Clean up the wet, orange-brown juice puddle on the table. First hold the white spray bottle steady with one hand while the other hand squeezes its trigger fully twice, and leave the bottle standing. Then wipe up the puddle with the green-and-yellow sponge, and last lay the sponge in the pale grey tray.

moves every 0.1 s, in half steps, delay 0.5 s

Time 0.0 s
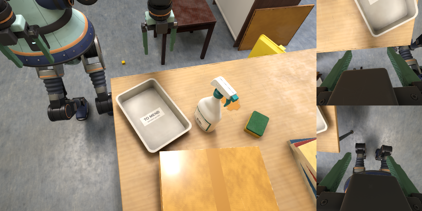C561 R409610348500600499402500479080e339564341 L502625374499600500402499480080e503576445

hold
R500504500 L500504500
R500516500e500516500 L500516500e500516500
R500530500e500532500 L500530500e500532500
R500544500e500542500 L500544500e500542500
R500552500e499546497 L500552500e502546501
R500546500e499544497 L500546500e500542500
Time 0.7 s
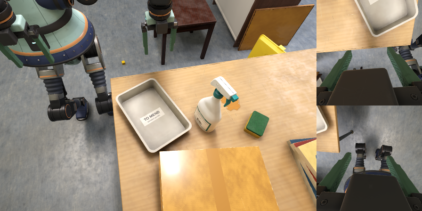C561 R409610348500600499402500479080e339564341 L502625374499600500402499480080e503576445

R500542500e500542500 L500542500e500540500
R500538500e500540500 L500538500e500540500
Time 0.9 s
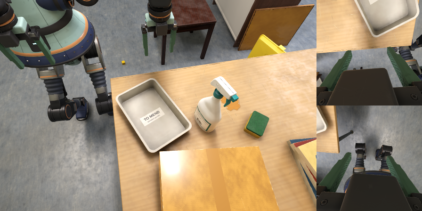C561 R409613348500600499402500479080e339565341 L502627374499600500402499480080e503577445

R500540500e500540500 L500540500e500542500
R500540500e500540500 L500540500e500540500
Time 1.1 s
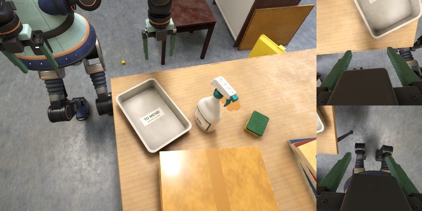C561 R409618348500600499402500479080e339570341 L502633374499600500402499480080e503582445

R500540500e500540500 L500540500e500540500
R500538500e500538500 L500538500e500538500
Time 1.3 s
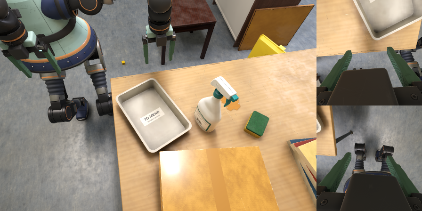C561 R409623348500600499402500480080e339575340 L502638374499600500402499480080e503587445

R500530500e501534503 L500532500e498536499
R500518500e501526504 L500518500e498526499
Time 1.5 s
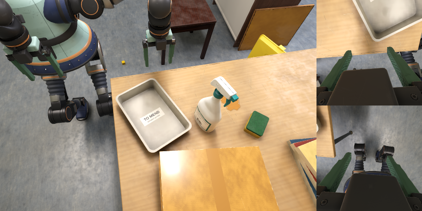C561 R409628348500600499402500480080e339580340 L502642374499600500402499480080e503591445

hold
hold
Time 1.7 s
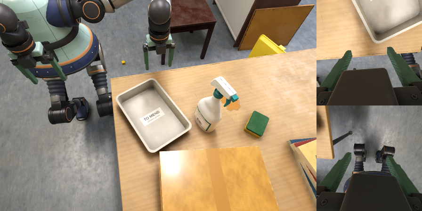C561 R409632348500600499402500480080e339584340 L502647374499600500402499480080e503596445

hold
L500502500
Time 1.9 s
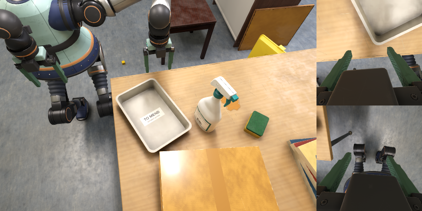C561 R409637348500600499402500480080e339588340 L502651374499600500402499480080e503600445

hold
R504500499499498497500 L508504496496498499500
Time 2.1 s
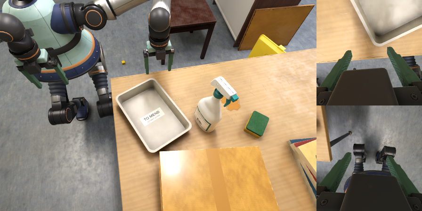C561 R409638348500600500402500480080e339592341 L502652374499600500402499480080e503603445

R514500496494494494500 L521508488489496496500
R523500493489490488500 L535512478481494493500
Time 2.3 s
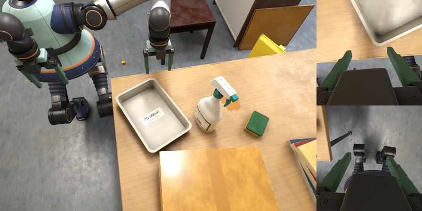C561 R409638348500600499402500479080e339591341 L502652374499600500402499480080e503603445

R530498493486488485500 L544516471475492491500
R533498490485486482500 L552516467472490488500
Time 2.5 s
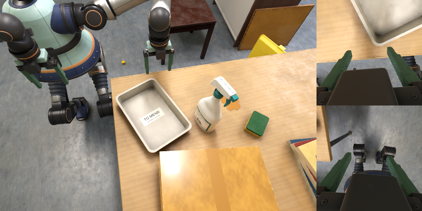C561 R409638348500600499402500479080e339592341 L502652374499600500402499480080e503603445

R536498489486484480500 L554516466470490488500
R537498490484482480500 L557518465468490489500
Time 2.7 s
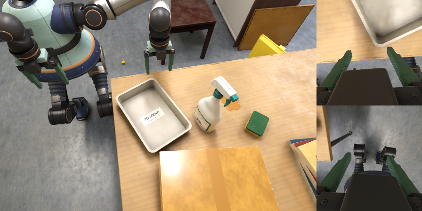C561 R410638347502600498402501478080e339592341 L503653374500600498402500479080e503604445

R537498492484484480500 L556516466468490489500
R539496492484484480500 L556514466469490487500
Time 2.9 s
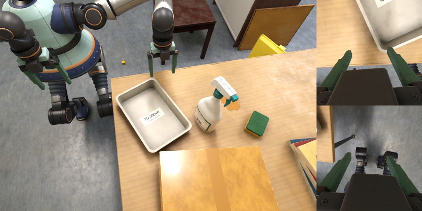C561 R413638347507600494404505474080e339591341 L508654371503599490403500477080e503605447

R539496490484484480500 L555516464469490487500
R539498492484484480500 L554516466470490488500
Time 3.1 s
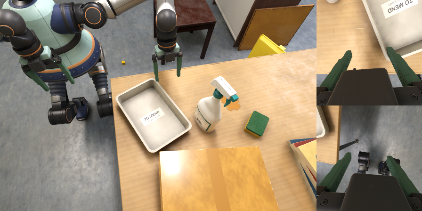C561 R416637346514598489406510468080e339591341 L513656367508598479404502473080e502605450

R537498492484484480500 L555514468470490488500
R535496491486484480500 L553512468470490490500
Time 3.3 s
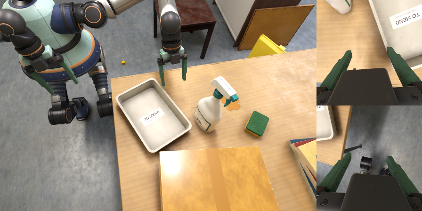C561 R421637345522596484409515461080e338592341 L519658363512594468405502469080e501605453

R532496492487486483500 L551512469470490490500
R527498495488488485500 L543510473474492491500
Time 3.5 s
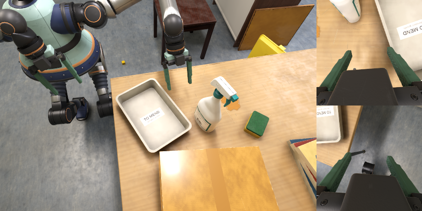C561 R425637344531593480413519455080e337592340 L525660359518589458406503465080e500605455

R522498497489490488500 L534508480479494493500
R513498498494494492500 L519504488489498494500
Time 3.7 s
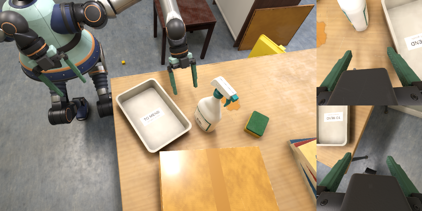C561 R429636343539589477418523448080e337593340 L531662356524583449408502461080e500606456

L508502494
R501500498
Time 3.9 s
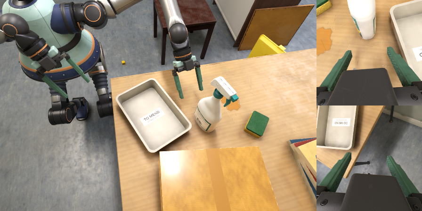C561 R433636342547584475423526442080e336594339 L537663352529575441409501457080e500607456

hold
hold
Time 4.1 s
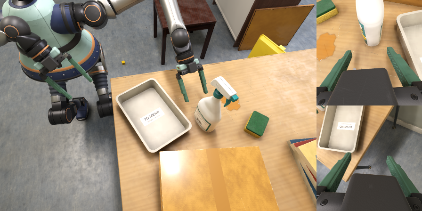C561 R436636341553581473427527437080e336595338 L542664349533568435411500455080e501608455

L491500482500498500500
L488502462
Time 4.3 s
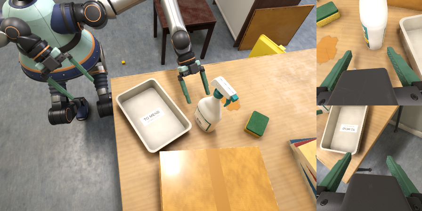C561 R437635341555579473429528436080e336596338 L544664348534566433411500454080e501609455

L502504452
L518504449
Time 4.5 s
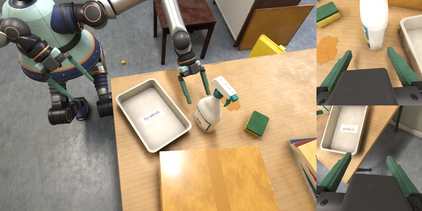C561 R437635341555579473429528436080e336596338 L544665348534566433411500454080e501609455

L525504447
R500500500 L527504448
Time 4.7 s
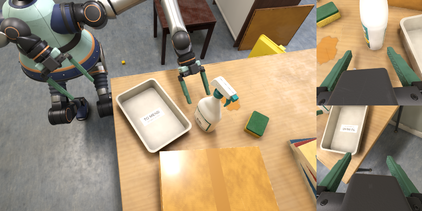C561 R437635341555579473429528436080e336596338 L544665348535566433411500454080e501609455

L526502454
L521502463
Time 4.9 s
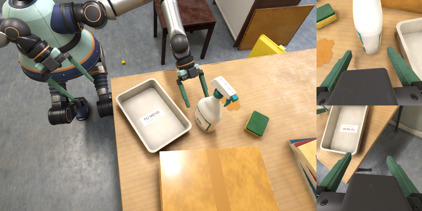C561 R437635341555579473428528436080e336596338 L542665343535566433411500454080e503611452

L512500477
hold
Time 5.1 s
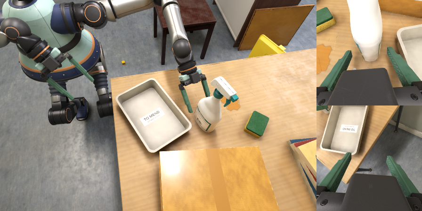C561 R437635341555579473428528436080e336596338 L545665337535566433411500454080e506616447

hold
L500500500498500499470
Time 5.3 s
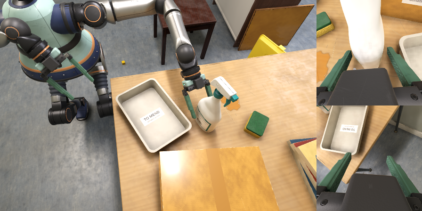C561 R437635341555579473428528436080e336596338 L548666331535566433411500454080e508622442

hold
hold
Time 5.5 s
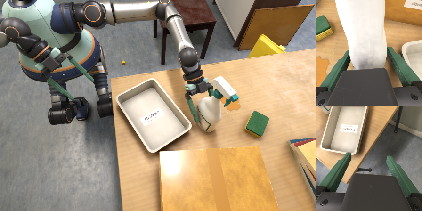C561 R437635341555579473428528436080e336596338 L550666328535566433411500454080e509626437

hold
hold
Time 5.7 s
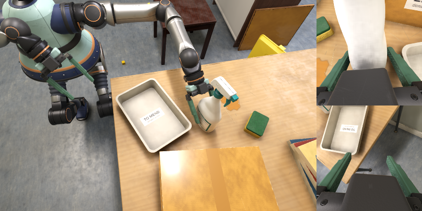C561 R437635341555579473428528436080e336596338 L550666327535566433411500454080e509627436

hold
hold
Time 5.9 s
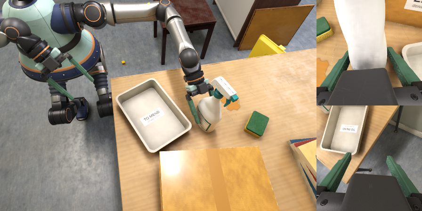C561 R437635341555579473428528436080e336596338 L550666327535565433411500454075e509627436

L502500501500498500492
hold
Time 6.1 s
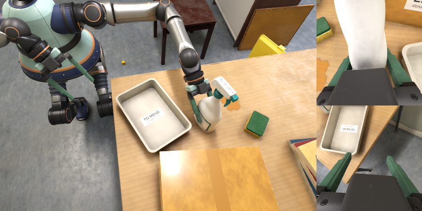C561 R437635341555579473428528436080e336596338 L550666327535565433411500454057e509627436

hold
hold
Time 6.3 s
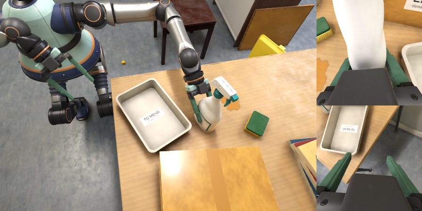C561 R437635341555579473428528436080e336596338 L550666327535565433411500454057e509627436

hold
R511498498494494494500 L500474500
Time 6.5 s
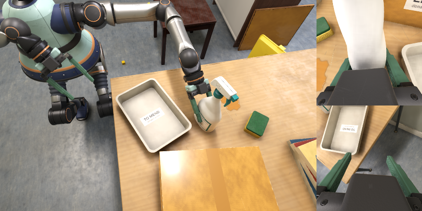C561 R437635341555579473428528436080e336596338 L550666327535565433411500454056e509627436

R523496495489490488500 L499446502
R530494493487486483500 L494410500
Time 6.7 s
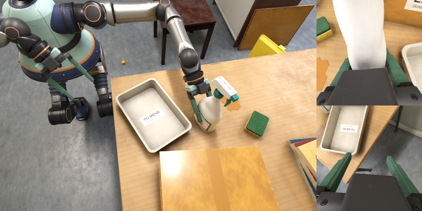C561 R437635341555579473428528436080e336596338 L550666327535565433412500453056e509627436

R536490493484484480500 L480396504498502499500
R540490495482482479500 L447424507498512499500
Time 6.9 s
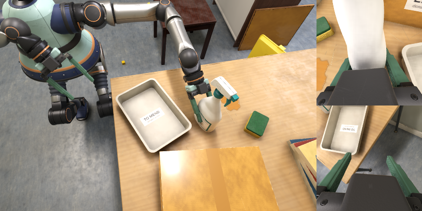C561 R437635341555579473428528436080e336596338 L550666327535565433412500453056e509627436

R542490495481480476500 L415458513498522499500
R540490495481482476500 L399484518498526499500
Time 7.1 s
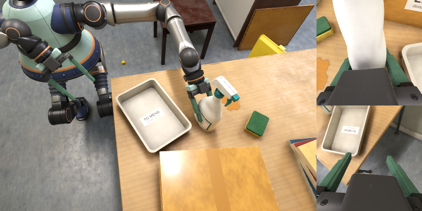C561 R439635341558576472431528433080e335597338 L550664327535566434412500453056e509627436

R538490494481482476500 L392494518500526500500
R540490495481480476500 L390498519500526500500
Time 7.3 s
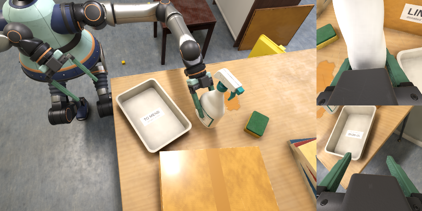C561 R443634340565571472437529428080e335598337 L549654328535566434412500453056e509627436

R538490494483482477500 L392498518499524502500
R539490497483482477500 L392496518499524502500
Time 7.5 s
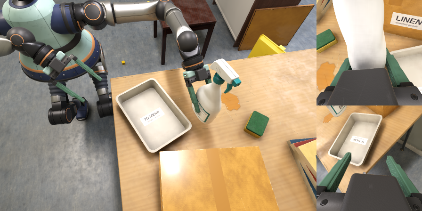C561 R447633339572563472445528422080e335600336 L542647329531566432409500458056e509625437

R539490497481482476500 L392498518498526499500
R539490497481482476500 L397506517498526499500
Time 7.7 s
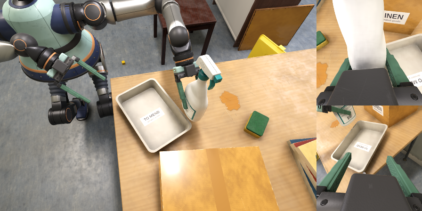C561 R452632338580554473453527416080e335603335 L531646331524566429405500468056e507621442

R539490499483480477500 L409520517499522502500
R537490498483480477500 L441544511499514502500
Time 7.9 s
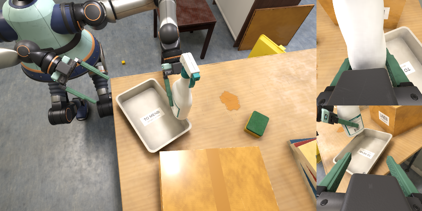C561 R456631338586545476462525411080e336607334 L519647333518566427403501477056e506617447

R537490498481482476500 L473564503
R537490498483482477500 L491558501
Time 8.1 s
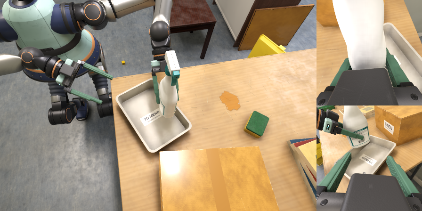C561 R461630337591536479470522407080e336611333 L507646335511566426401500486056e505615450

R532490498484484480500 L497542503
R523492500487488483500 L499530502
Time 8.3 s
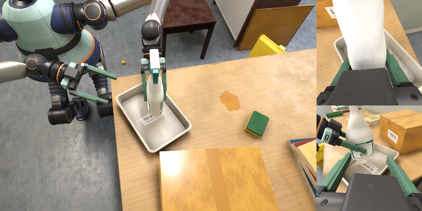C561 R465629337595526483479517404080e338615332 L496648336504566425400501495056e503613452

R518494498492490487500 L499526502
R509496499494494492500 L497514501
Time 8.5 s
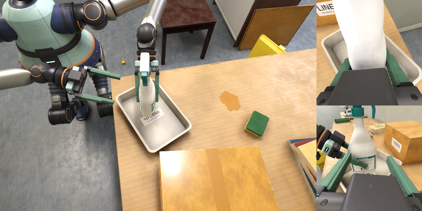C561 R469628337598517489487512402080e339620332 L491654337501566425400500499056e503612454

L499502502
R500500500 L499502502
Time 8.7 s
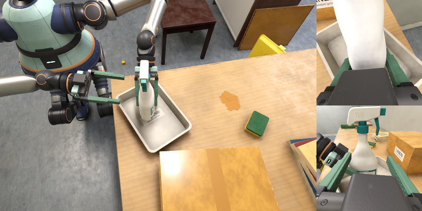C561 R474627336600508495495506400080e342625333 L491660337501566425400500499056e503612453

hold
R502500501
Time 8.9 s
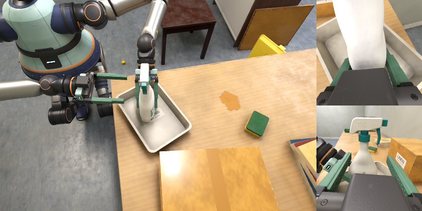C561 R476626336600502499499502400080e344628333 L491664337501566425400500499056e503612452

R514494503
R529488502500502500500e532498511
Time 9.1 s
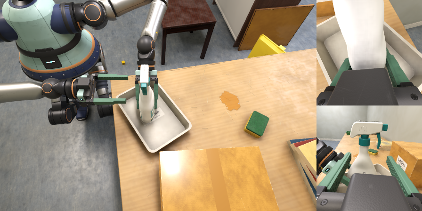C561 R477626336600500501501500400080e345630334 L491665337501565424400500499056e503612452

R544490502e543496517 Le501506498
R552494503e554490523
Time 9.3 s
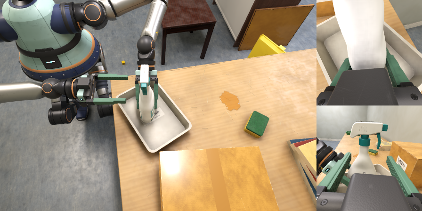C561 R477626336600500501501500400080e345630334 L491665337501565424400500499056e503612452

R554496502
R553498499
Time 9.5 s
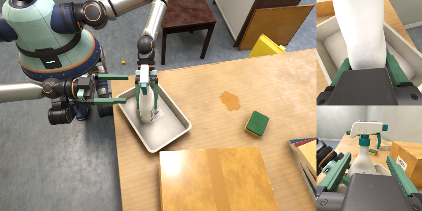C561 R477626336600500501501500400080e346630334 L491665337501565424400500499056e503612452

R543498498
R532498500
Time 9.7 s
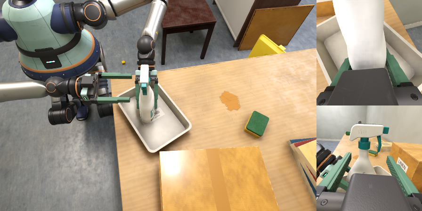C561 R481624336600500500500500400080e349630335 L491665337501565424400500499056e503612452

R517500500
R504500499
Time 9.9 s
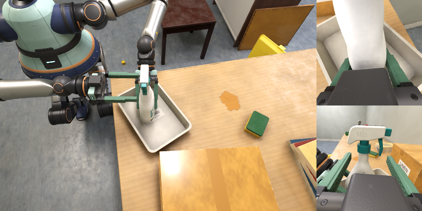C561 R487624337600500500500500400080e354629337 L491665337501565424400500499056e503613452

hold
hold
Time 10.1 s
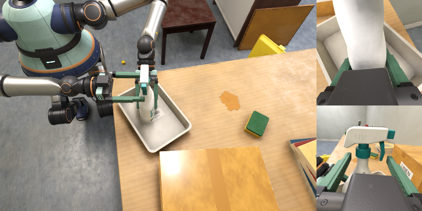C561 R493624337600500501501500400080e360625341 L491665337501565424400500499056e503613452

R500500506500500500486
R501500511500500500460
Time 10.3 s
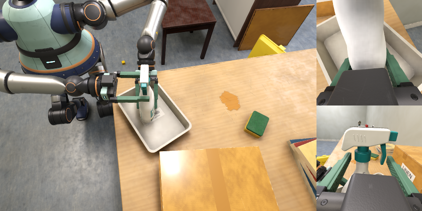C561 R496624337600500500500500400080e364623343 L491665337501565424400500499056e503613452

R500500506500500500462
hold
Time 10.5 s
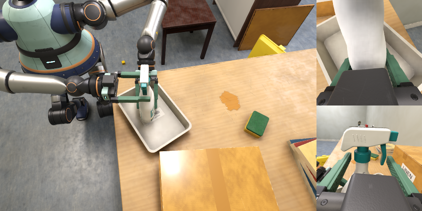C561 R496624337600500500500500400080e365623344 L491665337501565424400500499056e503613452

hold
hold
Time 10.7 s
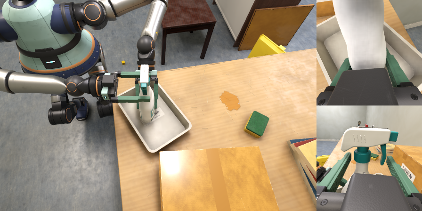C561 R496624337600500500500500400080e365623344 L491665337501565424400500499056e503613452

hold
R501498498
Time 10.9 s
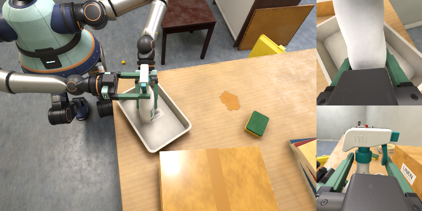C561 R496623337600500500500500400063e365624344 L490665338501565424400500499057e503613452

hold
hold
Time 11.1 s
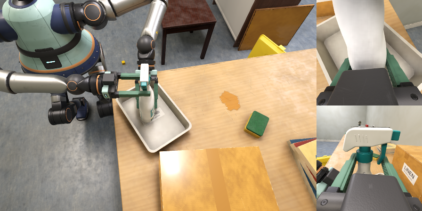C561 R496624339600500501501501400050e365624344 L491665338501565424400500499056e503613453

R499498496496502501510
R501498492496502501526
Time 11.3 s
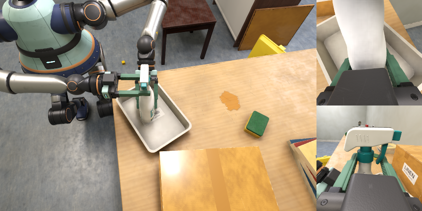C561 R496624338600500500500502400050e365625344 L491665337501565424400500499056e503613452

hold
hold
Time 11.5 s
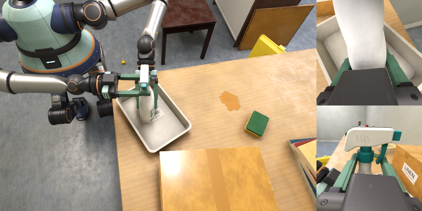C561 R496624338600500500500502400050e365625344 L491665337501565424400500499056e503613452

hold
hold
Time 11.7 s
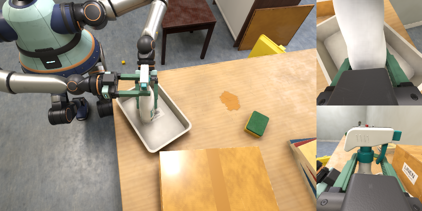C561 R496624338600500500500502400050e365624344 L491665337500565424400500499056e503613452

hold
R499500504500500500491
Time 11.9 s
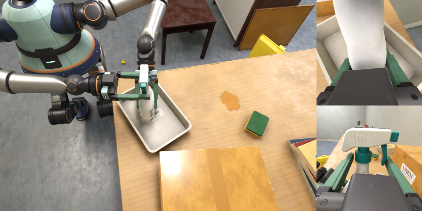C561 R496623337600500500500500400074e365624344 L490665338501565424400500499057e503613453

R500500506500500500463
hold
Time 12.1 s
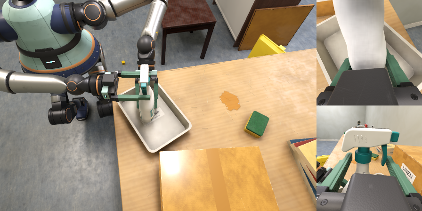C561 R496624337600500500500500400076e365624344 L490665338500565424400500499056e503613453

hold
R500500500
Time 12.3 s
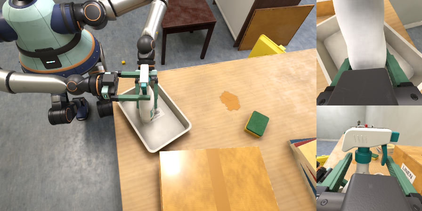C561 R496624337600500500500500400076e365624344 L490665338501565424400500499056e503613453

hold
hold
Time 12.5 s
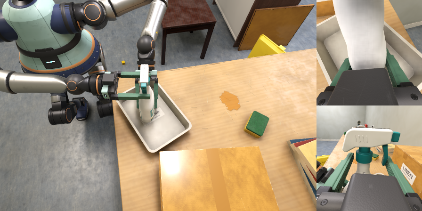C561 R496623337600500499499500400066e365624344 L490665338501565424400500499056e503613453

R500500494497500501506
R499498489496500501530
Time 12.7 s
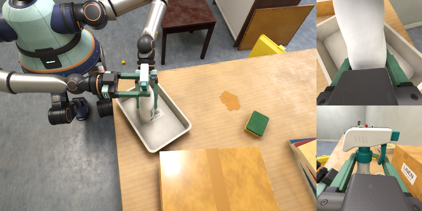C561 R496624339600500500500501400052e365625344 L491665338501565424400499499056e503613453

hold
R501502498
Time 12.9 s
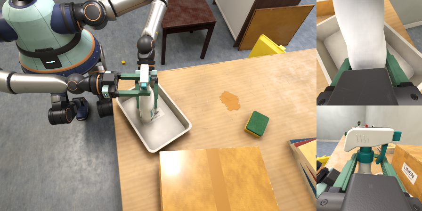C561 R496624338600500500500501400050e365625344 L491665338501566424400500499056e503613452

hold
hold
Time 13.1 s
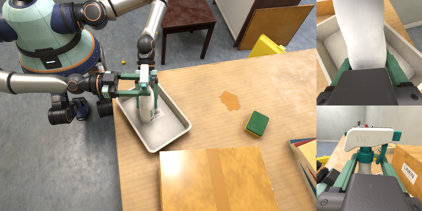C561 R496624338600500499499501400052e365625344 L491665338501566424400500499056e503613452

hold
R496500501
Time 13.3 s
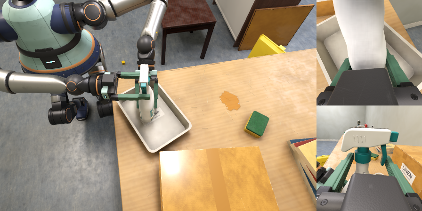C561 R496623337600500500500500400074e365624344 L490665338500565424400500499056e503613453

R475502500502500501500
R448502499 L500498500
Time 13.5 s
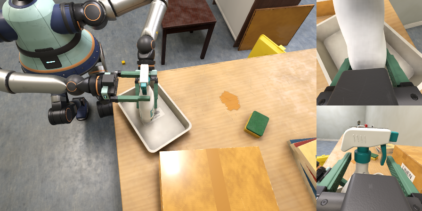C561 R496624337600500500500500400080e365624344 L490665338500565424400500499056e503613453

R422500498 L501476498
R404500501 L503448499
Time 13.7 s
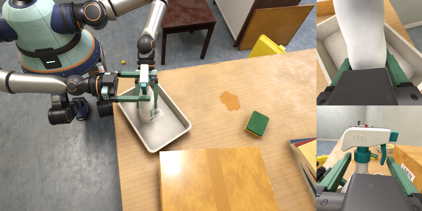C561 R496624337600500500500499400080e365624344 L490665338500565424400500499056e503613453

R396500502501504503500 L506414494
R395500504504510508500e403530475 L517406493498498499500
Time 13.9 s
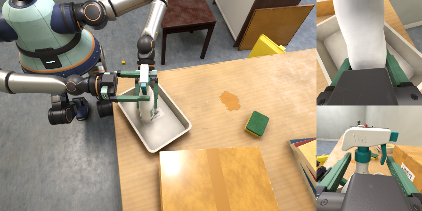C561 R495624337600500500500500400080e364624343 L490665338500565424400500499056e503613453

R399502505507514511500 L547430487498490499500
R405502505507514511500 L576462477496480499500
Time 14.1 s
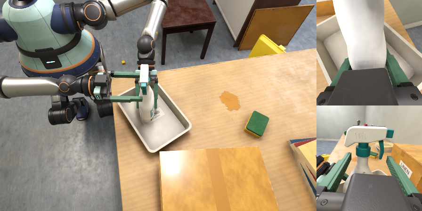C561 R488624337600500499499500400080e359627340 L490665338500566425400500499056e503613453

R422504505507512511500 L595484471496474499500
R442502503506508508500 L601492471498474499500
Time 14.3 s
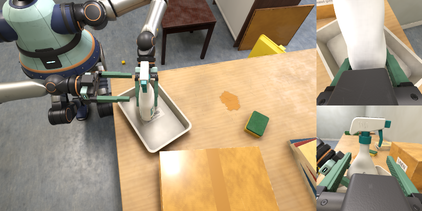C561 R477624337600501499499500400080e349632335 L491659338500567425400500499056e503613453

R470502502503504503500 L605494471498474499500
L605494471498474499500
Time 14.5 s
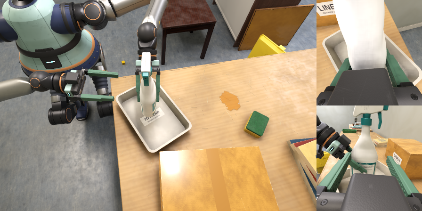C561 R465624337600504494494502400080e338636332 L494649337502567425400500498056e503613453

L601494471496474499500
L601494471497474497500
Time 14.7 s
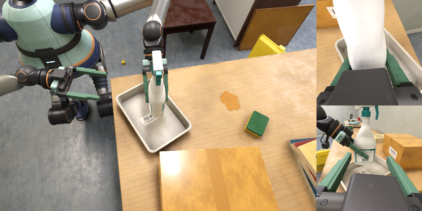C561 R455624337599508489488504401080e330638331 L503647334508566426401500489056e504614450

L605492473499474497500
L600494473499474497500e503538436
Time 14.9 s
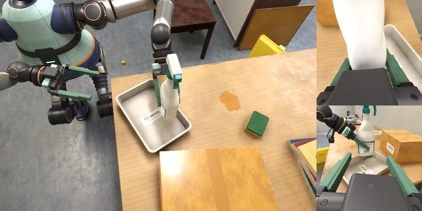C561 R450624338598511486486505401080e324637331 L514647331515567427402500480056e506617447

L589508476497476497500
R497498501 L575522479497480497500
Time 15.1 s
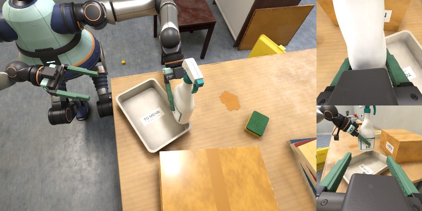C561 R450625338598511486485505401080e323638331 L526647327522567429405499470056e508621441

L546546489
L516556495
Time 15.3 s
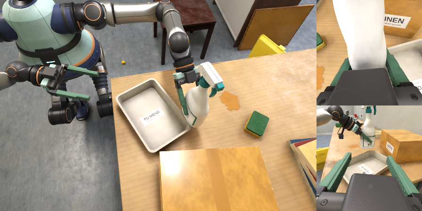C561 R450625338598511486485505401080e323638331 L537647324529567431408500461056e509627435

L502550501
L499536502
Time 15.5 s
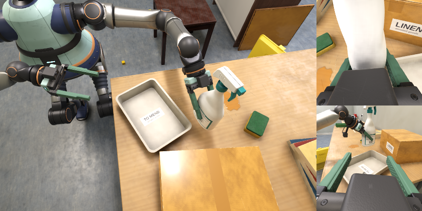C561 R450625338598511486485505401080e323638331 L548648321535567434412499452056e509631427

L499528502
L498522499
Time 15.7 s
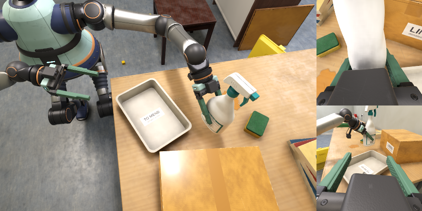C561 R450625338598511486485505401080e323638331 L555652319539567437415499447056e509634422

L498512499
hold
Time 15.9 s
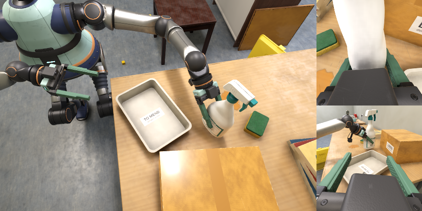C561 R450625338598511486485505401080e323638331 L556659318540566436415500447056e509635422

hold
L497504501500500500523
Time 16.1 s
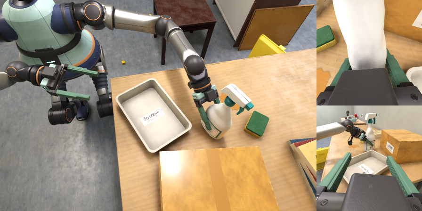C561 R450625338598511486485505401080e323638331 L556664319540566436415500447056e509636424

hold
hold
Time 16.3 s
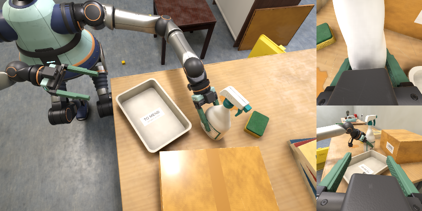C561 R450625338598511486485505401080e323638331 L556666318540566436415500447056e509636424

hold
L500502500
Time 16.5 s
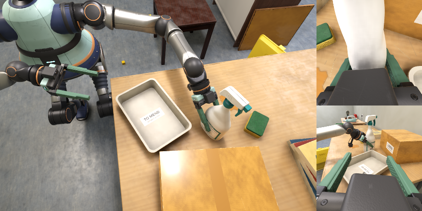C561 R450625338598511486485505401080e323638331 L556666318540566436415500447056e509636424

hold
L494500511
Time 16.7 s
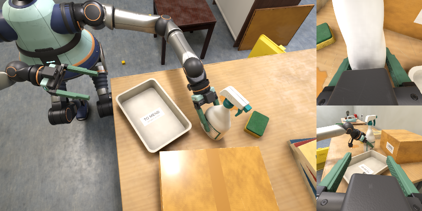C561 R450625338598511486485505401080e323638331 L556666318540565436415499447065e509636424

L481496531
L466492554
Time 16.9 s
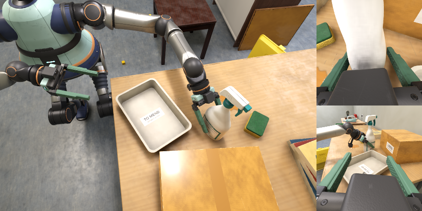C561 R450625338598511486485505401080e323638331 L556666319540565436415500447079e509636424

L455492569
L467492577498496499469
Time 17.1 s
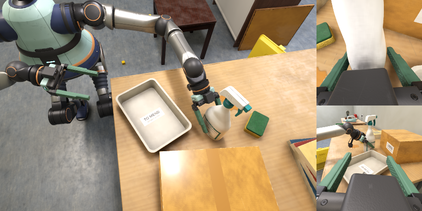C561 R450625338598511486485505401080e323638331 L556666319540566436415500447079e509636424

L500488578497492497500
L540486567495486496500
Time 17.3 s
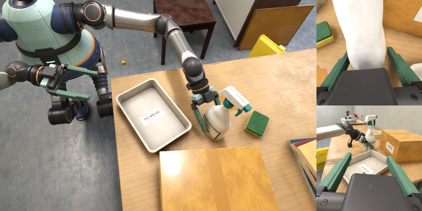C561 R450625338598511486485505401080e323638331 L555666320540566436415500447079e509636425

L577484546494482494500
L600486522494480494500
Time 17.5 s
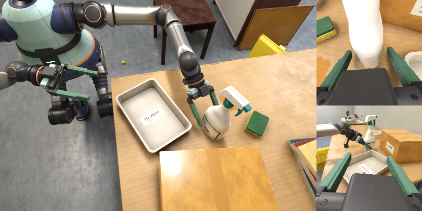C561 R450625338598511486486505401080e323638331 L551665327541565436416500446079e509630433

L606490501494478494500
L603492478493478491500
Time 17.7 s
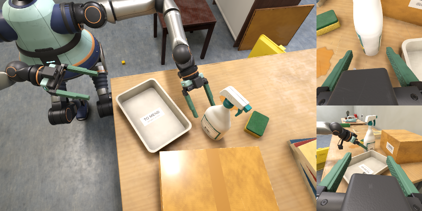C561 R450625338598511486486505401080e323638331 L548665336542564436417500444072e508620442

L596494461493478491500
L588496452492480493500
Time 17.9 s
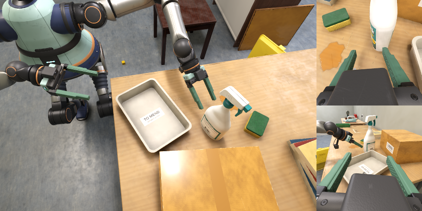C561 R449624338598511486485505401080e323638331 L554663342547562438420500440054e505613447

L582500446494482494500
L568502450496484494500e491552391
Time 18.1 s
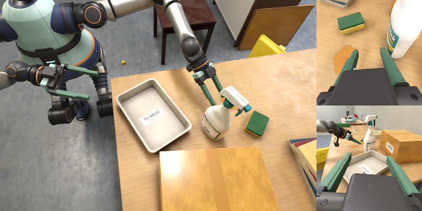C561 R450625338598511486485505401080e323638331 L565661344554559440425501434048e506614446

L550502458496488494500e489522409
L531496473e489510441
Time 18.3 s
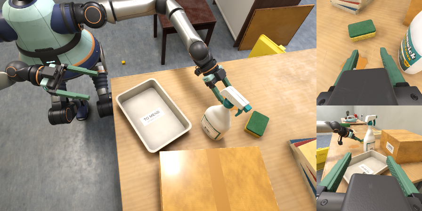C561 R450625338598511486485505401080e323638331 L577661341560556443431501428048e508621441

L512500485499496497500
hold
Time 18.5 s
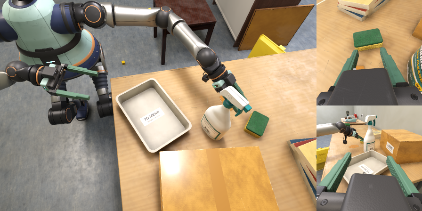C561 R450625338598511486485505401080e323638331 L586660335565553446436500423048e509632432

L500498500500500500500
hold
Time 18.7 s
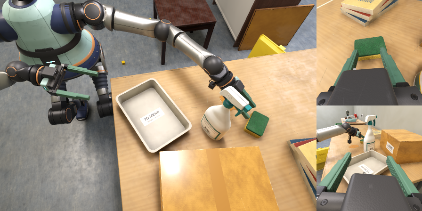C561 R450625338598511486485505401080e323638331 L593661330569551449440500420048e508638419

hold
hold
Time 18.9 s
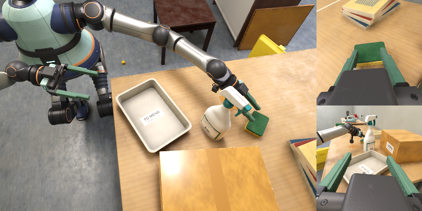C561 R450625338598511486485505401080e323638331 L595661327570550449441500419048e507639412

L509508493
L517518487
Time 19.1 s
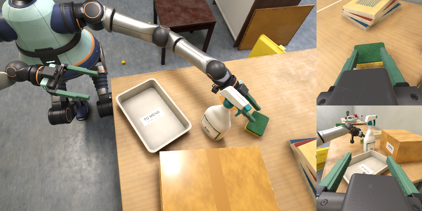C561 R450625338598511486485505401080e323638331 L595661327571550450442500419048e507639411

L522526484
L522530486
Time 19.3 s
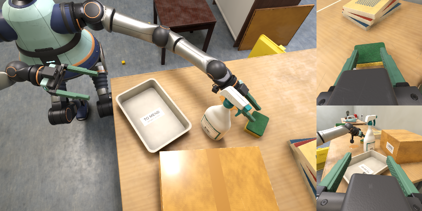C561 R450625338598511486485505401080e323638331 L596661327570550450442500419048e507639411

L514530490
L507526498500498500500
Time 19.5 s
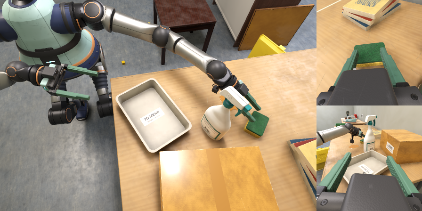C561 R450625338598511486485505401080e323638331 L596661327570550450442500419048e507639411

L501514515500488500500
L497508533502478501500
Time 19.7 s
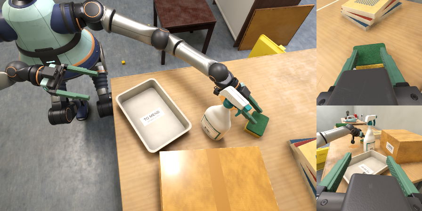C561 R450625338598511486485505401080e323638331 L598663325570550449442500419048e506640407

L494506549502470501500
L493504557500466500500
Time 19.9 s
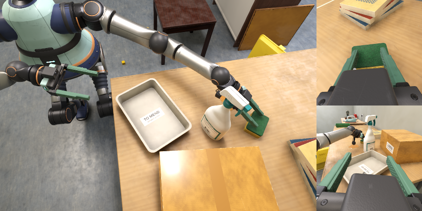C561 R450625338598511486485505401080e323638331 L600666324570550449442500419048e504639402

L492504559500464500500
L492504559502462501500
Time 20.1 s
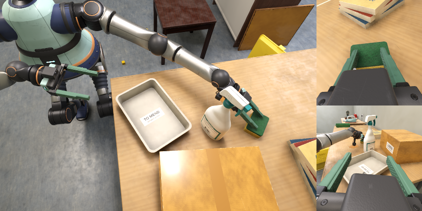C561 R449624338598511486485505401080e323638331 L601668324571550450443499418048e503639399

L491502563502460501500
L489502562499460502500
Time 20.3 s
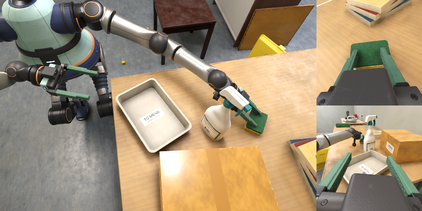C561 R450624338598511486485505401080e323638331 L600669328575550457451500413048e504641403

L489502562499462502500
L487502561502462501500
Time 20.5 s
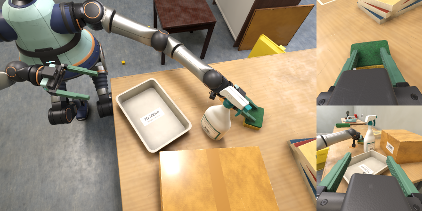C561 R450625338598511486486505401080e323638331 L599669334580549467462500407048e505642408

L487502561502462501500
L485504561500462500500
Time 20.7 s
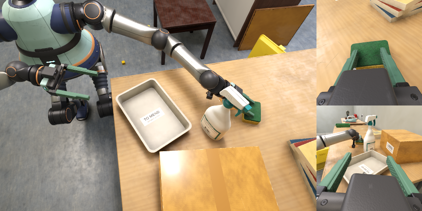C561 R450625338598511486485505401080e323638331 L598669340584550479475500403048e506643410

L485504561500462500500e500498494
L486502559502462501500e498498489
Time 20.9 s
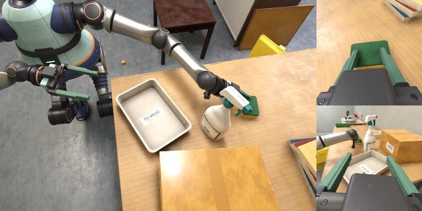C561 R450625338598511486485505401080e323638331 L597669346586550490489499401048e506643412

L489502551502468501500e498500489
L490498541500474500500e499498491
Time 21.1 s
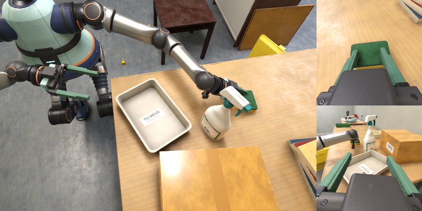C561 R450625338598511486485505401080e323638331 L596669353587550502503500400048e506643412

L492476529499484502500e503490497
L497454516501496503531e506480506
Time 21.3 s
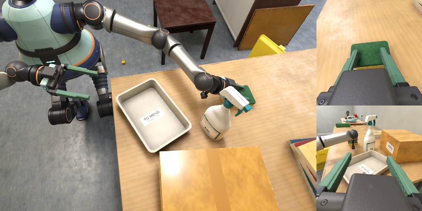C561 R450625338598511486485505401080e323638331 L594669359586550514516499401048e506644412

L500460506501510503500e510480527
L501484503502522505500e511486548
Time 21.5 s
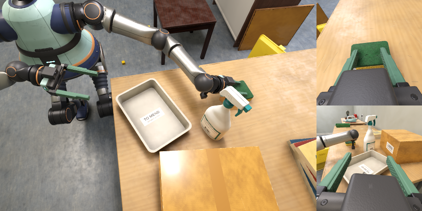C561 R450625338598511486485505401080e323638331 L593669364583550525529500404048e506643411

L502496501502530507500
L502496501502534507500
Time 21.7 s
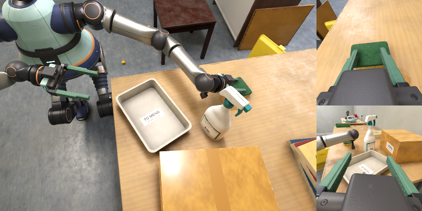C561 R450625338598511486485505401080e323638331 L592668368581550532537500407048e506643410

L500496500504536508500
L500498500504536508500
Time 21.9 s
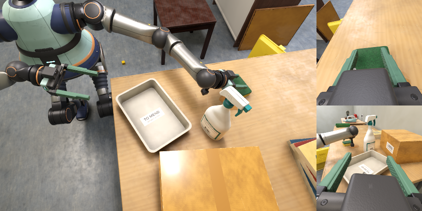C561 R450624338598511486485505401080e323638331 L592662370580550531536500407055e506641411

L499498502502536507500
L497498501502536507500
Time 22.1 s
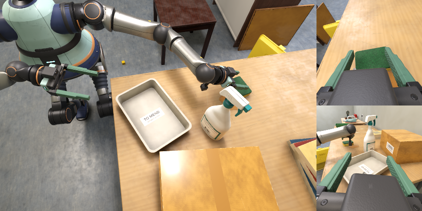C561 R450625338598511486486505401080e323638331 L592662370582552524527502404073e507640416

L497498503504534508500
L497498503503534510500
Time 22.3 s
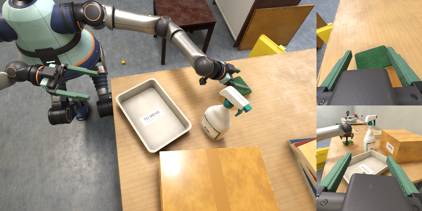C561 R450625338598511486486505401080e323638331 L592661370583554513513503401079e509637423

L497500503503534510500
L497500503504536508500
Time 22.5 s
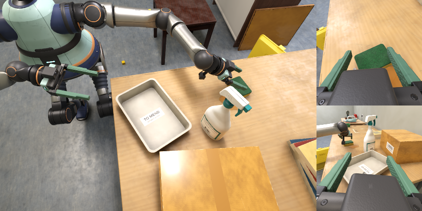C561 R450625338598511486486505401080e323638331 L592661370583556502500505400079e509632430

L496498505504536508500
L495498507503536510500
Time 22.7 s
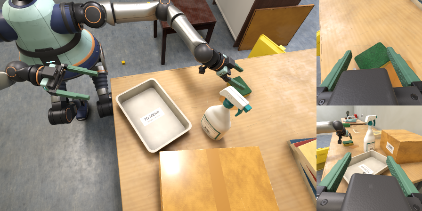C561 R450625338598511486486505401080e323638331 L592661370581558492486506401079e509626437

L494498504503534510500
L496498505504534508500
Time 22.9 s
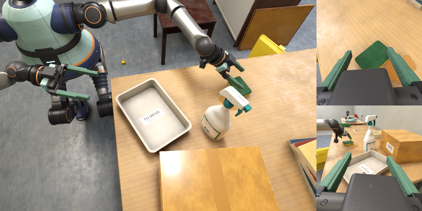C561 R450625338598511486485505401080e323638331 L592661371577561482473506404079e508620441

L495500507504534508500
L495500509502534507500
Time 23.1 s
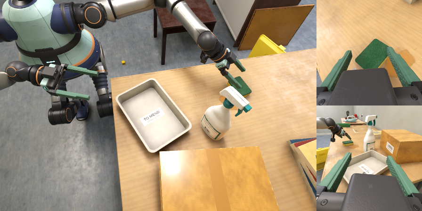C561 R450625338598511486485505401080e323638331 L591661371572563473460507409079e506616445

L494500506504534508500
L494500506504536508500
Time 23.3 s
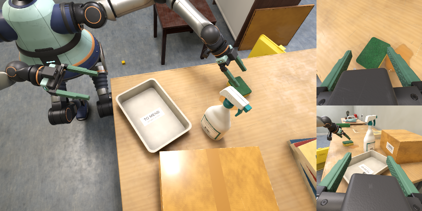C561 R450625338598511486485505401080e323638331 L591661372566566464448506415079e505613447

L492500506504536508500
L492500506504534508500
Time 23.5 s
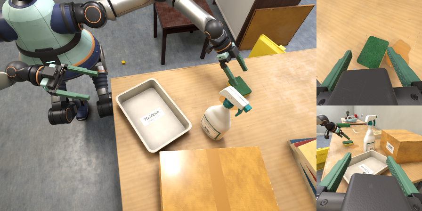C561 R450625338598511486485505401080e323638331 L590660373559568457437505423079e504612449

L494500504502528505500
L495500502501518503500
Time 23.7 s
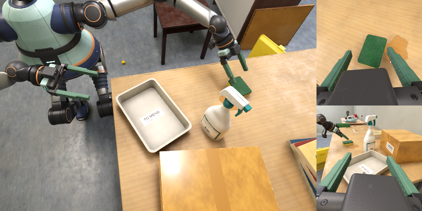C561 R450625338598511486485505401080e323638331 L590660374551570450428504431079e504613450

L497500503501510503500
hold
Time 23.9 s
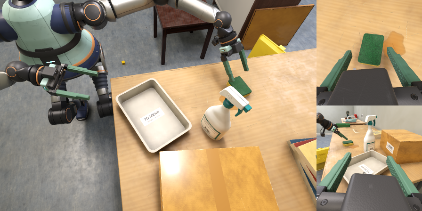C561 R450625338598511486485505401080e323638331 L589660374542572445419502442079e505616449

hold
hold
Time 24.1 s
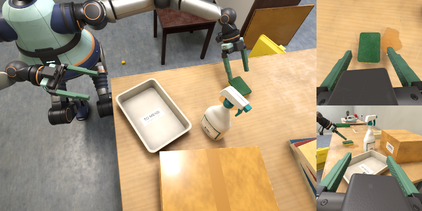C561 R450625338598511486485505401080e323638331 L588660375533574441412500452079e506619447

L509510493501502498500
L515522486501504498500
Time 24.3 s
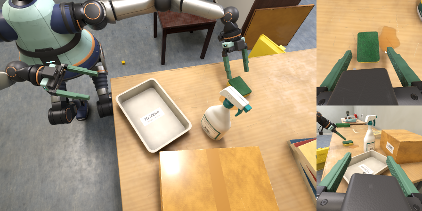C561 R450625338598511486485505401080e323638331 L588660375529574439410500457079e507620445

L515532480500504500500
L514536477
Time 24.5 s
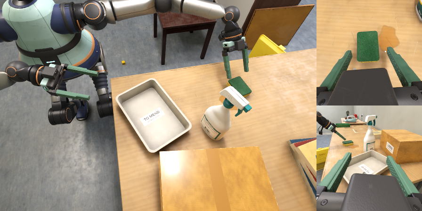C561 R450625338598511486485505401080e323638331 L588660375528574439409499458079e507621444

L512538477
L512536479
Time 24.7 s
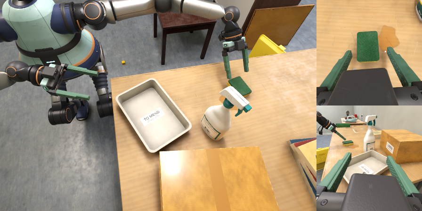C561 R450624338598511486485505401080e323638331 L588660375528574439409500458079e507621444

L509530480500500500500
L506524483
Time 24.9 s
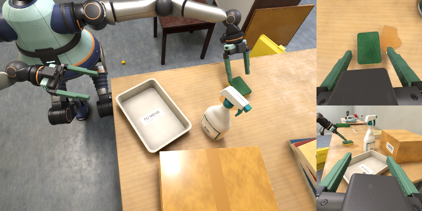C561 R450625338598511486485505401080e323638331 L590663373527574439408500460079e508623440

L505514491
L503504499
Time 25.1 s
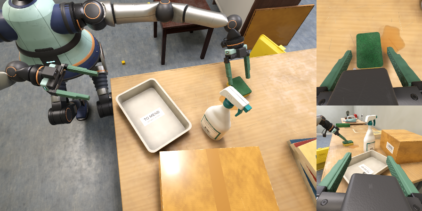C561 R450625338598511486485505401080e323638331 L591667370526574438408500461079e509627435

hold
L499500502500500500468
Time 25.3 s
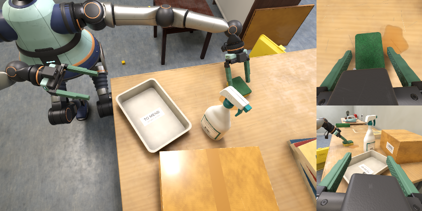C561 R450625338598511486485505401080e323638331 L592671368526574438408500461079e509629431

L500500500
hold
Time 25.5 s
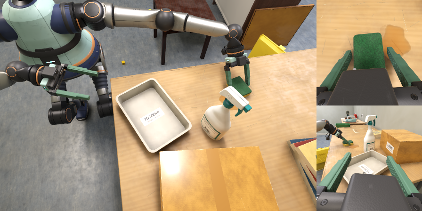C561 R450625338598511486485505401080e323638331 L593673366526574438408500461079e509631427

hold
hold
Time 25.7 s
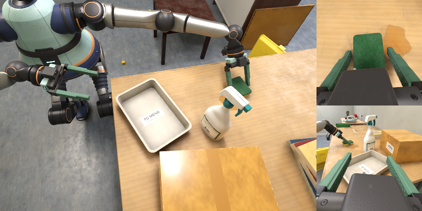C561 R450625338598511486485505401080e323638331 L593673366526574438408500461079e509631426

hold
hold
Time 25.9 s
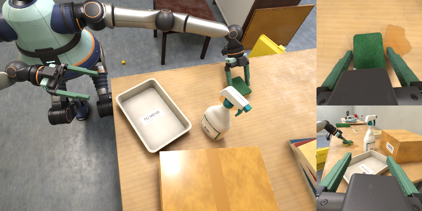C561 R450625338598511486485505401080e323638331 L593673366526574438408500461073e509631426

hold
L496504499501496498497
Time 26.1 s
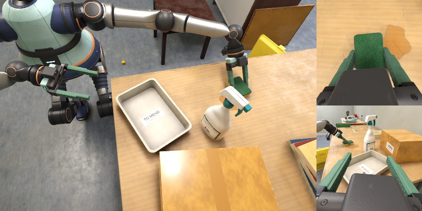C561 R450625338598511486485505401080e323638331 L593673366526574438408500461056e509631426

L486506493501494498500
L466504482500492500497
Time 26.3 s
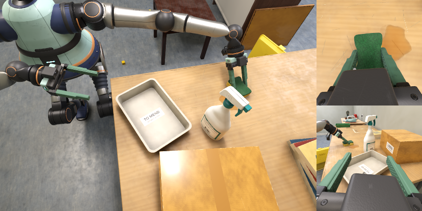C561 R450625338598511486485505401080e323638331 L593673366526574438408500461049e509631426

L451504470499488502500
L444504466499484502497
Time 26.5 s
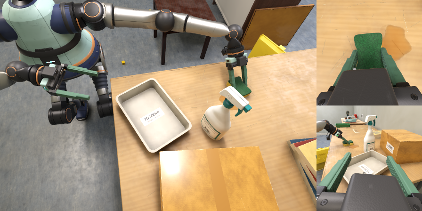C561 R450625338598511486485505401080e323638331 L593673366526574438408500461049e509631426

L445504462499484502500
L447504458499486502500
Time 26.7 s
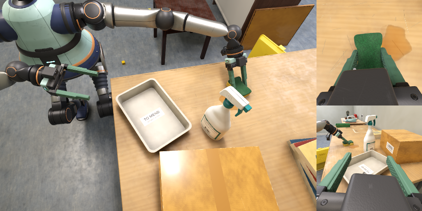C561 R450625338598511486485505401080e323638331 L592673366528574439409501459048e509631428

L449504457499488502500
L450502455499488502497
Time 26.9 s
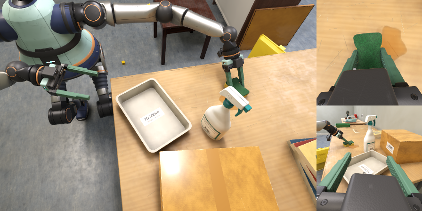C561 R450625338598511486485505401080e323638331 L588674364531574440410501455047e509628435

L451504453499488502500
L471504450500490500497
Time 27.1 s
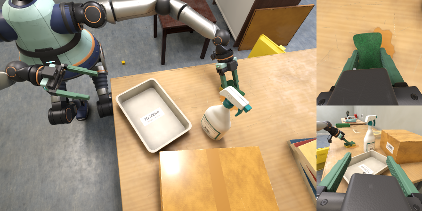C561 R450624338598511486485505401080e323638331 L582674361534574442414501449046e508622441

L497502446500492500500
L525502452499494502497
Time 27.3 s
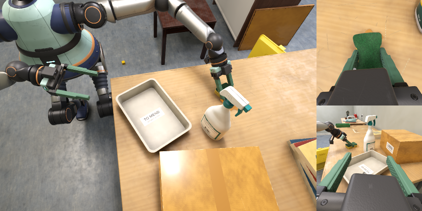C561 R450624338598511486485505401080e323638331 L577674357537574444417500445046e507619443

L543504466
L552504497500500500497
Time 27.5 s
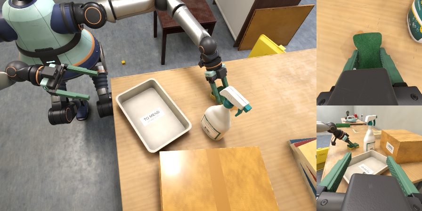C561 R450624338598511486485505401080e323638331 L571674352540574446420500441045e507618443

L555504525
L558504541501500498497
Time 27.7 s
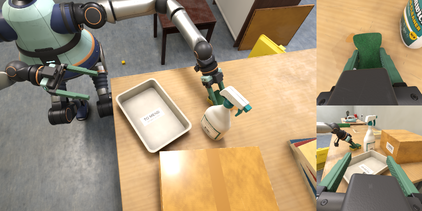C561 R449624338598511486485505401080e323638331 L569674347542574448422501438044e508621441

L558504546
L556504545503498499497
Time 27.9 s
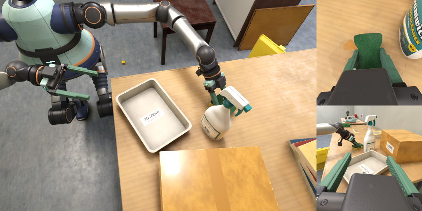C561 R449624338598511486485505401080e323638331 L572674342542574448423500436043e509628435

L554504546
L551504543502500501497
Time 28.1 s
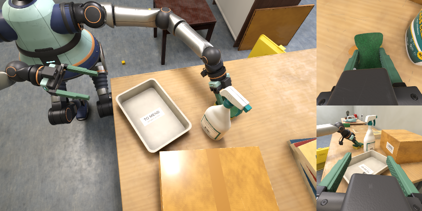C561 R449624338598511486485505401080e323638331 L577674342542574448422499437042e509632431

L544506538
L524506521502500501497
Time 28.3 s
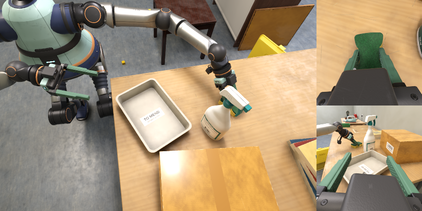C561 R449624338598511486485505401080e323638331 L583674347542574447422499437041e509633431

L509506510
L503506503503498499497
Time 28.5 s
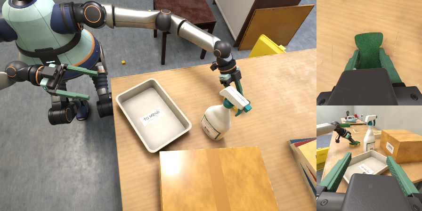C561 R449624338598511486485505401080e323638331 L589674351542574448423500437041e509634429

hold
L503506503502500501497
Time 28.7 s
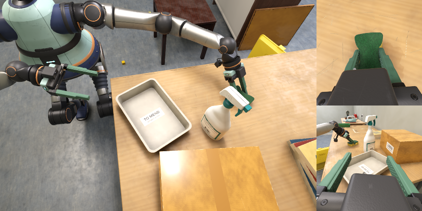C561 R449624338598511486485505401080e323638331 L594674355542574447422499437040e509635427

hold
L501506503500500500497
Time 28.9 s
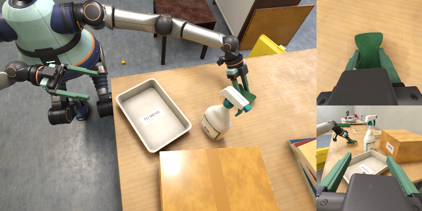C561 R449624338598511486485505401080e323638331 L596674357542574448422499437040e509635424

hold
hold
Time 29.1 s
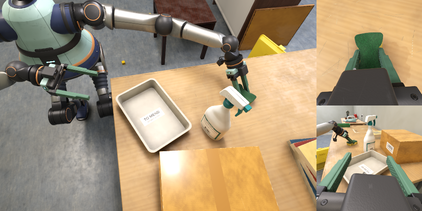C561 R449624338598511486485505401080e323638331 L596674357543574448423500436039e509635424

L494482500
L484458499
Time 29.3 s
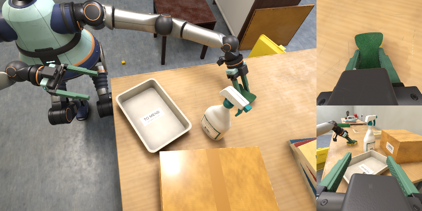C561 R449624338598511486485505401080e323638331 L596674357542574448423500437038e509635424

L454450493500506500497
L420456485500512500500
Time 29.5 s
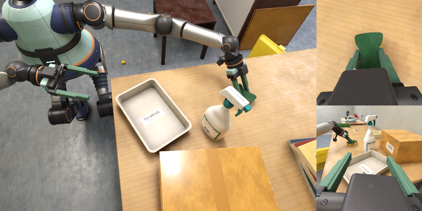C561 R449624338598511486485505401080e323638331 L596674357543574448423500437038e509635425

L401466481500514500497e489416581
L395476480499514502500
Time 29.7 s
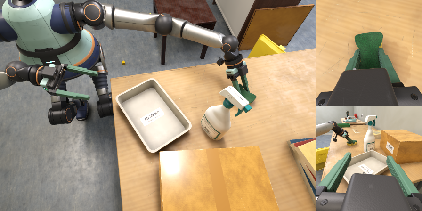C561 R450625338598511486485505401080e323638331 L596673357543574448423499437038e509635425

L395480485497512503497
L393480484499514502500
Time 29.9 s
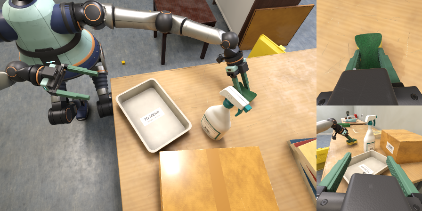C561 R450625338598511486485505401080e323638331 L593668357542574448423500437037e509633427

R500500500 L396480481499514502497
L395480479499514502500
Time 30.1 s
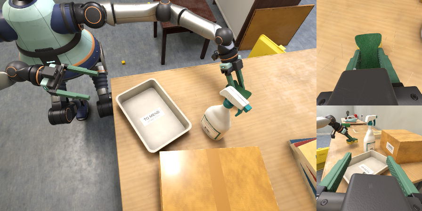C561 R450624338598511486485505401080e323638331 L583664355540574446420501440036e509627436

L396484477497512501497
L397488473500512500500
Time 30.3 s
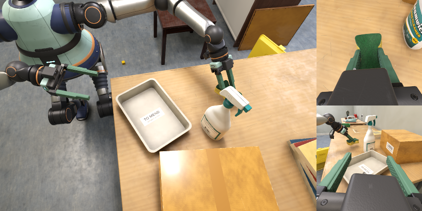C561 R450625338598511486485505401080e323638331 L572662353537574444417500444036e507618443

L396494470500512500497
L399496469500510500500
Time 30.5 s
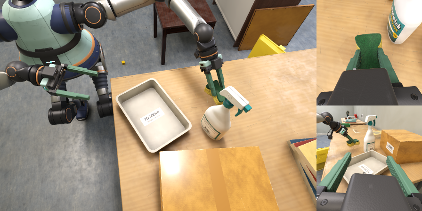C561 R450625338598511486485505401080e323638331 L560659352535574442414500448035e505611448

L399498467500510500500
L400502465502510501497
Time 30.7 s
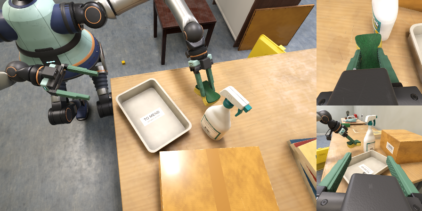C561 R450625338598511486485505401080e323638331 L549657350532574441412499452035e503607451

L400504465502510501500
L402506466500510500500
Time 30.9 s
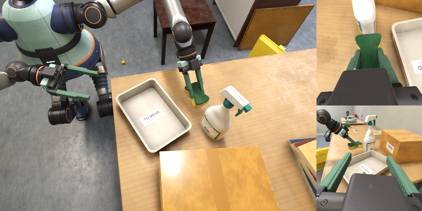C561 R450625338598511486485505401080e323638331 L538656346529574439410499456034e501605452

L411520469500510500500
L426538474500508500500
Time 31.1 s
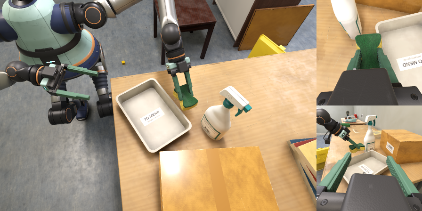C561 R450625338598511486485505401080e323638331 L526656343527574438409500459034e501604451

L458550486
L487556495499502502500
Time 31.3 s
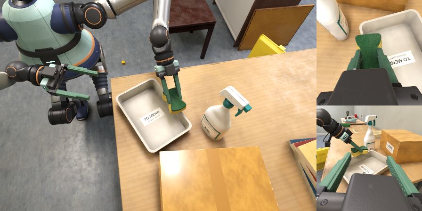C561 R450625338598511486485505401080e323638331 L515656339525574438407500462034e503605449

L498552499
L500542500
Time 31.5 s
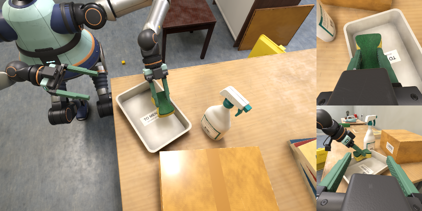C561 R450624338598511486485505401080e323638331 L504657336523574437406500466034e505610445

L500524500
hold
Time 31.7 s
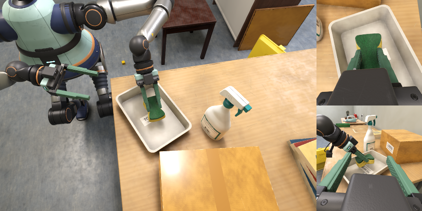C561 R450625338598511486485505401080e323638331 L497662334522574437405500468034e508619440

hold
hold
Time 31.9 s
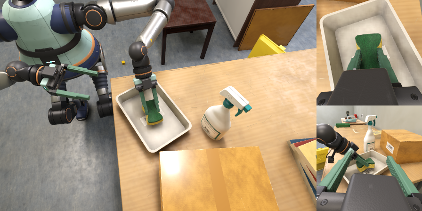C561 R450624338598511486485505401080e323638331 L497668333521574436405500468034e508621439

L500504500502500501540
L500504500502500501540
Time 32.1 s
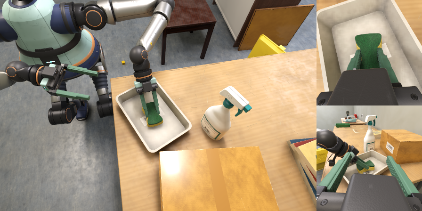C561 R450624338598511486485505401080e323638331 L497672333521574436405500468034e508621439

L502504501500500500537
hold
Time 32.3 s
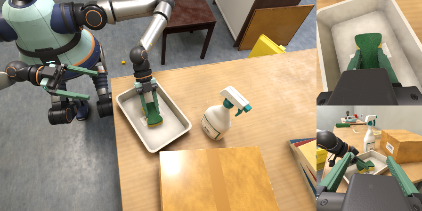C561 R450624338598511486485505401080e323638331 L497672333521574436405500468034e508621439

hold
hold
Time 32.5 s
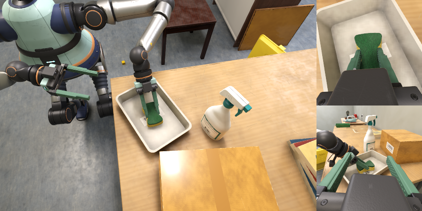C561 R450625338598511486485505401080e323638331 L497672333521574436405500469034e508621439

hold
hold
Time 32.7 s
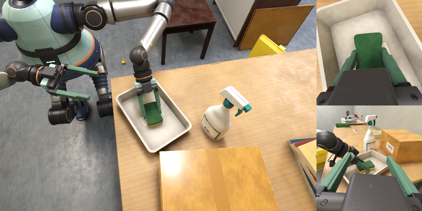C561 R450625338598511486485505401080e323638331 L497672333521574436405500469056e508622438

L499486502
L499464502
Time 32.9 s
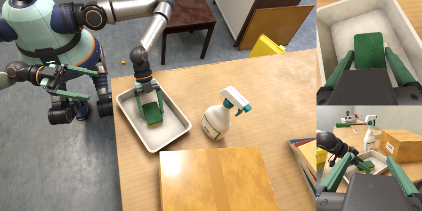C561 R450625338598511486485505401080e323638331 L497673333521574436405500469074e508621439

L499440504
L497422508
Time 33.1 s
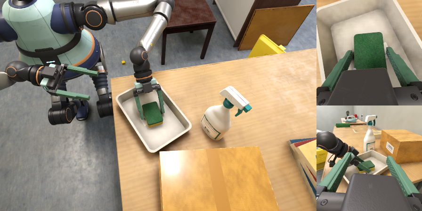C561 R450625338598511486485505401080e323638331 L497673333521574436405500469076e508621439

L495414513
L497416516
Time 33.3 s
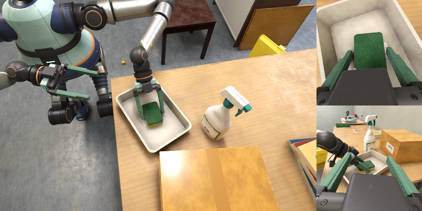C561 R450625338598511486485505401080e323638331 L497672333521574436405500469076e508621439

L497426516
L497444514e502512494
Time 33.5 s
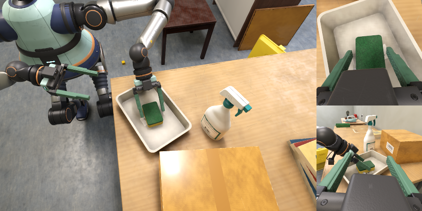C561 R450624338598511486485505401080e323638331 L497667334521574436405500469076e508620439

L499462510e502516488
Le501508492
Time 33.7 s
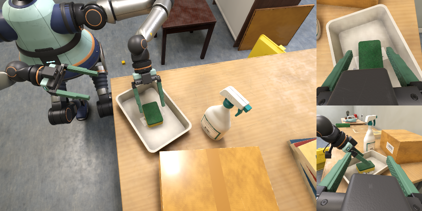C561 R450624338598511486485505401080e323638331 L496658335521574436405500469076e508618440

hold
L500500500500500500500
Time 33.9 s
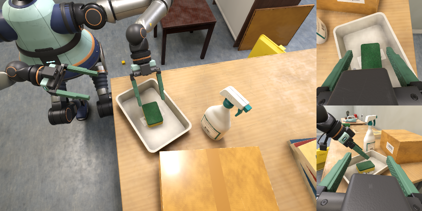C561 R450624338598511486485505401080e323638331 L496649337521574436405500469076e507616441

L500500500
hold
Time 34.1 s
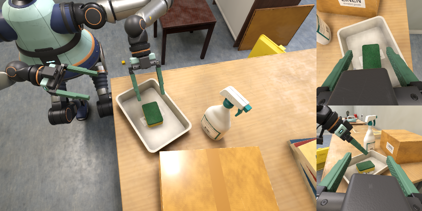C561 R450624338598511486485505401080e323638331 L496643338521574436405500469076e507617441

hold
hold
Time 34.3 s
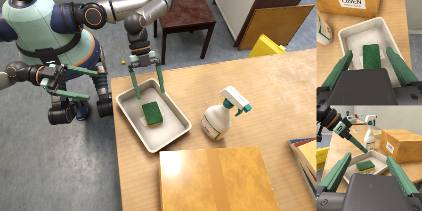C561 R450625338598511486485505401080e323638331 L496642338521574436405500469076e507618441

hold
hold
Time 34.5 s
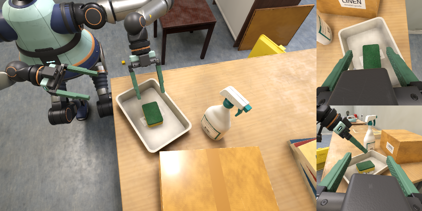C561 R450625338598511486485505401080e323638331 L496642338521574436405500469076e507618441

hold
hold
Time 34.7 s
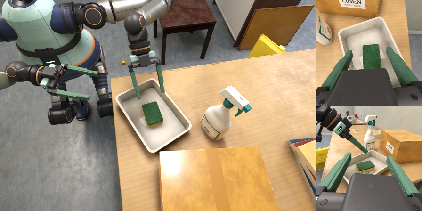C561 R450625338598511486485505401080e323638331 L496642338521574436405500469076e507618441

hold
hold
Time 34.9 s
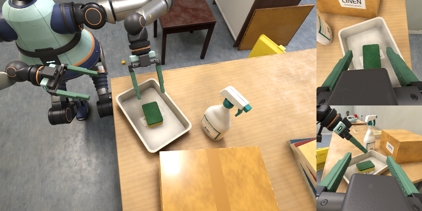C561 R450625338598511486485505401080e323638331 L496642338521574436405500469076e507618441

hold
hold
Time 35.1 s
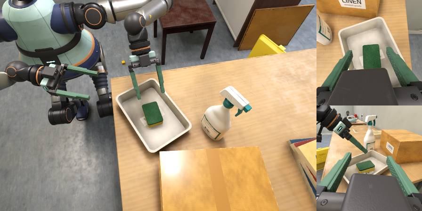C561 R450625338598511486485505401080e323638331 L496642338521574436405500469076e507618441

hold
hold
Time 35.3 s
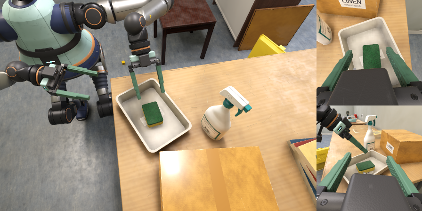C561 R450625338598511486485505401080e323638331 L496642338521574436405500469076e507618441

hold
hold
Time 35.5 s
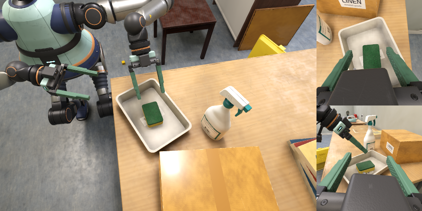C561 R450625338598511486485505401080e323638331 L496642338521574436405500469076e507618441

hold
hold
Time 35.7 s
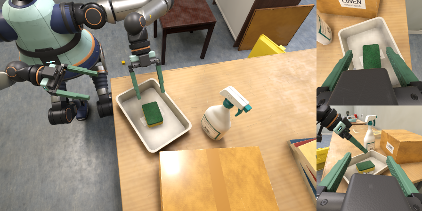C561 R450625338598511486485505401080e323638331 L496642338521574436405500469076e507618441

done
